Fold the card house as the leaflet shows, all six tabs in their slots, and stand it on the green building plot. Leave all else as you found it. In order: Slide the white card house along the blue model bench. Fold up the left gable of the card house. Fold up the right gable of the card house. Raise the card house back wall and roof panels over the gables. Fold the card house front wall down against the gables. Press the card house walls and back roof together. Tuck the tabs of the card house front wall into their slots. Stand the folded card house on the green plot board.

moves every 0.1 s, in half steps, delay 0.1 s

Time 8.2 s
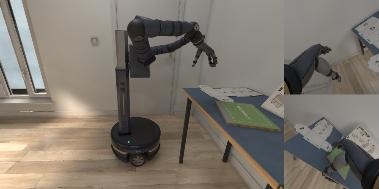C521 R595532458500600500599500511096t515488623i521606624m504606625r487607622l472604602e495487429 L642531561500600500401500489096t515512623i521394624m504394625r487393622l472396602e580513623

hold
Lt507496501i500497499m500499500
Lt537473501i501491496m500491499r500496499
Lt557443487i503475486m500478495r498487495l497496497
Lt549419467i505470479m500461483r496472485l494491493
Lt509414453i505473478m500465479r496470480l490484486
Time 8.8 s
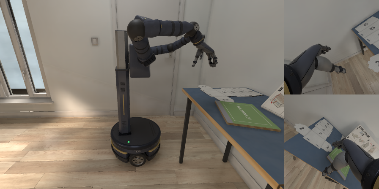C521 R594532458500600500599500511096t515488623i521606624m504606625r487607622l472604602e495487429 L642531561500600500401500489088t553487623i522385620m504383624r487388620l471395602e580513623

Lt485440464l491484485
Li501492491m501492491r499490491l494490489
Lt488488492r499495495l497495494
Lt493495497l498497496
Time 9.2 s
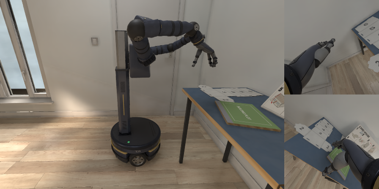C521 R595532458500600500599500511096t515488623i521606624m504606625r487607622l472604602e495487429 L642531561500600500401500489032t563401577i527361602m504348603r483358600l462380589e580513623

Rt507504501i500503499m500501500 Lt495497499m500499500
Rt537527501i501509496m500509499r500504499
Rt558557487i503525486m500522495r499513495l497504497 Ll500498497
Rt549581467i505530479m500538483r497528485l494509493
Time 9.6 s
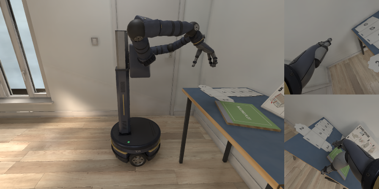C521 R595532458500600500599500511096t528495625i521609623m504609625r487608621l472604602e495487429 L642531561500600500401500489028t556396574i526360602m505346602r482355597l460379588e580513623

Rt509586453i504527478m500535479r496531480l490516486
Rt485560464r496521484l491516485
Rt481531481m501509491r498511489l494511489
Rt487512492i501505494r499504495
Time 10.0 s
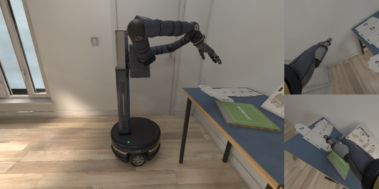C521 R595532458500600500599500511037t569592581i526638603m504650605r483641602l463617592e495487429 L642531561500600500401500489027t555396574i526360602m505346602r482355597l461379588e580513623

Rt493505498l499503496
R500496500 L500496500
R500484500t497502499e500486500 L500486500e500486500
R500470500t499500500e500468500 L500470500e500470500
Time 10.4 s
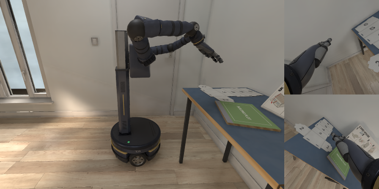C521 R595532458500600500599500511028t556604574i526640601m505653602r483645597l461622587e495487429 L642531561500600500401500489027t555396574i526360602m505346602r482355597l461379588e580513623

R498458501t501499500e500458500 L498458501e500458500
R498450501t501499501e500458500 L498450501e499454498
R498450501e500460500 L500450500e500454497
R500456500e500458500 L500456500e499458498
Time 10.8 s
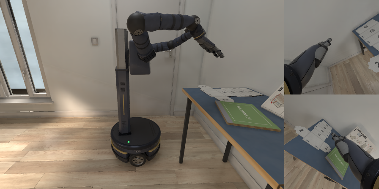C521 R594523458500600500599500511028t556604574i526640601m505653602r483645597l461622587e495479429 L642522561500600500401500489027t555396574i526360602m505346602r482355597l461379588e580505623

R500460500e500458500 L500460500e500460500
R500458500e500458500 L498458501e500458500
R500458503t499500500e500458500 L498458501e500458500
R500458500e500458500 L500458500e500458500
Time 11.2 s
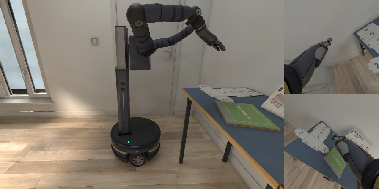C521 R594513458500600500599500511028t556604575i526640601m505653602r483645597l461622587e495470429 L642513561500600500401500489027t555396574i526360602m505346602r482355597l461379588e580496623

R500460500e500458500 L500460500e500460500
R500460500e500460500 L500460500e500460500
R498460501e500460500 L500460500e500460500
R500466500e500460500 L500466500e500464503
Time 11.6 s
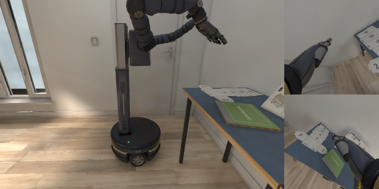C521 R595504458500600500599500511028t555604575i526640601m505653602r483645597l461622587e495461429 L642504561500600500401500489027t555396574i526360602m505346602r482355597l461379588e580487623

R500480500e500468500 L500480500e501474504
hold
L500500500
hold
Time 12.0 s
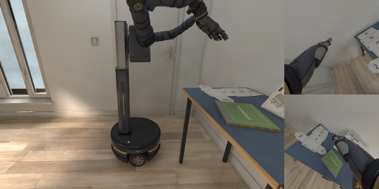C521 R594500458500600500599500511028t555604575i526640601m505653602r483645597l461622587e495455429 L642499561500600500401500490027t555396574i526360602m505346602r482355597l461379588e580481623

Rl499502497
Rl499501498
B500500499
B498500494
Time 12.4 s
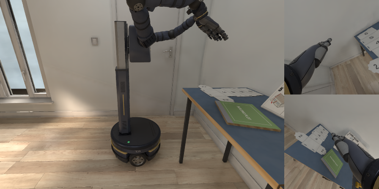C521 R594500458500600500599500511028t555604575i526640601m505653602r483645597l460621587e495455429 L642499561500600500401500489027t555396574i526360602m505346602r482355597l461379588e580481623

B496500486
B494500478
B492500470
R496498498 L497498497 B490500462
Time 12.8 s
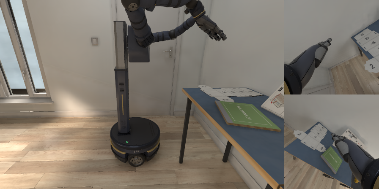C521 R588500453500600500600500506028t555604575i526640601m505653602r483645597l460621588e489455429 L641499553500600500400500494027t555396574i526360602m505346602r482355597l461379588e581481620

B489501455
B487501448
R499500498 B485501443
B483501438
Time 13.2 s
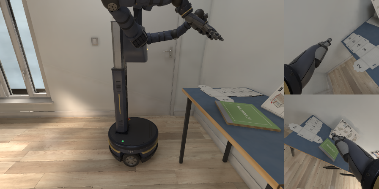C521 R567500439500600500600500492028t555604575i526640601m505653602r483645597l460621588e467455430 L634499531500600500400500509027t555396574i526360602m505346602r482355597l461379588e584481606

L497498500 B482501432
B481501427
R497498500 B480501424
B479502421
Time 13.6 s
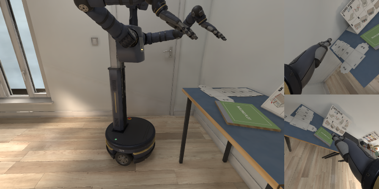C521 R533500425500600500596500471028t555604575i526641601m505653602r483645597l460621588e434455437 L617499501500600500404500529027t555396574i526360602m505346602r482355597l461379588e585481586

B478502419
L497498500 B478502418
B478502418
B478502418
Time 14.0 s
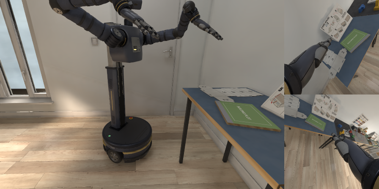C521 R490500418500600500586500448028t555604575i526641601m505653602r482645597l460621588e398455454 L590499470500600500415500552027t555396574i526360602m505346602r482355597l461379588e580481561

B478502419
R500500503 B479502421
B480502424
L501500502 B480502427
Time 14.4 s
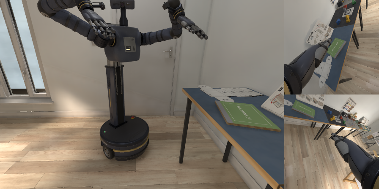C521 R447500422500600500570500429028t555604575i526641601m505653602r482645597l460621587e366455479 L557499448500600500430500571027t555396574i526360602m505346602r482355597l461379588e569481538

B481501431
B483501436
R503498500 B485501441
B486501446
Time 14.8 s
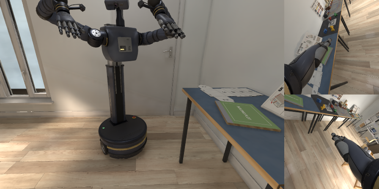C521 R412500433500600500554500416028t555604575i526641601m505653602r482645597l460621587e344455507 L526499436500600500446500584027t555396574i526360602m505346602r482355597l461379588e556481522

R503500500 L503500500 B487501452
L504500502 B489501459
R503500500 B492501467
R504500499 B494501476
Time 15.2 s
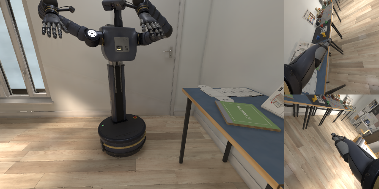C521 R391500445500600500542500409028t555604575i526641601m505653602r482645597l460621587e333455528 L504499432500600500458500591027t555396574i526360602m505346602r482355597l461379588e544481512

B496501483
R504500499 L504502499 B497501491
B501500496
B509500496
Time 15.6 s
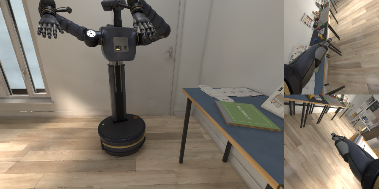C521 R386500448500600500538500408028t555604575i526641600m505653602r482645597l460622587e330455536 L498499431500600500462500592027t555396574i526360602m505346602r482355597l461379588e540481509

B518500493
R503502492 L505504493 B528500488
B537500483
B544499479
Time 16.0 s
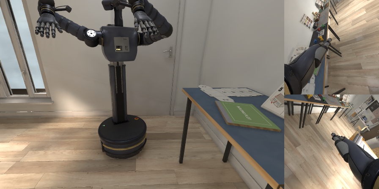C521 R387499441500600500537500407028t555604575i526641600m505653602r482645597l460622587e332455531 L499499423500600500463500593027t555396574i526360602m505346602r482355597l461379588e542481501

R499502498 B551499477
L497500500 B558499476
B563498475
B566498473
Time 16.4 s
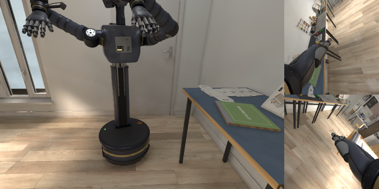C521 R387500424500600500531500405028t555604575i526641600m505653602r482645597l460622587e338455517 L497499398500600500469500595027t555396574i526360602m505346602r482355597l461379588e546481476

Rl500502497 B568498475
Rl500502498 B569498475
B569498474
B567498475
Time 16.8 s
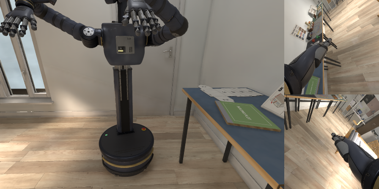C521 R386500401500600500523500403028t555604575i526641600m505653602r482645597l460623586e344455499 L494499367500600500477500597027t555396574i526360602m505346602r482355597l461379588e548481441

Rl500501498 B564498477
B560498479
Rl500499500 B554498481
R500498503l500499501 B547499484
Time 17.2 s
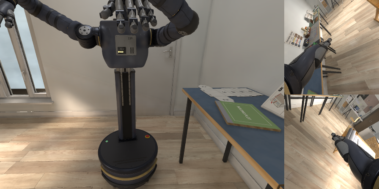C521 R383500380500600500516500401028t555604575i526641600m505653602r482645597l460624584e348455481 L488499338500600500484500599027t555396574i526360602m505346602r482355597l461379588e547481408

L501496504 B540499488
B531499490
B522499492
R500498506 B513499497
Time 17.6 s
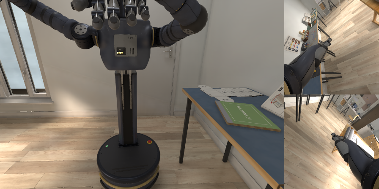C521 R381500368500600500512500401028t555604575i526641600m505653602r482645597l460623585e350455469 L484499322500600500488500599027t555396574i526360602m505346602r482355597l461379588e546481387

B505499501
Ri500503497 B500499507
B499499514
Ri501503496 B499500523
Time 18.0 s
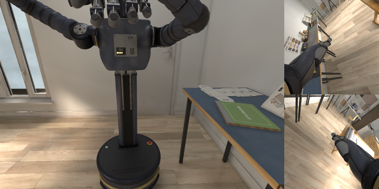C521 R382500365500600500513500401029t555604575i526643598m505653602r482645597l460623585e350455465 L486499320500600500487500599027t555396574i526360602m505346602r482355597l461379588e546481384

R503500497 L503502497 B500500531
Ri500500499 B500500539
Ri500499501 B500499546
R503498500 L504500502 B500500553
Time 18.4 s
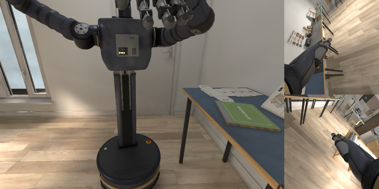C521 R393500356500600500523500403030t555604575i527644596m505653602r482645597l460623585e352455454 L501499322500600500477500597027t555396574i526360602m505346602r482355597l461379588e554481390

B500500559
B500499565
R502500499 B500499570
R503500500 B500499574
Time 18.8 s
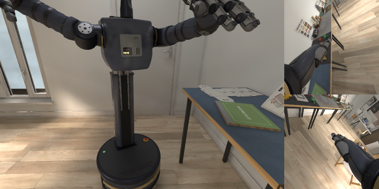C521 R417500343500600500541500409030t555604575i527643597m505653602r482645597l460623585e357455433 L529499330500600500459500591027t555396574i526360602m505346602r482355597l461379588e568481406

B500499577
B501499580
B501499582
L501500502 B500499583
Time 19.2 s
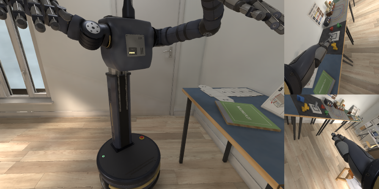C521 R450500333500600500561500421030t555604575i527643597m505653602r482645597l460623585e370455406 L562499346500600500439500579027t555396574i526360602m505346602r482355597l461379588e581481429

B500499583
B500499582
B501499581
B501499578
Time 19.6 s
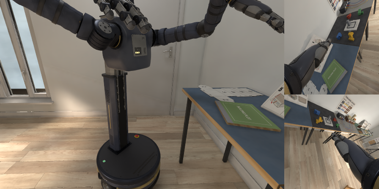C521 R486500331500600500579500438030t555604575i527643597m505653602r482645597l460623585e391455382 L591499372500600500421500562027t555396574i526360602m505346602r482355597l461379588e590481457

B501499574
B500499570
B501499565
L497498500 B501499559
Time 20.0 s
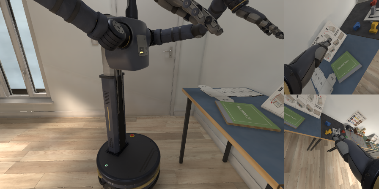C521 R517500337500600500590500457030t555604575i527643597m505653602r482645597l460623585e414455366 L611499400500600500410500543027t555396574i526360602m505346602r482355597l461379588e591481483

R499500498 B501499553
B500499546
B501499538
B501499530
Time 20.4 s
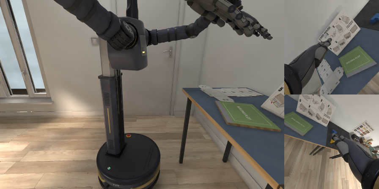C521 R538500345500600500596500472030t555604575i527643597m505653602r482645597l460623585e432455357 L621499422500600500404500528027t555396574i526360602m505346602r482355597l461379588e588481502

R497500500 L499498498 B501499523
B500499515
R496500498 L497500497 B500499506
hold
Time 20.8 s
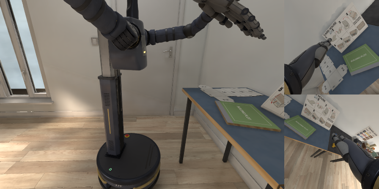C521 R545500349500600500597500478030t555604575i527643597m505653602r482645597l460623585e441455354 L624499431500600500403500522027t555396574i526360602m505346602r482355597l461379588e585481510

hold
hold
hold
L501500502
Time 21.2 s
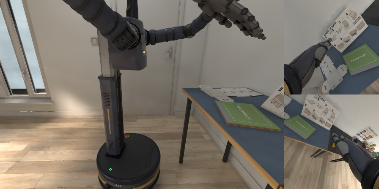C521 R545500349500600500597500478030t555604575i527643597m505653602r482645597l460623585e441455354 L623499430500600500403500523027t555396574i526360602m505346602r482355597l461379588e585481510

hold
hold
B500500500
Re501522486
Re505548472
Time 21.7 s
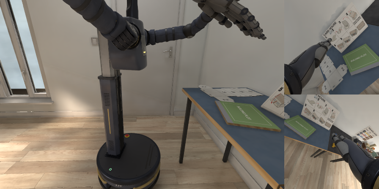C521 R545500349500600500597500477030t555604575i527643597m505653602r482645597l460623585e441455354 L624499430500600500403500523027t555396574i526360602m505346602r482355597l461379588e585481510

Re508558467
Re509558468
Re513558470
Re516556473
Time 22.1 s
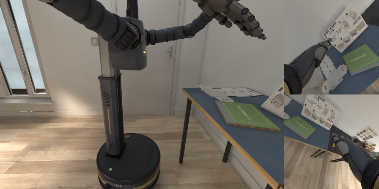C521 R545500348500600500597500477030t555604575i527643597m505653602r482645597l460623585e442466348 L624499430500600500403500523027t555396574i526360602m505346602r482355597l461379588e585481510

R506508513500498500500e520544477 L501512513
R519522531500492500500 L498532531499504498500
R529534546500488500500 L497550548497506497500
R535540555500486500500 L497558558499506496500
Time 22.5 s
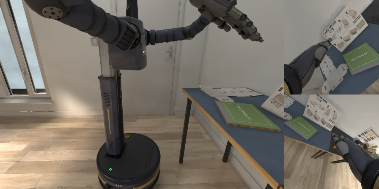C521 R547503352500600500598500481030t555604575i527643597m505653602r482645597l460623585e446476343 L623504434501600499403501524027t555396574i526360602m505346602r482355597l461379588e586484514

R536542559499486498500 L497562561500506497500
R534544558500486497500 L496566559499506498500
R537546558502486499500 L496568562499506498500
R541548562502484499500 L494572566499508496500
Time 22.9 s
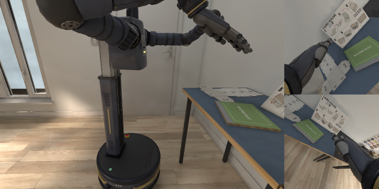C521 R555512365501600500600499491030t555604575i527643597m505653602r482645597l460623585e456482338 L623518447504600498404504529027t555396574i526360602m505346602r482355597l461379588e588495529

R545550567500482497500 L495574571499508496500e481542588
R545552567500484497500 L497576572499508498500
R545552570499484498500 L497576572499508498500
R546552571499482498500 L495576571499508496500
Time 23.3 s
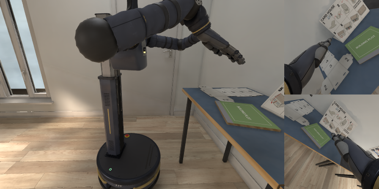C521 R565524379503600501600497504030t555604575i527643597m505653602r482645597l460623585e474500334 L622534462506600497406507534027t555396574i526360602m505346602r482355597l461379588e584505548

R549554571502482499500 L497578572499506496500
R549556571502482499500 L495578573497508497500
R550556573500482497500 L495578573497508497500e448520574
R550556573500482497500 L497576572499508496500
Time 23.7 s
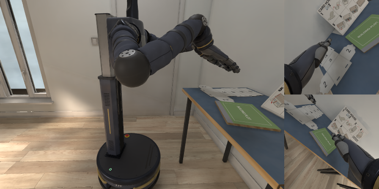C521 R576536395503600502598497517030t555604575i527643597m505653602r482645597l460623585e493517338 L621551478509599495409510540027t555396574i526360602m505346602r482355597l461379588e575513566

R552556572500482497500 L497574569499508496500
R552556572500480497500 L497572566499506496500
R553556573500482497500 L497568564497506497500
R553556570500482497500 L496566562497506497500
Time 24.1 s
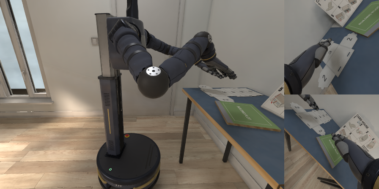C521 R588548410504600502595496531030t555604575i527643597m505653602r482645597l460623585e508528347 L621567493512599494412514545027t555396574i526360601m505346602r482355597l461379588e563516580

R553554570502482496500 L496564559499506496500
R552554569502482496500 L498560555500506497500
R551552567500484497500 L498554549499506498500
R551550564500484497500 L500548545497504497500
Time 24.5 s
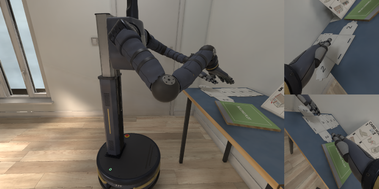C521 R599560426505600503590494544030t555604575i527643597m505653602r482645597l460623585e520537358 L620580505514599492414516549027t555396574i526360602m505346602r482355597l461379588e554517588

R551550564503484497500e541514550 L498536534
R550548563503486497500 L498516515500502500500
R548544559500486497500
R546544556500486497500
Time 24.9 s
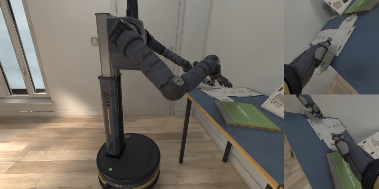C521 R610571440505600504584493554030t555604575i527643597m505653602r482645597l460623585e529540370 L620586511515598491415517550027t555396574i526360601m505346602r482355597l461379588e550517591

R545542551502486496500 L500500500
R542538551502488496500
R541534547500490497500
R537534542502490499500
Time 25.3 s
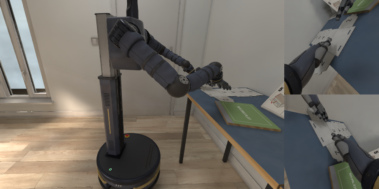C521 R620580452506600505578492562030t555604575i527643597m505653602r482645597l460623585e537542382 L620586511515598491415517550027t555396574i526360601m505346602r482355597l461379588e550517591

R526524530502492499500
R512510514
hold
hold
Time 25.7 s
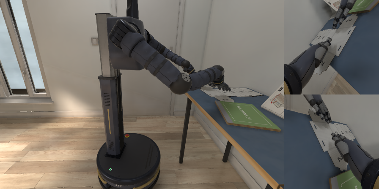C521 R625584458506600505575492566030t555604575i527643597m505653602r482645597l460623585e541542390 L620586511515599491415517550027t555396574i526360602m505346602r482355597l461379588e550517591

hold
hold
R500520497 L499520498
R500538497 L499538496
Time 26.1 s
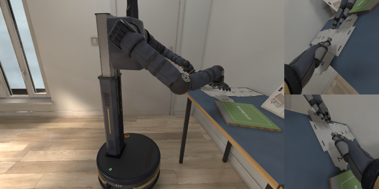C521 R625584457507600506575491566030t555604575i527643597m505653602r482645597l460623585e541542390 L620586511515598491415517550027t555396574i526360601m505346602r482355597l461379588e550517591

R500546497 L499546496500498500500e506518489
R500542497 L500542497e505518490
R499526498 L499526498
Li501498497m500499498
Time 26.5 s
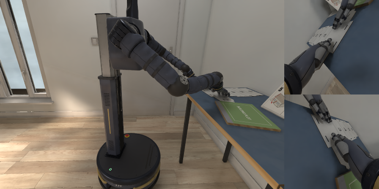C521 R625593457507600506575491566031t555604575i527644597m504655599r482645597l460623585e540545391 L620595510516598490415519550029t555396574i526358599m504345600r482355597l461379588e551521589

R500508500 Li501498498
Rm500498503 Li501498498m500501501
R497506503 L495506504i501499498m500503504
R482506519m500497504 L483506517i501500498r500501501
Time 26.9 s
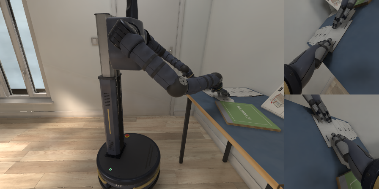C521 R625593457508599507575490566031t555604575i527644597m504656599r482645597l460623585e539546391 L620595510516598490415519550031t555396574i526355596m504344598r482354596l461379588e551522589

R466508535m501496505 L466506535m500505505
R452508539r500499501 L455508542i501499497
R444506536i500499501m502495506 L449508539i501500498m500505506r500501502
R441506530m503495506 L445508532i501500498m500504505
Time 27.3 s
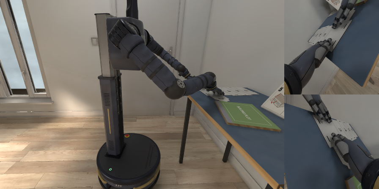C521 R617593463508599507575489565031t555604575i527644596m503656599r482645597l460623585e537548391 L613595516517598490415519550030t555396574i527356596m504344599r482354596l461379588e546519593

R440508523m503494507r500499502 L442508524i501500498
R437508513 L439506516i501499496m500506507
R436508506m503493508 L437506507i501498496
R437508494m504493508r501500500e472510474 L438508499503502503500i501498495m500507508
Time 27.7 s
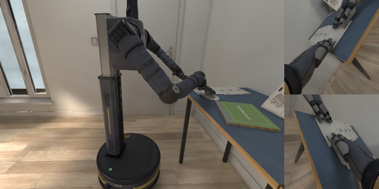C521 R605593468509599507575489565031t555604575i527644597m503656599r482645598l460623585e531553389 L601595521517598490415519550031t555396574i527355595m504345599r482354597l461379588e538515599

R437508489 L440508492i499501501
R436508484m504492508 L438506487i499502504m500508508
R436508484m503492509r499500500 L437506486i499502504m501508509r501502501
R436508479m503491509 L436508482
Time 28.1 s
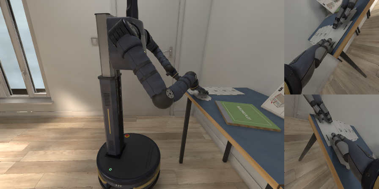C521 R592593466509599507575489565030t555604575i527643597m505655600r483645597l460623585e523556383 L589595519517598490416520550030t555396574i527355595m503345600r482355597l461379588e534514601

R436508476m502491509 L436508479i500501501m502508509r501501499
R435508472 L435508474r501501500
R438508469m501491510 L438508472m503509509
R444508469 L444508472r500499498
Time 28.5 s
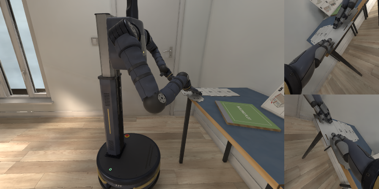C521 R579593461509599507575488565030t555604575i527643597m506654600r482645597l460623585e513558376 L576595514518598490416520550030t555396574i527356596m503345600r483356597l461379588e532515601

R452508473 L452506475m504509510r500500501
R471508482m500490510 L470506484
R489508491 Lm504509510r500500501
Rm500490510
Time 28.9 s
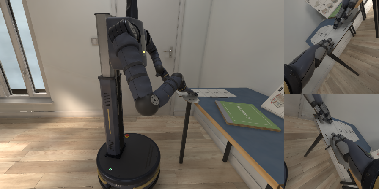C521 R571593457509599507575488566030t555604575i527643597m505654601r482645597l460623585e506557370 L568595509518598490416520550030t555396574i527356597m503346601r483355597l461379588e531520600

Lm504509509
Rm500490511 L496504501
L493480501m505509509
L490458504m505509509
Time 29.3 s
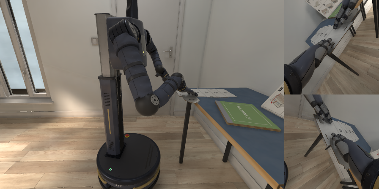C521 R571593457509599507575488566030t555604575i527643597m505654601r482645597l460623585e506557370 L568595509517598490416520550029t555396574i527357597m504347602r483355597l461379587e531520600

Rm500490510 L482468516501500502500
Rm499491509 L471492533497498497500m498495496
L453510559495494491500m497493493
Rm499489510 L441518581494490487500m497494493
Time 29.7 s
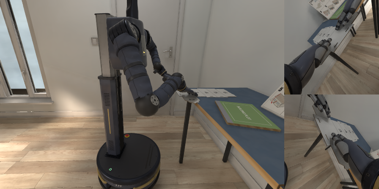C521 R571593457509599508574488566030t555604575i527643597m505654601r482645597l460623585e505557370 L563590515519598489415521549027t555396574i527357597m507351607r483355597l461379587e529512603

L439524582491488484500m498500499l499498497
Rm499489511 L450532570490486479500m499501500
L473552545489486475500m500496495
Rm499489511 L494568521488486474500e490586485
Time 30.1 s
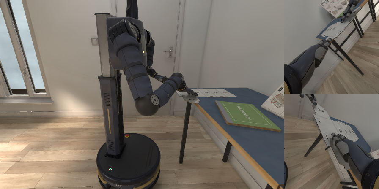C521 R571593457509599507574488566030t555604575i527643597m505654601r482645597l460623585e506557370 L552595531533593485415536538026t555396574i527357597m504352609r483355597l460379587e524503606

L508562506492488478500e494584481
L521544497495492486500
L543522497m500501500
L560502498
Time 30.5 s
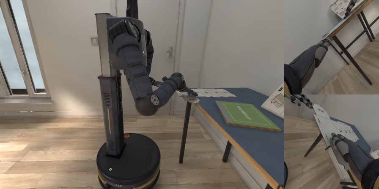C521 R571593457509599507574488566029t555604575i527643597m504653602r482645597l460623585e506557370 L556607532547586482419550529028t555396574i527357597m505349606r483355597l460379588e522519602

L545476500500502497500m500496495
L520454499496506493500
L508446493496510490500
L508448485498512491500
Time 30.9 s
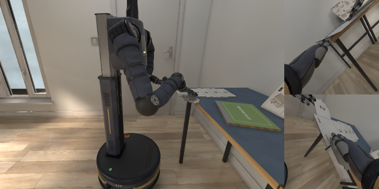C521 R571593457509599508574488566029t555604575i527643597m504653602r482645597l460623585e506557370 L563600532549585480421553531027t555396574i527357598m505350606r483355597l460379588e524516603

L509452474498512494500i500499499
L507458465497510497500m500501500
L504464456499510498500i500498498
Rm500489511 L505470451500512500500m500497496
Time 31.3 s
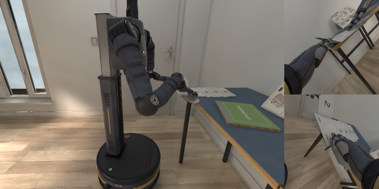C521 R571593457510599508574488566029t555604575i527643597m504653602r482645597l460623585e505557370 L565591525551582475426557537026t555396574i526358598m505351608r483355597l460379588e525510604

L502480448501512502500i501498497
L501492446502510506500
L498502446505510509500i502498498
L498506449508510512500i502499500
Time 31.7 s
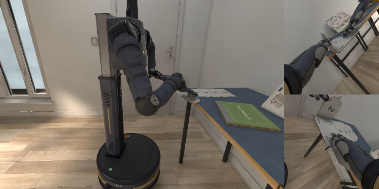C521 R571593457509599508574488566029t555604575i527643597m504653602r482645597l460623585e505557370 L565587514546584472428554543027t555396574i526356596m505350607r483355597l460379587e526512604

Rm499490511 L497514454510510515500i502500500
L497524460509510516500
L496530469508508515500i501503503
Rm499490510 L497532479509508513500i502503503
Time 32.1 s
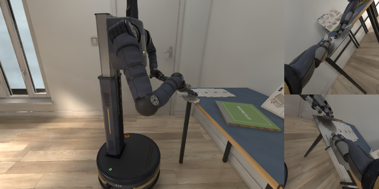C521 R571593457509599508574488566029t555604575i527643597m504653603r482645597l460623585e505557370 L563591505535590475426543552027t555396574i526357598m505350606r483355597l460379587e527519601

Rm499491509 L499530487509508511500i502498497
L500526494507506508500i502496494
L500516497i502495493
Rm500491509 Li502497495m501498497
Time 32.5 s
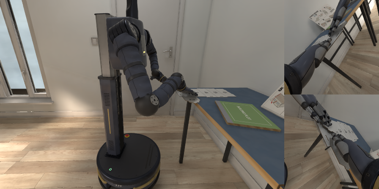C521 R571593457510599508574488566029t555604575i527643597m504653603r482645597l460623585e505557370 L563596502529593478426537557028t555396574i526357598m503348604r483355597l460379587e529524599

Li502498496
Rm500491509 L503506500504502505500i502499496m502499498
Rm500491508 Li502502500m502499498
Li501501498m502500498
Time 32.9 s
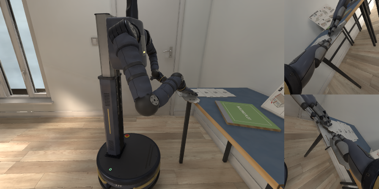C521 R571593457509599508574488566029t555604575i527643597m504653602r482645597l460623585e505557370 L563597502529593477426537557030t555396574i528355595m503346602r483355597l460379587e529524599

Rm500490509 Li500501499m502500498
L500506500i500500498m503500498
Rm500489510 Li499501502m503500497
Rm500489511 Li499500502
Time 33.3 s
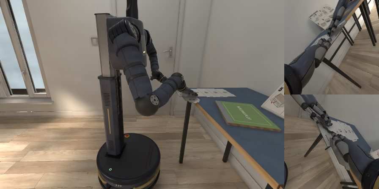C521 R571593457509599507574488566029t555604575i527643597m504653602r482645597l460623585e506557370 L563597502529593478426536557030t555396574i528357593m503346601r483355597l460378587e529524599

Li499500503m503501498
Rm500489511 Li499501503m502500498
Lm501500499
Rm500490511 Lm500501502l500498497
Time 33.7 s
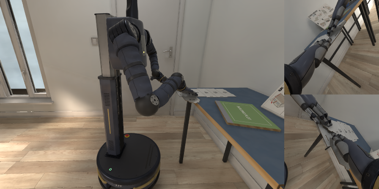C521 R571593457509599507574488566029t555604575i527643597m504653602r482645597l460623585e506557370 L563597502528593478426536558031t555396574i527354594m506345597r483355597l460378587e529524599

Li500503504m499502504
Rm500490510 Lm498502504
Rm500491509 Li500504505
Rm500490509 Li500504505m499501503
Lm499502503
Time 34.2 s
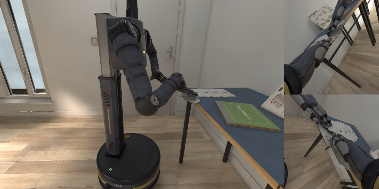C521 R571593457509599508574488566029t555604575i527643597m504653602r482645597l460623585e505557370 L563597502528593478427536558030t555396574i526355595m505346599r483355597l460378587e529524599

Li501504505m499502504
L503504503503498503500
hold
Li501503503m499504505
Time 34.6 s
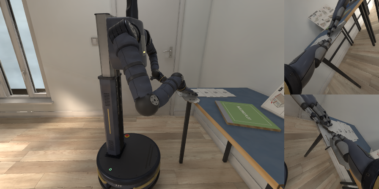C521 R571593457509599507574488566029t555604575i527643597m504653602r482645597l460623585e506557370 L563597502528593477427536557030t555396574i527356596m505345601r483355597l460378587e529524599

Lm499505506
Li501503503
Rm500490510 Li500504504m499502502
L500508503m499505505
Lm499502501
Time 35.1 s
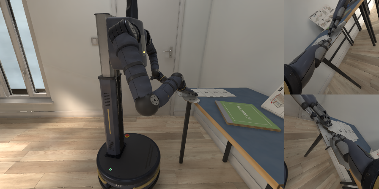C521 R571593457509599507574488566029t555604575i527643597m504653602r482645597l460623585e506557370 L563597502529593477427537557029t555396574i527357597m505347602r483355597l460378587e529524599

Lm499501500e486506502
Lm499501499e474510504
Lm499501499e470512502
Lm499501499e473512502
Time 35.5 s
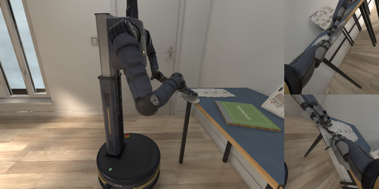C521 R571593457509599507574488566029t555604575i527643597m504653602r482645597l460623585e506557370 L563597502529593477427537557029t555396574i527357597m504347603r483355597l460378587e526525599

Lm499501499e472514501
Lm500501499e469514501
L501508504i501503504m500501498e467514499
Lm500502500e466514498
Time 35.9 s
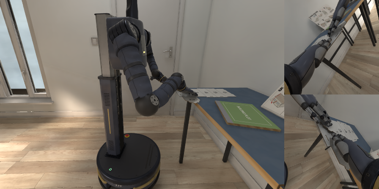C521 R571593457509599508574488566029t555604575i527643597m504653602r482645597l460623585e506557370 L563597502529593477427537557029t555396574i527357597m504346602r483355597l460378587e519528600

L497496505500494500500m500499497e463510500
L492474507496486493500m500497495e462504502
L493460517492484485500m500500501e465486509
Rm500491511 L498458531490486482500i499502502m500501504e476466515
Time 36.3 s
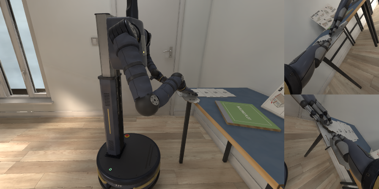C521 R571593457509599508574488566029t555604575i527643597m504653602r482645597l460623585e505557370 L562594502532592477425539553029t555396574i528359600m504345598r483355597l460378587e511530600

L501470541490488482500i499500500m500499502e485458519
L503484546491488484500i499498497m500501502e492462515
L504494547492490488500i500497496
Rm500487513 L504498544496494493500
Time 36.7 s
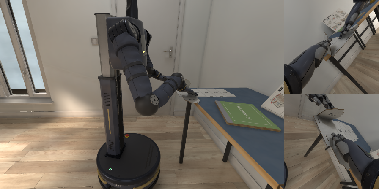C521 R571593456509599508574488566030t555604575i527643597m505653603r482645597l460623585e505557370 L562587510545585474426552542029t555396574i527359600m504345600r483355597l460378587e508522603

Rm500491509 L503498546501500502500
Rm500487512 L505494549506504513500
Rm500492508 L508488549511506522500
Rm500490510 L512486548515510529500
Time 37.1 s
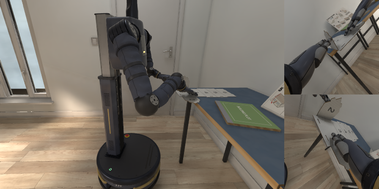C521 R571593457510599508574488566029t555604575i527643597m504653603r482645597l460623585e505557370 L563586520544586474425551542029t555396574i527357597m504346602r483355597l460378587e515509606

Rm500491509 L518484545516512531500e616364468
L524484543518514530500e594370455
Rm500491509 L526486536520514525500
L528490526519514518500
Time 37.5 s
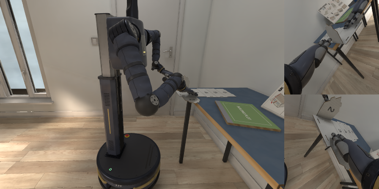C521 R571593457510599508574488566029t555604575i527643597m505653603r482645597l460623585e505557370 L566584531523596482420529553029t555396574i527357597m504346602r483355597l460378587e539481600

Rm499491508 L533494519516518510500
L537498518514522504500
Rm499492507 L543498516513526502500e512470484
L547496515513528502500e503480492
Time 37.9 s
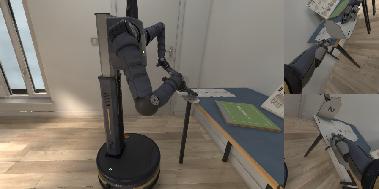C521 R571593457509599508574488566029t555604575i527643597m505653602r482645597l460623585e505557370 L572582536512599492426514566029t555396574i527357597m504346602r483355597l460378587e545468594

Rm500491509 L544496514510528502500e488496505
L537498512507524502500e475514520
L532500512507518502500e453534538
Rm499490510 L530498513506516500500
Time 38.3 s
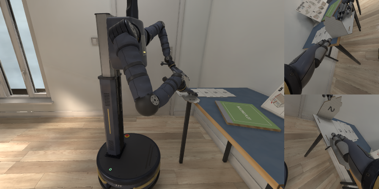C521 R571593457509599507574488566030t555604575i527643597m505654601r482645597l460623585e505557370 L581582539509600498441507581029t555396574i527357597m504346602r483355597l460378587e543467594

L535500512506522500500
L542500506507530502500
Rm500490510 L546500505507534502500
Rm501490511 L546502505507532502500
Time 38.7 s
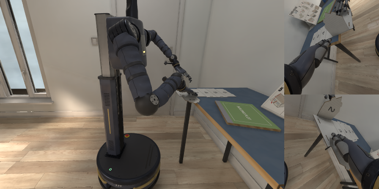C521 R571593457509599507574488566029t555604575i527643597m503653601r482645597l460623585e505557370 L589581542509600501456503590029t555396574i527357597m504346602r483355597l460378587e529486605

L545502500504532502500
Rm500491510 L544504493502534499500
L545506482502536496500
Rm500491509 L547508469502536493500
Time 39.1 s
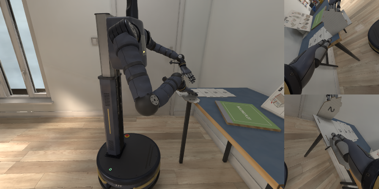C521 R571593457509599507574488566029t555604575i527643597m504653602r482645597l460623585e505557370 L599582541510600502480500598029t555396574i527357597m504346602r483355597l460378587e528510603

Rm500492508 L545508458500536494500
L543508452500534494500
Rm499491509 L539506447499534493500
L535508443499532493500
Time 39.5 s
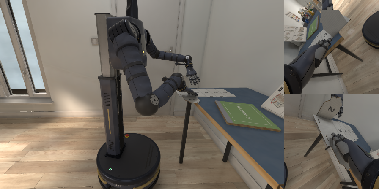C521 R571593457509599508574488566030t555604575i527643597m505654602r482645597l460623585e505557370 L609583533514599499507500600029t555396574i527357597m504346602r483355597l460378587e538528593

L527510434499532496500
L519512422502532499500
Rm500491509 L511514421500528500500
L500518431500520500500
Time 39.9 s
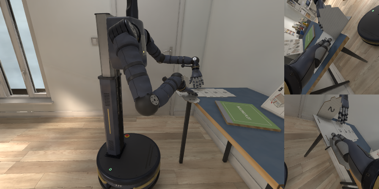C521 R571593457509599507574488566029t555604575i527643597m504653602r482645597l460623585e505557370 L615585518517598494532500595029t555396574i527357597m504346602r483355597l460378587e550536580

L495522454500512500500
L493526477
L496524493
L499514498500500500500
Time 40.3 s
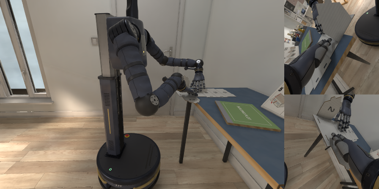C521 R571593456509599508574488566030t555604575i527643597m505653602r482645597l460623585e505557370 L614590507516598493542500591029t555396574i527357597m504346601r483355597l460378587e554540573

Lm501502502
Li501501502
Lm501502503
R497492497m500491508
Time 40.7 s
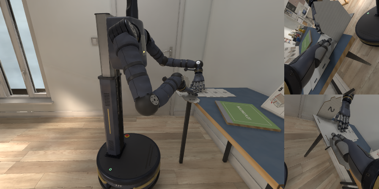C521 R571593457509599508574488566029t555604575i527643597m504653602r482645597l460623585e505557370 L614591507515598491542502591030t555396574i526356596m504345600r483355597l460378587e554541573

R496460493 Lm502503503
R492448488497502505500 Li501501501m502503503
R486464483498504501500m500503498 Lm501504504l500499498
R466492474503510497500m500507494 Lm501503504l499498497
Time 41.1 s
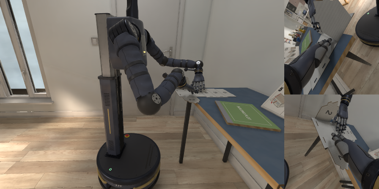C521 R570586455507600506575490565025t555604575i527643597m504645610r482645597l460623585e507555369 L614591507515598491542502591030t555396574i527355596m504345600r483355597l460378586e554541573

R443510462505518493500m500507493 Li500502502l500498498
R427518453506526489500 Li500503503m501504505
R418524449509532486500m500502498 Lm501505506
R425528454508534485500e364488478 Li500503503l499498498
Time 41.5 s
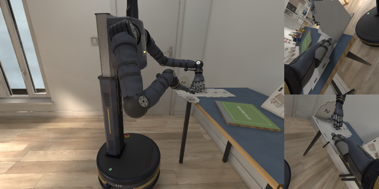C521 R559587448513599508582484555029t555604575i527643597m504652603r482645597l460623585e491555362 L614591507515598491542502591030t555396574i527356596m504345600r483355597l460377585e554541573

R442532463508532485500e383490496 Li500503503
R463546476507532483500e395504523 Li500503503
R480572489505534485500 Li500503504
R497570497502526487500 Li500502503m501505505
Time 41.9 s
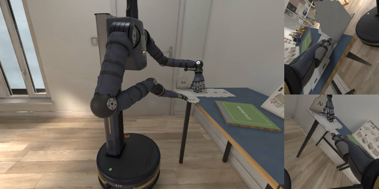C521 R547594440527596510590471531029t555604575i527643597m504653602r482645597l460623585e464553361 L614591507515598490542502591029t555396574i527357596m504346601r483355597l460376585e554541573

R517542501500512494500 Li500503504
R543516500499504498500 Li500503503
R565504502
R559486501500500500500 L500508503i500502503
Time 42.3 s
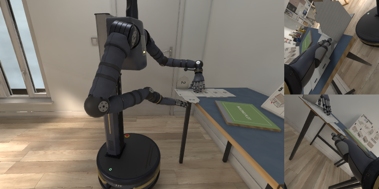C521 R550604439534594507592466520029t555604575i527643597m504653602r482645597l460623585e458559370 L614591507515598490542502591029t555396574i527357597m504347602r483355597l460376585e554541573

R531458502500498500500 Lm501504505
R508442503500496500500e527492482
R501438510500496500500i500501499e525494486 Li500505505
R501444520500496500500e526504499 Li500506506m502505506
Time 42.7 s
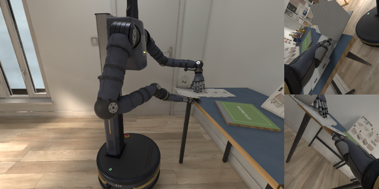C521 R558596440533594508592466521029t555604575i526642598m504653602r482645597l460623585e467560369 L614591507515598490542503591029t555396574i526356597m504346601r483355597l460376584e554541573

R503450534500496500500i501502498 Li500505504
R503458546500496500500 Li500501501m502504504
R501466552500494500500 Lm502505505
R501476555500494500500i501502497
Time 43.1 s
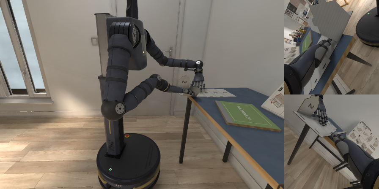C521 R558585446533594508591466524029t555604575i526643597m504653602r482645597l460623585e473563372 L614591507515598490542503591029t555396574i527357598m504347602r483355597l460376584e554541573

R502488557500494500500i501501498 Lm502505505
R500500558500494503500i502502498
R501508555498492507500i502501499 Li500502501
R501518552497492508500e530514537
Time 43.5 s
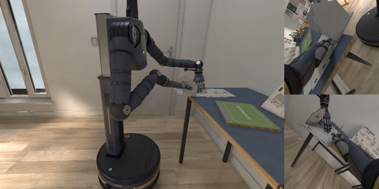C521 R558582458531594510590467527030t555604575i526644596m504653602r482645597l460623585e478569383 L614591507515598490542503591029t555396574i527357597m504346602r483355597l460376584e554541573

R501530547498492507500i502501498e523510530
R500538537498492507500i502500499 Li500503503
R501540526497494505500i501499500 Li501502503
R502538517498496504500i501499501
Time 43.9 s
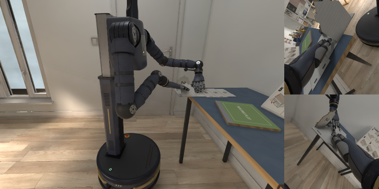C521 R558588468525596510590473533030t555604575i527645594m504653602r482645597l460623585e483572390 L614591507515598490542502591029t555396574i527357596m504346601r483355597l460376584e554541573

R501536510498496504500 Li500503503
R500526506500496503500 Li500502502
R501512502i499499501 Li500502503m501505506
R500508500m502498502 Li500503503
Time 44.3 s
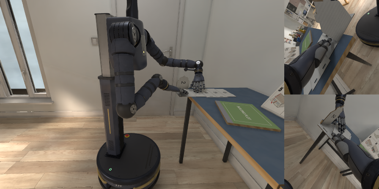C521 R558595471524597509590475536031t555604575i527645595m503655600r482645597l460623585e483572391 L614591507515598490542502591029t555396574i527357597m504347602r483355597l460376584e554541573

Ri500499502 Li500502503
Rm503497503 Li501501502m502505506
Rm503497504
Ri500497504 Li501501501m502504505
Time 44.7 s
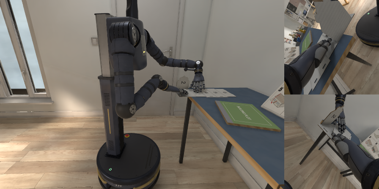C521 R558595471524597510590474536032t555604575i527646594m503655599r482645597l460623585e482572391 L614591507515598490542502591029t555396574i527356597m504346602r483355597l460376584e554541573

Rm503497504 Lm502506506
Rm504496505 Li500502502m502508508
Li501501500
Rm504496505 Lm502504504
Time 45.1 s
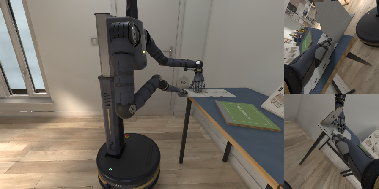C521 R558595471524596510590473536031t555604575i527645595m503655600r482645597l460623585e482572391 L614590507515598490542503591028t555396574i527358599m504347603r483355597l460376584e554541573

Rm504496504
Rm504497504 Li501500499
Li501500498
Rm504496504 Li501500498m501504503
Rm504493507 Li501500498
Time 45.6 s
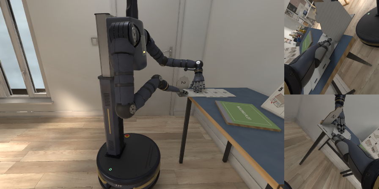C521 R559595471525596510590473536031t555604575i527645596m504655601r482645597l460623585e482572391 L614590507515598490542503591028t555396574i527358599m504347603r483355597l460376584e554541573

Rm504494506 Li501499497
Ri500497502m503495504 Li501498496m501503504
Li501498495m501503503
Ri499496504 Li501497494m501503504
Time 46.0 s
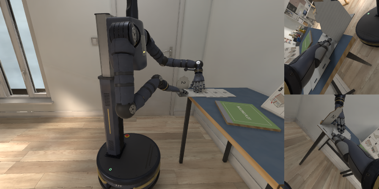C521 R559595471525596510590473536030t555604575i527644596m504654601r482645597l460623585e482572391 L614591507515598490542502591029t555396574i527356597m504346601r483355597l460376584e554541573

Ri499497503m503497504 Li501497494m502505506
Rm503497503 Li501499498m502504505
Ri499497504m503497504 Li500502503m502506507
Ri500497503m503496505 Li499502504
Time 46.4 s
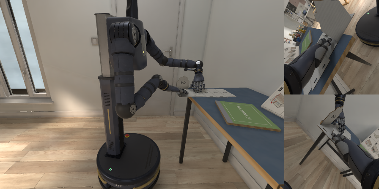C521 R559595471524596510590474536030t555604575i527644596m504654600r482645597l460623585e482572391 L614591507515598491542502591031t555396574i528354591m504346600r483355597l460376584e554541573

Ri500497504m503496505
Ri499495505m503494506e526494488 Li499502503
Ri499497504e555484468 Lm502506507
Ri499495505m503495506e574476460
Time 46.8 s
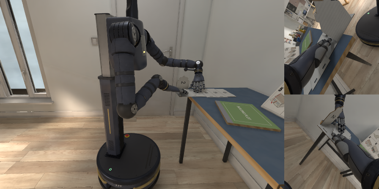C521 R559595471525596510590473536029t555604575i527643597m504653601r482645597l460623585e484572389 L614591507515598490542502591030t555396574i527356595m504346601r483355597l460376584e554541573

Ri500496505e579470460
Rm503494507e583464465 Li500501502
Rm504495506e583460470
Re582458476 Lm501505505
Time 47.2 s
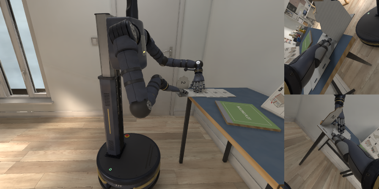C521 R559595471525596510589473536029t555604575i527643597m504653602r482645597l460623585e499566381 L614591507515598490542502591030t555396574i527356596m504346602r483355597l460376584e554541573

Rm503496505e582454481 Li500502502
Ri499497504m503496504e582450487
Re581448493 Lm502506506
Ri499497503m503495505e579446500
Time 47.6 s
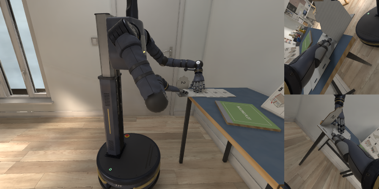C521 R559595471526596511589472536029t555604575i527643598m505653603r482645597l460623585e515556376 L614591507515598490542502591029t555396574i527356596m504347602r483355597l460376584e554541573

Rm503496504e579442505
Ri500498502m503497503e577438512
Ri500498502e575434519
Ri500498502m503497502e572432525
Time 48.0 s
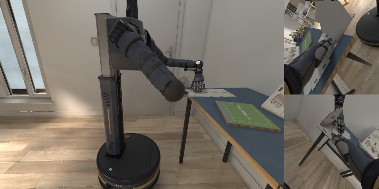C521 R559595471526596511589472536029t555604575i527643598m504652604r482645597l460623585e531545377 L614591507515598490542502591029t555396574i527356597m504347602r483355597l460376584e554541573

Rm503497502e570430532
Ri500498501m503497501e565430538 Lm502506507
R495494497497504508500m503498500e552440535
R490468495497514508500m503498500
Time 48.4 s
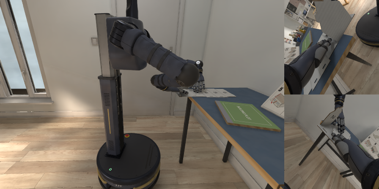C521 R559595471526596510589472535029t555604575i527643597m505653602r482645597l460623585e545531383 L614591507515598490542503591029t555396574i527356596m504346602r483355597l460376584e554541573

R487446488497520508500m501497500e512484511
R487438476497520508500i499500500m498502499e507482499 Li500502502
R492446467497518508500i500502499m497503499e502480485
R496460459496516511500e496478474
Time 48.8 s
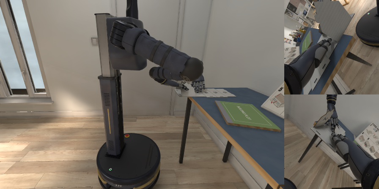C521 R556583467522597506595478523028t555604575i526641598m506652602r482645597l460623585e549526385 L614591507515598490542503591029t555396574i527356597m505347602r483355597l460376584e554541573

R496470459498516513500i500501499 Lm501506506
R496474461496514514500
R485466471493514517500 L500506503
R468444485489518520500e517486522 L500504503
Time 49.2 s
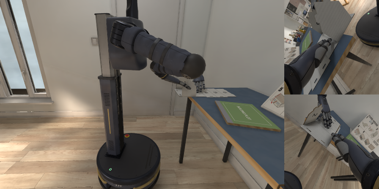C521 R554577458512599501599488512029t555604575i526643597m505653602r482645597l460623585e548522379 L614591507515598490542503591029t555396574i527357597m504347602r483355597l460376584e554541573

R465434509489514523500e533474550
R476436534490504522500e545448564 Li500501502
R489446557493496519500e549428577
R496456578495492515500e546416592
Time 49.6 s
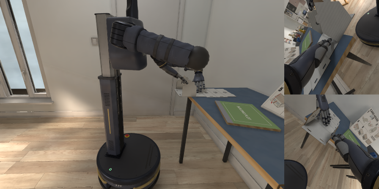C521 R547563462496600494600504505029t555604575i526643597m504653602r482645597l460623585e554515386 L614590507515598491542502591029t555396574i527357597m504347602r483355597l460376584e554541573

R506478583492492512500e534444590 Li500502502
R519504574488498511500e519480579 Li500503503m501505505
R529524554487502506500 Li500502502
R534530539487502503500 Li500501500
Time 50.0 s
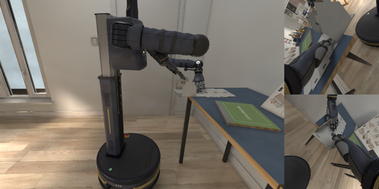C521 R549561478488598487599513508029t555604575i526643597m505653602r482645597l460623585e561504405 L614590507515598491542502591028t555396574i527357598m504347603r483355597l460376584e554541573

R526526517491502502500
R515516492
R506508471
R503504460500500500500 Li500500501
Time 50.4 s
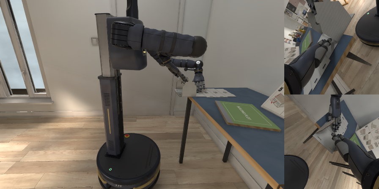C521 R554565479486597482599515506029t555604575i526643597m505653602r482645597l460623585e561505411 L614590507515598491542502591029t555396574i527357597m504347602r483355597l460376584e554541573

R502500466
R501500480 Li500501501
R501500492
hold
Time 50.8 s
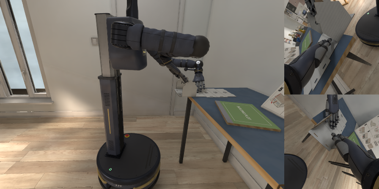C521 R554566473486597481599515506029t555604575i526643597m505653602r482645597l460623585e561505404 L614590507515598491542502591029t555396574i527357597m504347602r483355597l460376584e554541573

R502500499 Li500501502
Li500502502
Li500501501
R502500499 Lm502505506
R500500497 Li501501502
R500500497 Lm502505506
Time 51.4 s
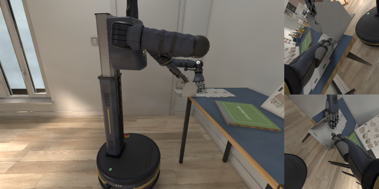C521 R554566473486597481599515506029t555604575i526643597m505653602r482645597l460623585e561505404 L614590507515598491542502591029t555396574i526357597m504347602r483355597l460376584e554541573

Li500501501
Li501500500
L500506503i501500500m501504505
Li500501501m501504504
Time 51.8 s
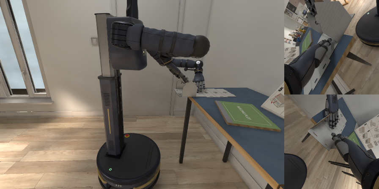C521 R554565473486597481599515506029t555604575i526643597m505653602r482645597l460623585e561505403 L614590507515598491542502591029t555396574i527356597m505347602r483355597l460376584e554541573

R498496510 Li500501500m501503504
R494490529e501520528 Lm501504504
R492488539502498499500e498536537 Li500500501
R496494535503494497500e497530527 Li500499500
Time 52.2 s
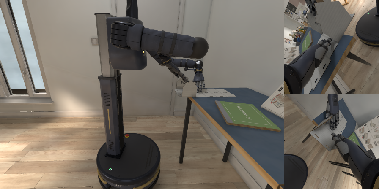C521 R553564477486597482599515506029t555604575i526643597m505653602r482645597l460623585e561506406 L614590507515598490542502591028t555396574i527357597m505347603r483355597l460376584e554541573

R503500521507488496500e494524502
R505506509512478492500e493520474 Lm501503502
R507510499515472490500 Li499504504
R510512496516470491500 Li500500499m501502501
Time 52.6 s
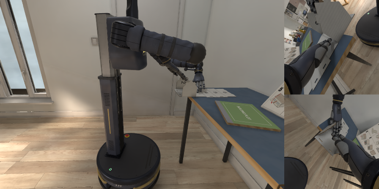C521 R554564481492599486598510519029t555604575i526643597m505653602r482645597l460623585e560512407 L614590507515598490542502591028t555396574i527357598m504348604r483355597l460376584e554541573

R515514492515470492500 Li500499498m501502501
R519516489513468494500 Li500498496m501502500
R522520486513468494500 Li500498496m501501499
R522522486512470495500 Lm501501499
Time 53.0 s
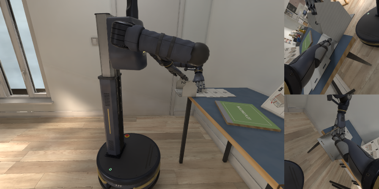C521 R558568480500600496591501542029t555604575i526643597m505653602r482645597l460623585e557512395 L614590507515598490542502591029t555396574i527357597m504347602r483355597l460376584e554541573

R518518493510476496500 Lm501503501
R511510506506486498500 Li500498498m501500499
R506506522503494500500e505500512 Li500498498m501499498
R503504534e512500532 Lm501503504
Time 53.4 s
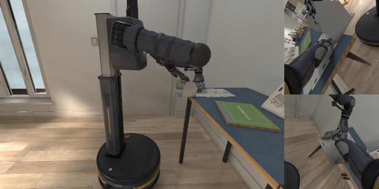C521 R561571479503600502583497555029t555604575i526643597m505653602r482645597l460623585e554512385 L614591507516598492542501591030t555396574i527355594m504346599r483355597l460376584e554541573

R501500534 Li500502503
R498498523 Li500503504m501504506
R499500508 Li500501501m501504506
R501500502 Li500502502
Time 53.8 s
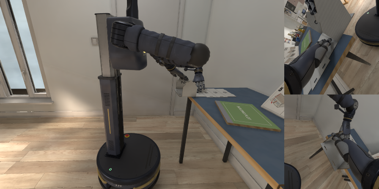C521 R561571485502600502583497556029t555604575i526643597m505653602r482645597l460623585e556513391 L614591507516598492542501591030t555396574i527355595m504346600r483355597l460376584e554541573

hold
Lm501504505
Li501500501m501505505
R500500503
R501500507 Li500502502m502505505
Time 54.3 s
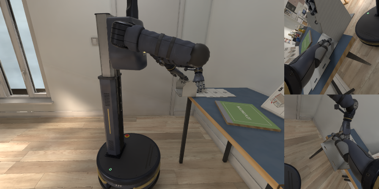C521 R561571486503600502583497556029t555604575i526643597m505653602r482645597l460623585e556513392 L614591507516598491542501591030t555396574i527355595m504346601r483355597l460376584e554541573

R501500507 Li500502502m502505506
R500500506 Li500502502
hold
hold
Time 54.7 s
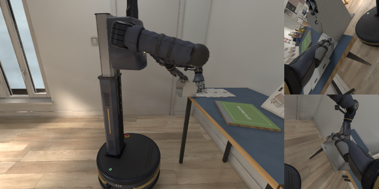C521 R561571487503600502583497555029t555604575i526643597m505653602r482645597l460623585e557513393 L614590507515598491542502591029t555396574i527356596m504346601r483355597l460376584e554541573

hold
R500512494506510492500 L503480503i500501502
R501526489511520485500 L507458502
R502536487514526483500 L511454501i500500501m500501501
R504540489513526478500 L514464507498498501500i500499499m499497497
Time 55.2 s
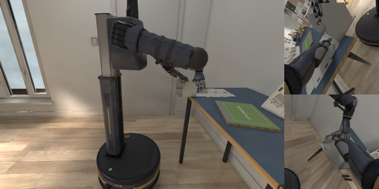C521 R561574486508599506587490549029t555604575i526643597m505653602r482645597l460623585e555518392 L615586507516598492542501591027t555396574i527357598m506351606r483355597l460376584e555539574

R509546492509526476500e481556514 L518482527494492508500i500498497m498496496
R514550495507524475500 L521500545488484513500m499497497
R520556499503522470500e467572523 L523512562483480517500
R521560500498520470500e452588524 L521518569480478520500i500499498
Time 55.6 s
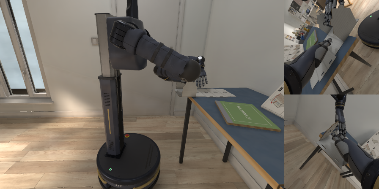C521 R564583484527596510591472530029t555604575i526643597m505653602r482645597l460623585e550530394 L618582512511599488536507593028t555396574i527357598m504347603r483355597l460376584e556537575

R523564499493516471500e443588520 L518522566478476517500i500499498
R523564499493512474500e444574517 L516526558478478514500i500498497
R513550499494508484500e461548513 L515534553476478513500i500498497
R504534499498502491500 L515542551475478511500
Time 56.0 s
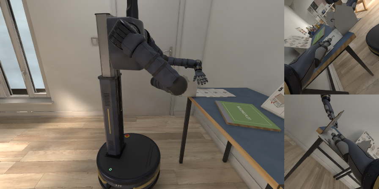C521 R570596484547588502586454520029t555604575i526643597m505653602r482645597l460623585e539548399 L622586526501596473518526595028t555396574i526359600m504347602r483355597l460376584e554538576

R507524499501500486500e479522503 L513546545475480508500
R513520499502500475500t499501500e469530504 L510542536478484506500
R513520499499500469500e463534506 L504526520487492503500
R513518499501500467500t500501500e464532510
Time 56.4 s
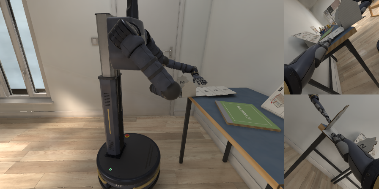C521 R572602484557582501580443520029t555604575i526643597m505653602r482645597l460623585e534554400 L625595535500590455502545590028t555396574i526359600m504347602r483355597l460376584e555541571

R516516500501500467500t501500500e473524515
R516514500501500470500t498501500e478520517
R508510501500500482500t495502500e484514512
Rt496501500
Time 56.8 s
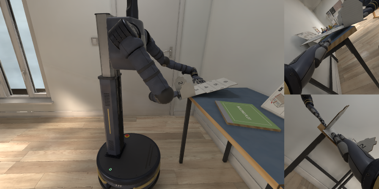C521 R576605484575566501564426520029t556604574i526643597m505653602r482645597l460623585e527560403 L625596536500589454501546589028t555396574i526359600m504347602r483355597l460376584e556541570

Rt499500500
Rt501499500
Rt504499500 L500500494
Rt502499500 L499502469497498500500
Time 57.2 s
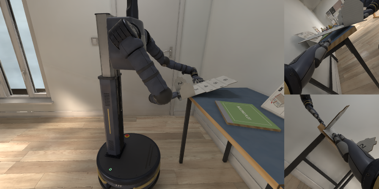C521 R576605484577564501562424520028t552605574i526643597m505653602r482645597l460623585e526561404 L625596536500589454501546589028t555396574i526359600m504347602r483355597l460376584e556541570

R500498500500500503500t502499501 L501504441494498500500
R494492500499500514500t502499501 L501504428494500500500
R490486501501500528500 L502502432494500500500
R489482502500500537500 L503498458494502500500
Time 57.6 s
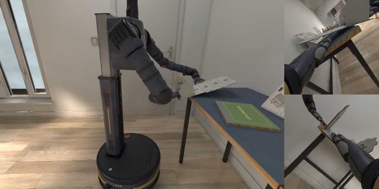C521 R576605484574567501566427520029t555604574i526643597m505653602r482645597l460623585e527560403 L625597525500588452500548588028t555396574i526359600m504347602r483355597l460376584e555544568

R489480502500500537500t502499500 L505494485
R487482501500500537500t501500500i500500501e514486483 L506490498500502500500
R487484501503500537500t499501500e515486487 L504490499500504500500
R487490503506500537500i501499501m500499501e509490489 L506490498
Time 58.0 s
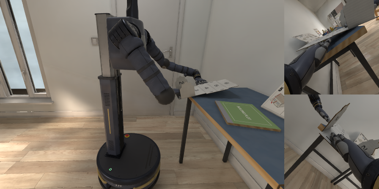C521 R572601484553585502583448519031t558603575i526644596m504654601r482645597l460623585e528558398 L626596519499587450501550587028t555396574i526359600m504347603r483355597l460376584e556545566

R490498504507500536500r500501499e505494490 L507490499500502500500m500499499
R506504500504500523500i501499501e506492495 L510486499502504499500
R526508499m501496505r501499501 L517482501503506500500m500499498
R545510500i501497503m501495506 L528476502506506500500i501498497m500499498
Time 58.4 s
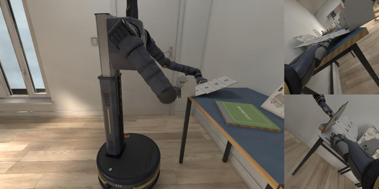C521 R570599485535593506592465517032t556604574i526645595m504657597r482648594l460623585e530556396 L627593519498587450504550587027t555396574i526359601m504347603r483355597l460376584e558544565

R555510499i501497504 L538470501508508501500i501497496
R558510497i501497504m500494507r500497503 L540462503511510498500
R560510496i500497504m500494507r500497503e524482506 L535454504514510498500i502496494
R558508497i500498503m499494507r499496504e525480507 L529448506520510499500i503495493m500500501
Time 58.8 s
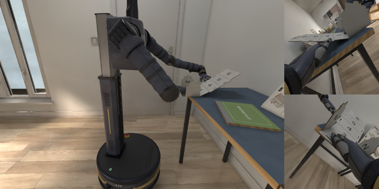C521 R580599485535593506592465517031t556604574i528645595m505655599r483647595l460623585e533554397 L634587520496590456509544589027t555396574i525361602m504346601r483355597l460376584e567536559

R556508497m499494507e521482508 L525446507524510497500i503495493
R556510497i500499501r499497503e519484510 L522448507526508496500i502495492m500501501
R553510496i500498502m498494506r500497504 L518456505524508495500i502495492
R531510496i500497503m498494506r500497504 L511474504516506497500i502495492
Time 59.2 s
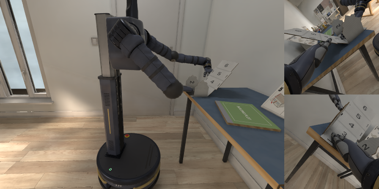C521 R592599485535593506592464518030t556604574i527644597m506654601r482644597l460623585e537550398 L640576522495596472516528595028t555396574i527359600m504346602r483355597l460376584e573528558

Ri500498501m498494506 Li502495491
Rm497495506r501499501 Li502494490
Ri501499500m497494506 L500500500i502495490
Ri501499499m497495506 Li502499495
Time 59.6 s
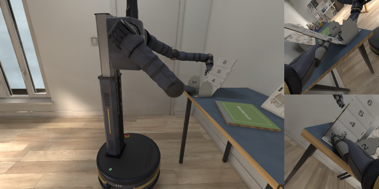C521 R595598485536593507592464518029t556604574i526642599m506653602r482644599l460623585e538549399 L641573523496598479518521596030t555396574i527355594m504347602r483355597l460376584e574525558

Ri501499499 Li502498497
Ri502500498r501500500 Li502499499
R505514496i502501497m496495505 L497498500
Ri502502495m496496504 L479490503502494499500i501500501
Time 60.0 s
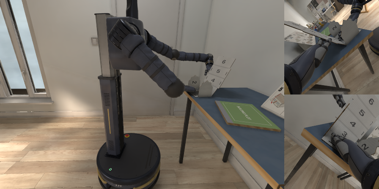C521 R595598485536593507592464518029t556604574i526642599m505653602r482644598l460623585e538549399 L641573523496598479518521596031t555396574i527353590m504347602r483355597l460376584e574525559

Ri502503495 L457480508504488499500
Ri502503494m496494506 L444476509506488500500i501501502
R502510496i500500499 L440476504503492500500i502501502e440516563
Ri499498503 L445480498502496499500i502501502
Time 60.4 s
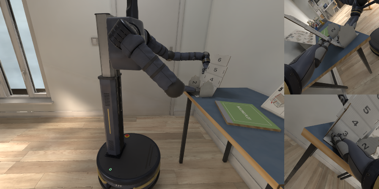C521 R595599485535593507592464518031t556604574i528645593m504655600r482645597l460623585e538549399 L633569524498598482511518598030t555396574i526354592m504347602r483355597l460376584e565529571

Rm498493507 L451484495i503500501
Ri499499503 L452492494i503500501
Rm498493507r500499502 L454500495i503499499
Rm498493508 L462508496i504500501
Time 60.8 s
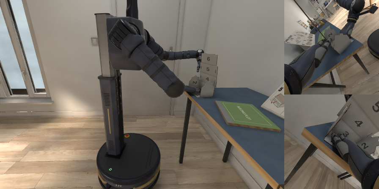C521 R595599485535593507592464518030t556604574i527644596m503654601r483645597l460623585e538549399 L622566524499599483509517598030t555396574i525355595m504347602r483355597l460376584e555530581

Rm499493508 L469514495
L478516496i506501501
Rr499499501 L483514496i507501501
L492510499i508501501
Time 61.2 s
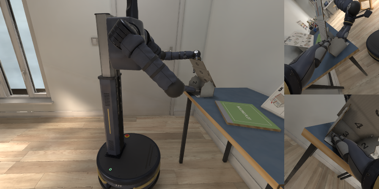C521 R595599485535593507592464518030t556604574i527644596m504654602r483645598l460623585e538549399 L615568523499598483508517598030t555396574i524355596m504347602r483355597l460376584e550530585

Li508501500
Ri499499500r499499500 Li508502501
Rm499493508r499500499 Li508502501
Rr499499500 L500500500500502500500i508502501
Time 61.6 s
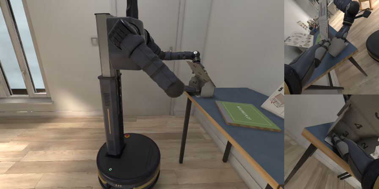C521 R595599485535593507592464518030t556604574i527644596m504654602r482645597l460623585e538549399 L614568523499598482508518598030t555396574i525355595m504347602r483355597l460376584e549530585

Ri500499501m499493507r500498501 L513488499500496500500i508502501
R503506495m499492508r500499501 L526474499502492499500i508502502
R500486494m499492507r501499502 L526476493502494499500i501501502
R498464491 L518484487504498502500i495500501
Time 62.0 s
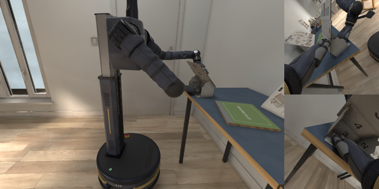C521 R595599485535593506592464518029t556604574i527643596m504653602r482644597l460623585e538549399 L617566523499598482504518598029t555396574i533357596m504347602r483355597l460376584e550529585

R492454491i500501500r500501500 L512488484510504502500i494499500
R484456490500498506500m501502498r500501499e511480482 L513488481514512504500
R469466482498488507500m501505496e507476462 L514486480519516507500i498499500
R455474467498478507500m501505495e500472439 L517484477525518510500i499500500
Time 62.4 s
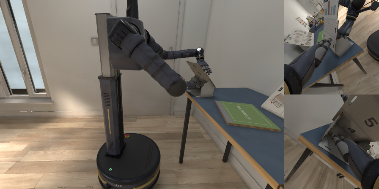C521 R593590484532595506593468518026t556604574i527644596m503647608r482645598l460623585e540546396 L620563520497599489507512599029t555396574i528357597m504347602r483355597l460376584e556528581

R443478456497470508500i500500499m500504496 L520482474528520510500
R435476453498466510500i500501499 L522480473528522510500
R433472457498468507500i500499500 L520480474528522510500i500501500
R433466463498474504500i500499501 L517482474526520509500i500501500
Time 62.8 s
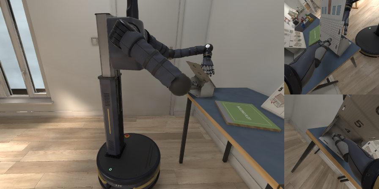C521 R581585475525596510589473537029t556604574i527644596m504653603r482645597l460623585e538540380 L624559515489599509522493597028t555396574i527359600m504347602r483355597l460376584e569524568

R433452469500478503500e484462442 L516486476524518509500i500497496
R432438471502482499500e487460448 L514490480519516507500e534464451
R444430475503482497500e488456452 L508494485514510504500e523466472
R458426476503480497500e489450454 L502500493510506502500e511478485
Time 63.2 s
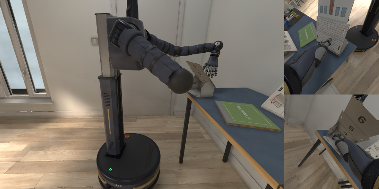C521 R566574468522597514581474552029t556604574i527643597m504653602r482645597l460623585e534532367 L627556511485595528536479591027t555396574i526360602m504347602r483355597l460376584e579517555

R477426477503476495500e487436448 L492508497
R494428478506470495500e480424443 L485514495
R504430480509470492500e475420447 L487512498
R508430488511474491500e477428456
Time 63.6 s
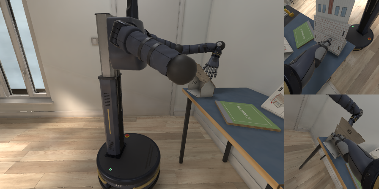C521 R561558464523595521569469565029t556604574i527643597m504653602r482645597l460623585e531519356 L626557510485593533539475589027t555396574i526360601m504347602r483355597l460376584e580516554

R513432497512484489500
R520436504515496490500
R522462510511504491500 L500500500
R522488516505512493500
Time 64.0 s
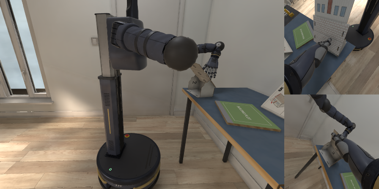C521 R563544463527591532558458570029t556604574i527643597m504653602r482645597l460623585e527508350 L625558510485593533538475589027t555396574i526360601m504347602r483355597l460376584e579516554

R517502522505522496500
R514504528503530497500
R511502530502534499500
R508500530502534499500
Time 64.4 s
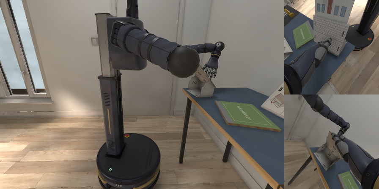C521 R568542467535589530566454559029t556604574i527643597m504653602r482645597l460623585e532516357 L625558510485593533538475589027t555396574i526360601m504347602r483355597l460376584e579516554

R504498520502522499500
Re513504518
hold
hold
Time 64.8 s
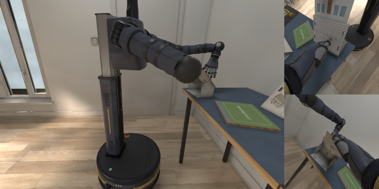C521 R569542471539588525575453547029t556604574i527643597m504653602r482645597l460623585e539522366 L625558510485593533538475589027t555396574i526360601m504347602r483355597l460376584e579516554

R489522496 L496502498
R479546494 L493504495
R468560488500496500500e463534479
R464566483500492500500 L497500497
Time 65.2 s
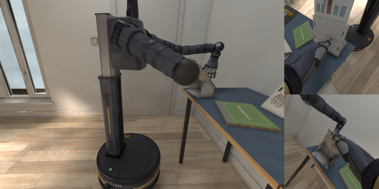C521 R567547471540588525574453548029t556604574i527643597m504653602r482645597l460623585e537526366 L625558509485593533538475589027t555396574i526360601m504347602r483355597l460376584e579516555

R465576491500498500500m501500500
R469584501500508503500
R477588507498510504500m501499501e468558518
R488590508497508505500m500499502r500498502e475544517
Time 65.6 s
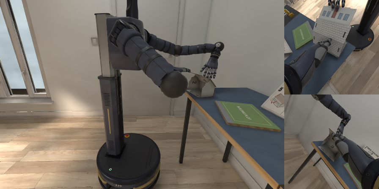C521 R560562469540588526574452548030t556604574i527643597m504654600r482646596l460623585e526536363 L624558509485593533538475589027t555396574i526360601m504347602r483355597l460376584e579517555

R502586506497506505500m500498502e481532514 Li501497495
R514578504497502505500m500498503r500498502e489522512
R524566503495500507500r500499502e502510511 Li501496494e501494502
R530556503495500510500m500498502r500498502e512502514 Li501496494
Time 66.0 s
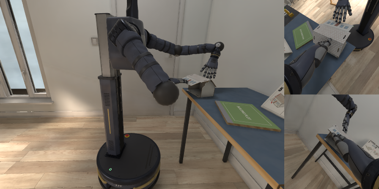C521 R559580470539589523577455545030t556604574i527643597m505654601r482645597l460623585e522544366 L624558509485593533538475589028t555396574i526359600m504347602r483355597l460376584e579517555

R532542506497500508500m500499501r500500501 Li501496494
R531532505497500505500r500501499 L500502500500502500500i501497494
R524518506497504505500m499499501 Li501497494
R518506508498508504500r500502498 L497500500i501497494
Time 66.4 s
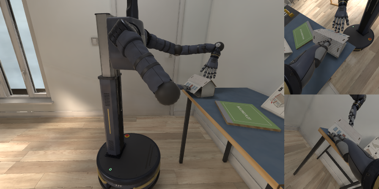C521 R566590471534592520579460547029t556604574i527643597m505654602r482645598l460623585e524545369 L625558509485593532539475589028t555396574i526358599m504347602r483355597l460376584e579516555

R517502507r500501498 L497502500i501497494
R520502504498502501500r500502497 L497504500i501497493
R522502504m498501499 L496504498i502496492m502501501
R525502505m497501498 L494506500m502501502
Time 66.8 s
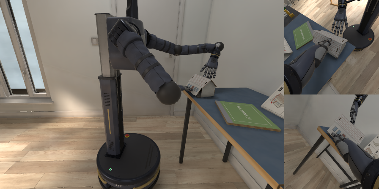C521 R569591472533592518581462544028t556604574i527643597m506651604r483643600l460623585e526545372 L624558509485594532538476589030t555396574i525355596m503346600r483355597l460376584e579516555

R524500503m497502497r500502497 L494508500i503498496m503502503
R521500503m497503496 Li503500499m505503504
R514500501m497502497 Li502501501m506502503
Rm497503497 Li502501502m506503503
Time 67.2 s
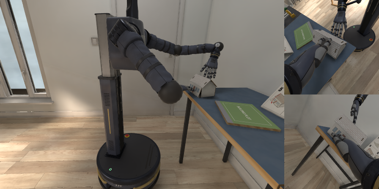C521 R573592473533593518581462544027t556604574i527643597m505650605r483642601l460623585e528545373 L624558509485594531537477590032t555396574i527353590m501345600r483355597l460376584e579516556

Li501501503m507503504
Rm497504496 Li501502504
Lm507504504
Rm497505495 L496508501i500503504m507505506
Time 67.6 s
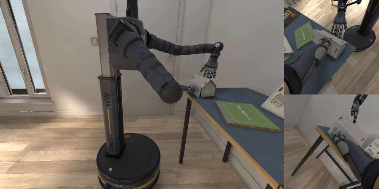C521 R573592473533592518581462544027t556604574i527643597m505650606r483642601l460623585e528545373 L624558509484594530537477590032t555396574i528353591m503345601r483355597l460376584e579516556

R508498501m496505494 L493508501i500505506m507505505
R511498501m496506494 Li500503505m507504503
R511498501m496507493 L494510502i500503505m507507507
R510498499m496507492 L494512502i501503504m508501500
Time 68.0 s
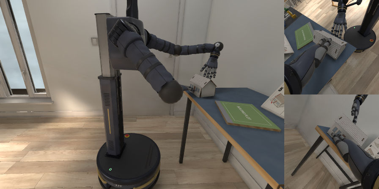C521 R574592473533593518581462545027t556604574i527643597m505650606r483642601l460623585e528545373 L624558508484594529537478590029t555396574i527354593m503348604r483355597l460376584e579516556

Rm496507492 Lm508500499
Rm496508489 Li501503504m508499497
R507496499m495509489 L497510503i502503504m509499497
R498502504500508503500m495508489e505504512 L511502501507512499500m509500497
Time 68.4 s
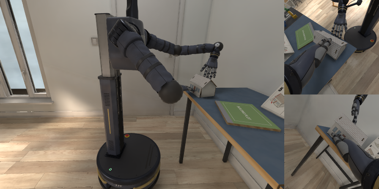C521 R574592473534592518581462545027t556604574i527643597m505650606r483642601l460623585e528545373 L624558508484594529536479591029t555396574i526355595m503349605r483355597l460376584e578516556

R488504508498512501500m495510488 L528492499509516498500m509500496
R479504503500510500500m496507490 L540492497i500502502m507500496
R473504497m498505493 L543498497507508499500i499500499m504501498
R472506495m502498503 L543512500510504496500i499499498m496500501
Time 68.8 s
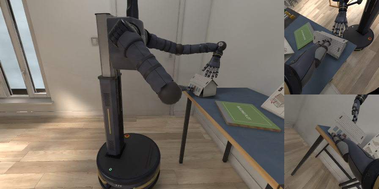C521 R571593474534593516583462540032t556604574i527643597m501659595r483642601l460623585e527548375 L629557508486594532541476588027t555396574i528358599m511349601r483355597l460376584e582513550

R476510497m503494508 L541528501513498494500m493499502
R489516499m503494508 L537536502516496491500
R498522501m502496505 L530538501518496490500m496501502
R501516502e503500503 L517536498512498492500m498499500
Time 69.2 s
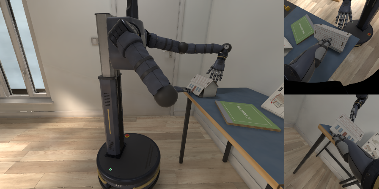C521 R567595473534593516584462539030t556604574i527643597m503655600r483642601l460623585e524550375 L638562509488591540540467586028t555396574i527357597m506347602r483355597l460376584e585510539

L505536496506500495500
L494534500m500499499
L489526499
L492514499
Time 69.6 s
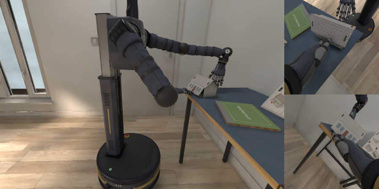C521 R567597473534593516584462539029t556604574i527643597m504653602r483642601l460623585e524550375 L640570508492589546538460584029t555396574i527357597m504346602r483355597l460376584e585513535

hold
L499500498
hold
hold
R523500496500494500500 L495500510500492500500
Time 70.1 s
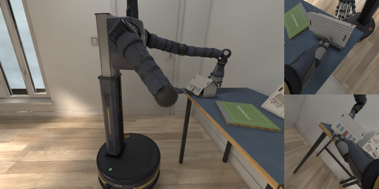C521 R567597473534593516584462539029t556604574i527643597m504653602r483642601l460623585e524550375 L639571508492589545538461584029t555396574i527357597m504347602r483355597l460376584e584514537

R543502494500488500500 L492500518500486500500
R543500497500490500500 L491500514
R531500502 L491500505i501499500
R522496504m499501499 L492500499
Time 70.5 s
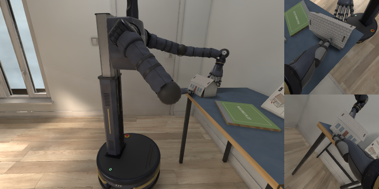C521 R574598473533593518581462545029t556604574i527643597m505652603r483642601l460623585e527546374 L637571511489589545532461586029t555396574i525357597m504346602r483355597l460376584e583515541

R518494503m499502498 L493500498i503500501
R517494501m498503497 L493502498i504500500
R517494501m498504495 L493504498i505499499
R515492502m496504495 L493504498i506497496
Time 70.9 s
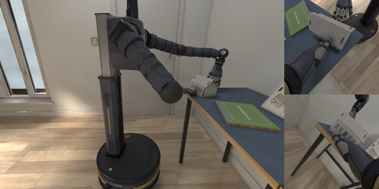C521 R577597473533593518581462545027t556604574i527643597m507650606r483642601l460623585e528545374 L636571511489589544531461587028t555396574i521358599m504346602r483355597l460376584e583515543

R518492503e518488505 L490506498t501500500i507497497
R521492503 L489508496501504502500i508497496
R518494503m496507492 Li509499498
Lt500501500i510499498
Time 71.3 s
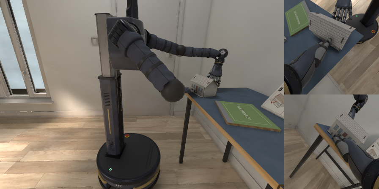C521 R579596474534592519580461545026t556604574i527643597m506647608r483642601l460623585e530544375 L636571511488589544530461587029t555396575i520358598m504346602r483355597l460376584e583516544

R513498499m495510490 Lt502501499i511498497
R503500497m495511488 L496506495t501500499i512498498
R493500495 L500506497t503500499i513497497
R482496495m495513483 L506502500t503501500i513497497
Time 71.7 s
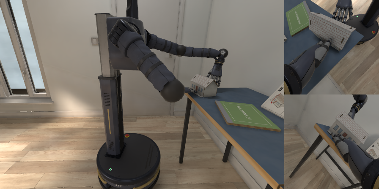C521 R579596474534592519580461545027t556604574i527643597m505648607r483642601l460623585e530544375 L636572511487589543530462588029t556396574i522357597m504346602r483355597l460376584e583516544

R472492492m495512485 L508498501t499500500i514499497
R464484492m496509488r500502497 L513494499i511499496
R461478492m498506491r499503496 L514492501i507500499
R473484494m500502497 L510494502i505499497
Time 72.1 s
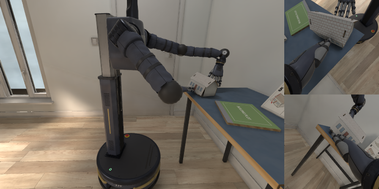C521 R572593472534592519581462545033t556604574i527643597m500661591r483642602l460623585e527545373 L639571511488589544531461587030t556397574i536357597m504346602r483355597l460376584e584515540

Rm503494509e504494499 Li494498498
Rm504491513r500503496 Li492500500
Li491501502
Li495501502
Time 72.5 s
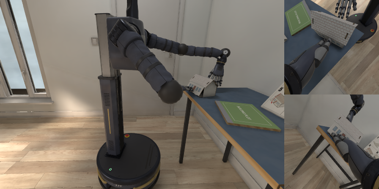C521 R570592472533593518581462545030t556604574i527643597m503656599r483642601l460623585e527544372 L639571511489589545532461586030t556396574i531356595m504346602r483355597l460376584e584514539

hold
R499498498500498500500m500499501 L500486506500498500500
R500496494500492500500 L499466517500492500500i499500500
R499494493500490500500 L493452519497490500500
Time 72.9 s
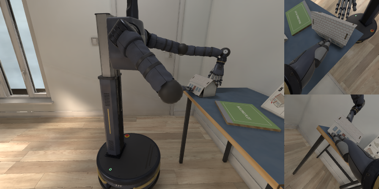C521 R570592472533593519581462546029t556604574i527643597m504653602r483642601l460623585e527544371 L639568512488589545531461587030t556396574i527356597m504346602r483355597l460376584e584513539

L485452510493496504500
L477460501487502506500
L472470495484504506500
L466480495487504506500
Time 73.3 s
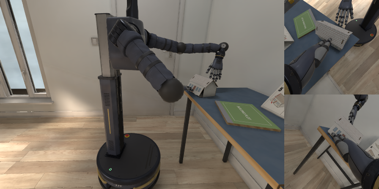C521 R570591471532593520579462549029t556604574i527643597m504653602r483642601l460623585e527542369 L636559514485591538530468590030t556396574i527356597m504346602r483355597l460376584e583511547

L461488495488504505500
R500500500 L465496493491504502500
L476506494
R506500500 L488508495
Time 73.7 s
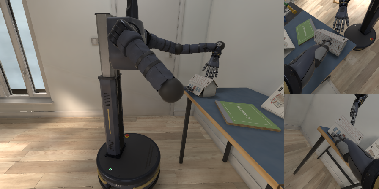C521 R570591471532593520579462549029t556604574i527643597m504653602r483642601l460623585e527542369 L628557512484594532534475591030t556396574i527356597m504346602r483355597l460376584e580514555

R515500502 L495506497
R521500506 L497502500
R521500506 L498502501
R521502506 L498502501
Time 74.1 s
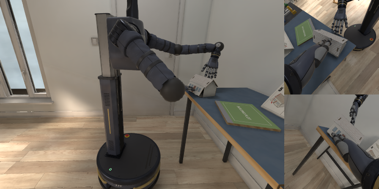C521 R573591472532593520579462549029t556604574i527643597m504653602r483642601l460623585e529542370 L627558512484593532534475591030t556396574i527356597m504346602r483355597l460376584e579515556

R521502506 L497502500
R520502504 L496504498
R520502504m500501499 Li502500500
R515500502m500502498
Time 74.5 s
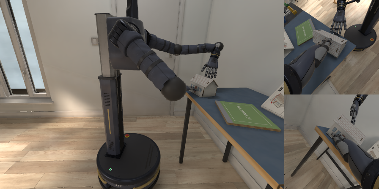C521 R577592473532592520579462549029t556604574i527643597m504652603r483642601l460623585e530542372 L627558512484594531533476591030t556396574i525356597m504346602r483355597l460376584e579515556

Li503501500
R506500500 Li504501500
Rm500503497 Li504501501
Rm499503496 Li505502502
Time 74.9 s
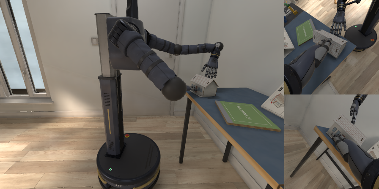C521 R578592473533592520579462548029t556604574i527643597m505652604r483642601l460623585e531542372 L627558512483594530533476591030t556396574i525356596m504346602r483355597l460376584e579515557

R504502502 L497512500
R504504502 L496522498i505502502
R504506502m499504496 L496530498i506501501
R506508500m500503497 L495536497i506501501
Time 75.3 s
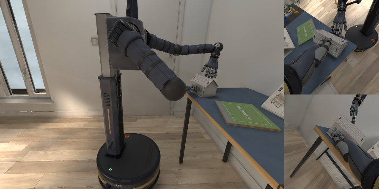C521 R578592473533592520578461548029t556604574i527643597m504653602r483642601l460623585e530542372 L627559512483594528532478592030t556396574i526356595m504346602r483355597l460376584e579515557

R506508500m501503497 L493540495i505501502
R507508499m501504495 L493542495i505503504
R508508501 L493542498m501502503
R508506501 L493540498i505506508m501504505
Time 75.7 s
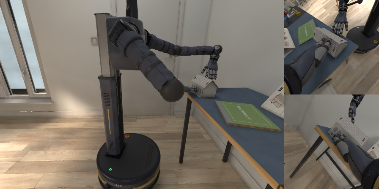C521 R578594473534592521578460548030t556604574i527643597m505654601r483642601l460623585e529543372 L627563512482595524531482593035t556396574i528350587m504343597r483355597l460376584e578517556

R508504501m500502497e517488504 L492538497i504508511
Re517488504 Li503510514
Li502511515
Rm498502496r500503497 Li502513517m500507508
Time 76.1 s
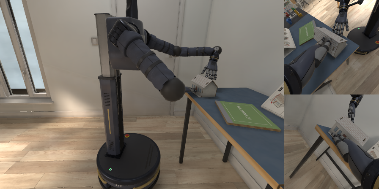C521 R578594473534592521578460548030t556604574i527643597m506654601r483642601l460623585e530543373 L627564512481596522530485594036t556396574i529349586m505342596r483355597l460376584e578518557

Rm498501498 Li501514518m499508509
Rm498502496r499503496 L499518490523516496500i501515519m500508510
Rm498501497r499503495 L511498480523526496500i501516519
R498500504498508504500m498502495 L523476477524530495500i501517519m501508509
R485498513498522504500m498501496r499504494 L532458485522524494500i500515515m501506506
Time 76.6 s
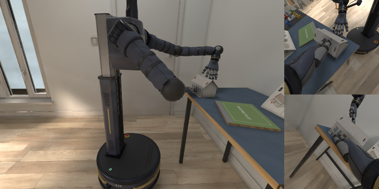C521 R578594473534592520578460548029t556604574i527643597m505653602r483642601l460623585e530543373 L629562509482596523536484592031t556396574i528353593m503348603r483355597l460376584e580517552

R462484514498526504500m497502495 L538442507514516495500i500513511m500500499
R441462506m500502497r500503496 L542434527i499496496m500495495
R446440496497506505500m501499501e504494499 L531448542502500496500i499490490m500494494
R473420494495506512500m501498504e531474508 L513472552499492496500i499489490
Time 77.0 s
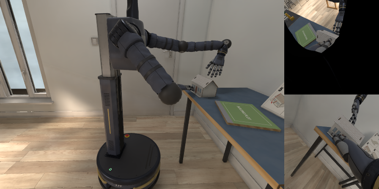C521 R571590475535593515585462537030t556604574i527643597m503655598r482643600l460623585e528548377 L637551511487594532546477586022t556396574i528368608m504350606r483355597l460376584e585506541

R496404501493510519500r500502497e551466525 L495492568495484494500i499494494
R505394509490514525500e562462544 L483500581491478492500
R517392514488516526500e568458560 L474502589486472491500
R536396517491516524500e568452568 L468504589485468489500
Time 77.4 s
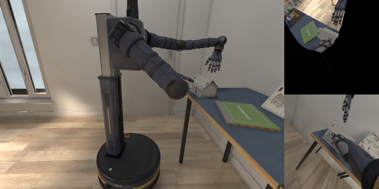C521 R568571474523597509591475532029t556604574i527643597m504654602r483642601l460623585e537542381 L637548524488595527535478591030t556396574i527357597m504347602r483355597l460376584e581506555

R555410521493516519500 L467506584485466489500
R575428525495516515500 L468508579485468489500
R588452524496516511500 L476506558488476492500
R595478521498514507500 L487504527495488497500
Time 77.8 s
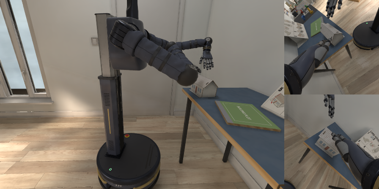C521 R578552478509600502597491521029t556604574i527643597m504653602r483642601l460623585e550532395 L630549542491599514510487599030t556396574i527357597m504347602r483355597l460376584e567511578

R602494517500510503500
R611500515502508499500e518472530 L502500496500500500500
R608498514500508497500e522456526
R600500514500506497500e527436522
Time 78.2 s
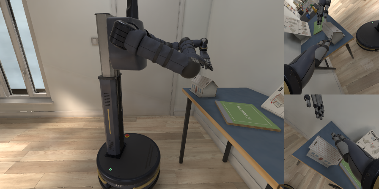C521 R600549482504600500599496513029t556604574i527643597m504653602r483642601l460623585e555526404 L629549545492599511505489599030t556397574i527357597m504347602r483355597l460376584e563511582

R574500509500504497500e520442511
R535500501e510468502
hold
R500500497
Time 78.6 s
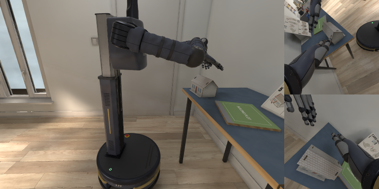C521 R615549485504600500599496510029t556604574i527643597m504653602r483642601l460623585e559515407 L629550546492599511505490599030t556397574i527357597m504347602r483355597l460376584e563511582

R500500500502500499500
Rt504498500
Rt524479509i498497503m500497502r500503497
Rt529447526i496492507m500490505r501499499l502500500
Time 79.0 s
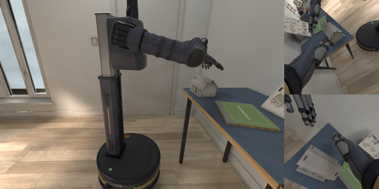C521 R615548485505600501599495510030t556603574i527643597m504653602r483642601l460623585e559515407 L629549546492599511505490599030t556397574i527357597m504347602r483355597l460376584e563511582

Rt508415538i495491507m500486505r503496501l505501500
Rt465399532i497491506m500483503r504487506l507502499
Rt435412509i498494504r503492501l507502499
Rt445446493m500493499r501498498
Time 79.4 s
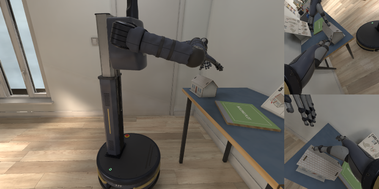C521 R615548485505600501599495510096t571520614i522633605m504637609r486636605l465624584e559515407 L629549546492599511505490599030t556397574i527357597m504347602r483355597l460376584e563511582

Rt469474488r501499498
hold
Rt498496496
Rt498499498l501500500
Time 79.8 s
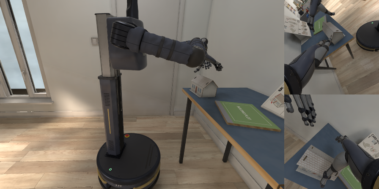C521 R615549485505600501599495510096t516465608i521630607m504630608r488631604l469625584e559515407 L629549546492599511505490599030t556397574i527357597m504347602r483355597l460376584e563511582

R500520500t499506506i500490508m500492508r500492508l502494507e500498497
R501556502t499512509i500486510m500488510r500488510l503491510e502490493
R502580499t500511508i500486510m500488509r500489509e501496492
R502584499t500509505i500487508m500487508r500488508l501492508e495518497
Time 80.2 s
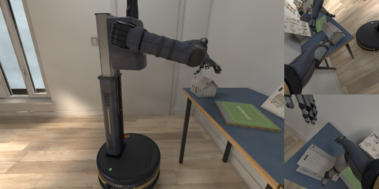C521 R616554485505600500599495510096t515469612i521622614m504624614r488624611l471620589e559514406 L629549546492599511505490599030t556397574i527357597m504347602r483355597l460376584e563511582

R500576500t500506503i500489507m500488507r500489507l500491508e490532501
R498564501t500504502i500489506m500489506r500488506l500489508e490532504
R498544501t500503502i500488503m500489503r500488504l500491506e493522504
R498520501t500497500i500488502m500489502r500489502l500489506
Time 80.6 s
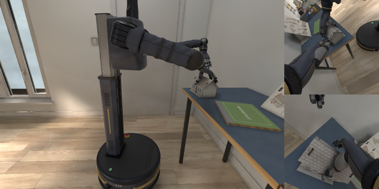C521 R616571485505600500599495510096t515479618i521607624m504608624r488609620l472608600e558519406 L629549546492599511505490599030t556397574i527357597m504347602r483355597l460376584e563511582

Rt500491494i500503499m500488500r500488500l500493504
Rt500502500i500500501m500501500r500495500l500495503
R499502498t500510503i500497501m500503500
Rt500518507i500490502m500504500
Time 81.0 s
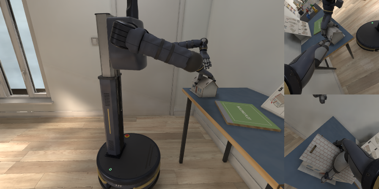C521 R616573485505600501599495510096t515473615i521604625m504597625r488596621l472598606e557521407 L629549546492599511505490599030t556397574i527357597m504347602r483355597l460376584e563511582

Ri500492502m500499501l501500500
Rl501499501
Rm500498500
Rt499516507l500499500
Ri500490502m500499500l500501499
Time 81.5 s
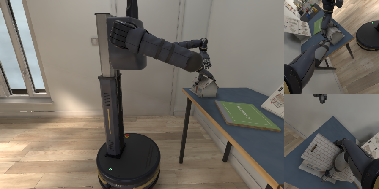C521 R615573485505600501599495510096t515475615i521604625m504600626r488599621l472599605e557521407 L629549546492599511505490599030t556397574i527357597m504347602r483355597l460376584e563511582

Rl499506497
hold
Rm500497500r500496501l500505497
Rl501500500
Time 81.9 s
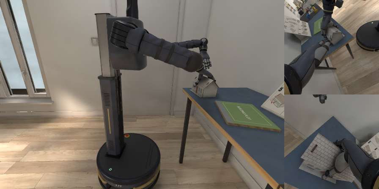C521 R615573485505600500599495510096t515479617i521602625m504600626r488600621l471605602e557521407 L629549546492599511505490599030t556397574i527357597m504347602r483355597l460376584e563511582

R502494499
R502480499m500498500l500499501
R500464500
R500448500
R500452500t501512504r500497500l500501499
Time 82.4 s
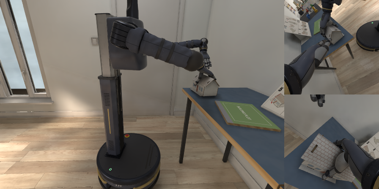C521 R616569485505600500599495510096t514479618i521602625m504600625r488600622l472603603e558519406 L629550546492599511505490599030t556397574i527357597m504347602r483355597l460376584e563511582

hold
hold
R500500500t499507503r500495501l500503498
hold
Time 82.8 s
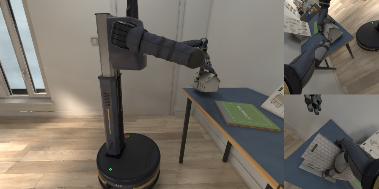C521 R616563484505600501599495510096t516484620i521604624m504601625r488601621l472604602e558517406 L629549546492599511505490599030t556397574i527357597m504347602r483355597l460376584e563511582

R503496482500502500500
R512492450500506500500e498490464
R521492421500510500500e494488444
R525492407500514500500e489492438
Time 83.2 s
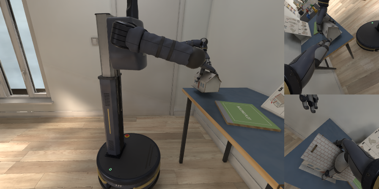C521 R617563480505600500600495508096t515479618i521602625m504600625r488600621l472607600e558516402 L629550546492599511505490599030t556397574i527357597m504347602r483355597l460376584e563511582

R527492400500514500500e484494437
R525494398498514501500e482494436
R525496401498516501500e480494441
R526496403500516500500e480494446
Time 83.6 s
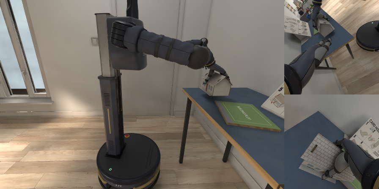C521 R622561459505600499600495498096t515479618i521602625m504600625r488600621l472607600e555514388 L629549546492599511505490599030t556397574i527357597m504347602r483355597l460376584e563511582

R525498401500514500500e477492446
R524502400498514501500
R525504398498514501500
R527508397500516500500
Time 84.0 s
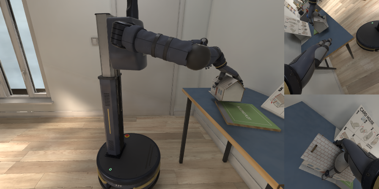C521 R628561437505600499599495486096t515479618i521602625m504600625r488599621l472607600e550513377 L629549546492599511505490599030t556397574i527357597m504347602r483355597l460376584e563511582

R525510401500514500500
R525512410500514500500e483494472
R519512428500512500500
R512512447500508500500
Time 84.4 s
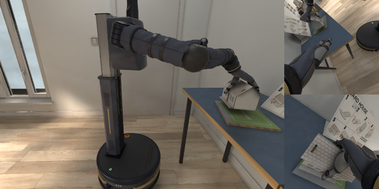C521 R633563416504600498597496476096t515479618i521602625m504600625r488599621l472607600e545513369 L629549545492599511505490599030t556397574i527357597m504347602r483355597l460376584e563511582

R508516464499504498500
R507520475499504498500
R505522485
R502522490
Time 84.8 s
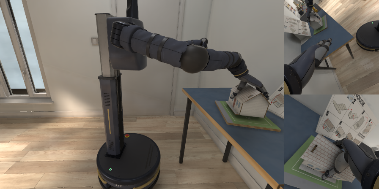C521 R635567406504600498596495471096t515479618i521602625m504600625r488599621l472607600e543514367 L629549546492599511505490599030t556397574i527357597m504347602r483355597l460376584e563511582

R500516494
hold
hold
R500502500t502508503i499494502r501497500
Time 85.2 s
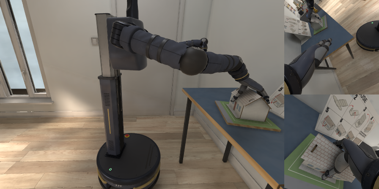C521 R636570405504600498596495471096t515479618i521602625m504600625r488599622l472607600e543515367 L629549546492599511505490599030t556397574i527357597m504347602r483355597l460376584e563511582

Rt500503501i500498500m500499500r500499500
Rt500499500i500501500m500501500r500501500l500501499
Rt500498499i500502500m500503500r500502500l500502498
Rt500499499i500500501m500504500r500503500l500504497
R500500500t500498498i500502500m500505500r500505500l500505497
Rt501494495i500516489m500520490r500516493l499510492
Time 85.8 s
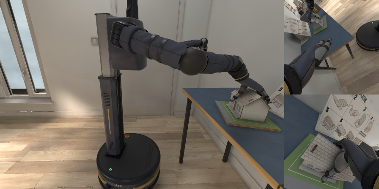C521 R636570405504600498596495471096t514474615i521607624m504603625r488602621l472610598e543515367 L629549546492599511505490599030t556397574i527357597m504347602r483355597l460376584e563511582

Rt501492493i500521485m500522487r500524486l498511490
Rt501491492i500517487
Rt500495495i500507494m500507494r500509494l499504496
Rr500503498l500502498
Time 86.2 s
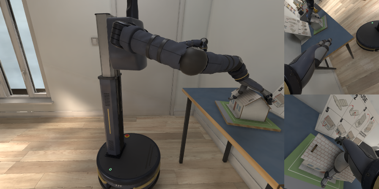C521 R636570405504600498596495471096t515465607i521627610m504625613r488626609l471621588e543516367 L629549546492599511505490599030t556397574i527357597m504347602r483355597l460376584e563511582

Ri500499501l500501499
hold
Rt500500501
R498494501t500502503
R497478500t500503504
R499458498
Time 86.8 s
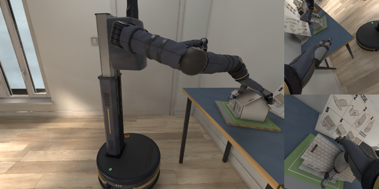C521 R636570405504600498596495471096t515464607i521626611m504626612r488627608l470622587e543515367 L629549546492599511505490599030t556397574i527357597m504347602r483355597l460376584e563511582

R497444500
R494436502
R486426505e499462487
R478420506e496456483
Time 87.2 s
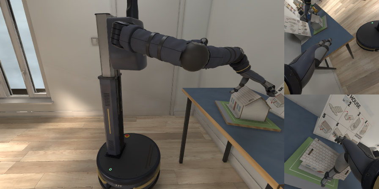C521 R635559405504600498596495471096t515467610i521626611m504626612r488627608l470622587e543511366 L629549546492599511505490599030t556397574i527357597m504347602r483355597l460376584e563511582

R471420507
R470428508
R480456507
hold
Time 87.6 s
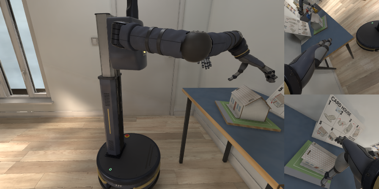C521 R629542407505600498596495471096t515467610i521626611m504626612r488627608l470622587e542503362 L629549546492599511505490599030t556397574i527357597m504347602r483355597l460376584e563511582

hold
R502500499
hold
hold
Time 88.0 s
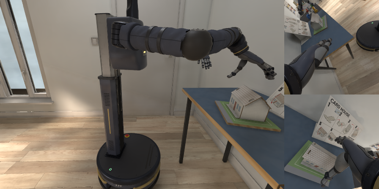C521 R628540407504600498596495471096t515467610i521626611m504626612r488627608l470622587e542502362 L629550546492599511505490599030t556397574i527357597m504347602r483355597l460376584e563511582

hold
hold
hold
hold
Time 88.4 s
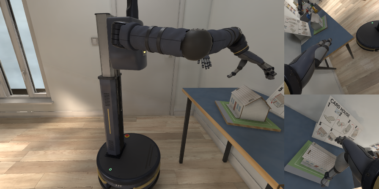C521 R628540407504600498596495471096t515467610i521626611m504626612r488627608l470622587e542502362 L629549546492599511505490599030t556397574i527357597m504347602r483355597l460376584e563511582

hold
hold
hold
hold
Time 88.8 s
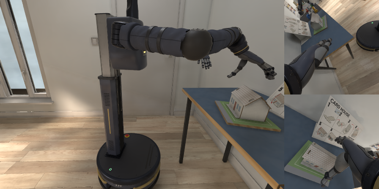C521 R628540407504600498596495471096t515467610i521626611m504626612r488627608l470622587e542502362 L629549546492599511505490599030t556397574i527357597m504347602r483355597l460376584e563511582

done
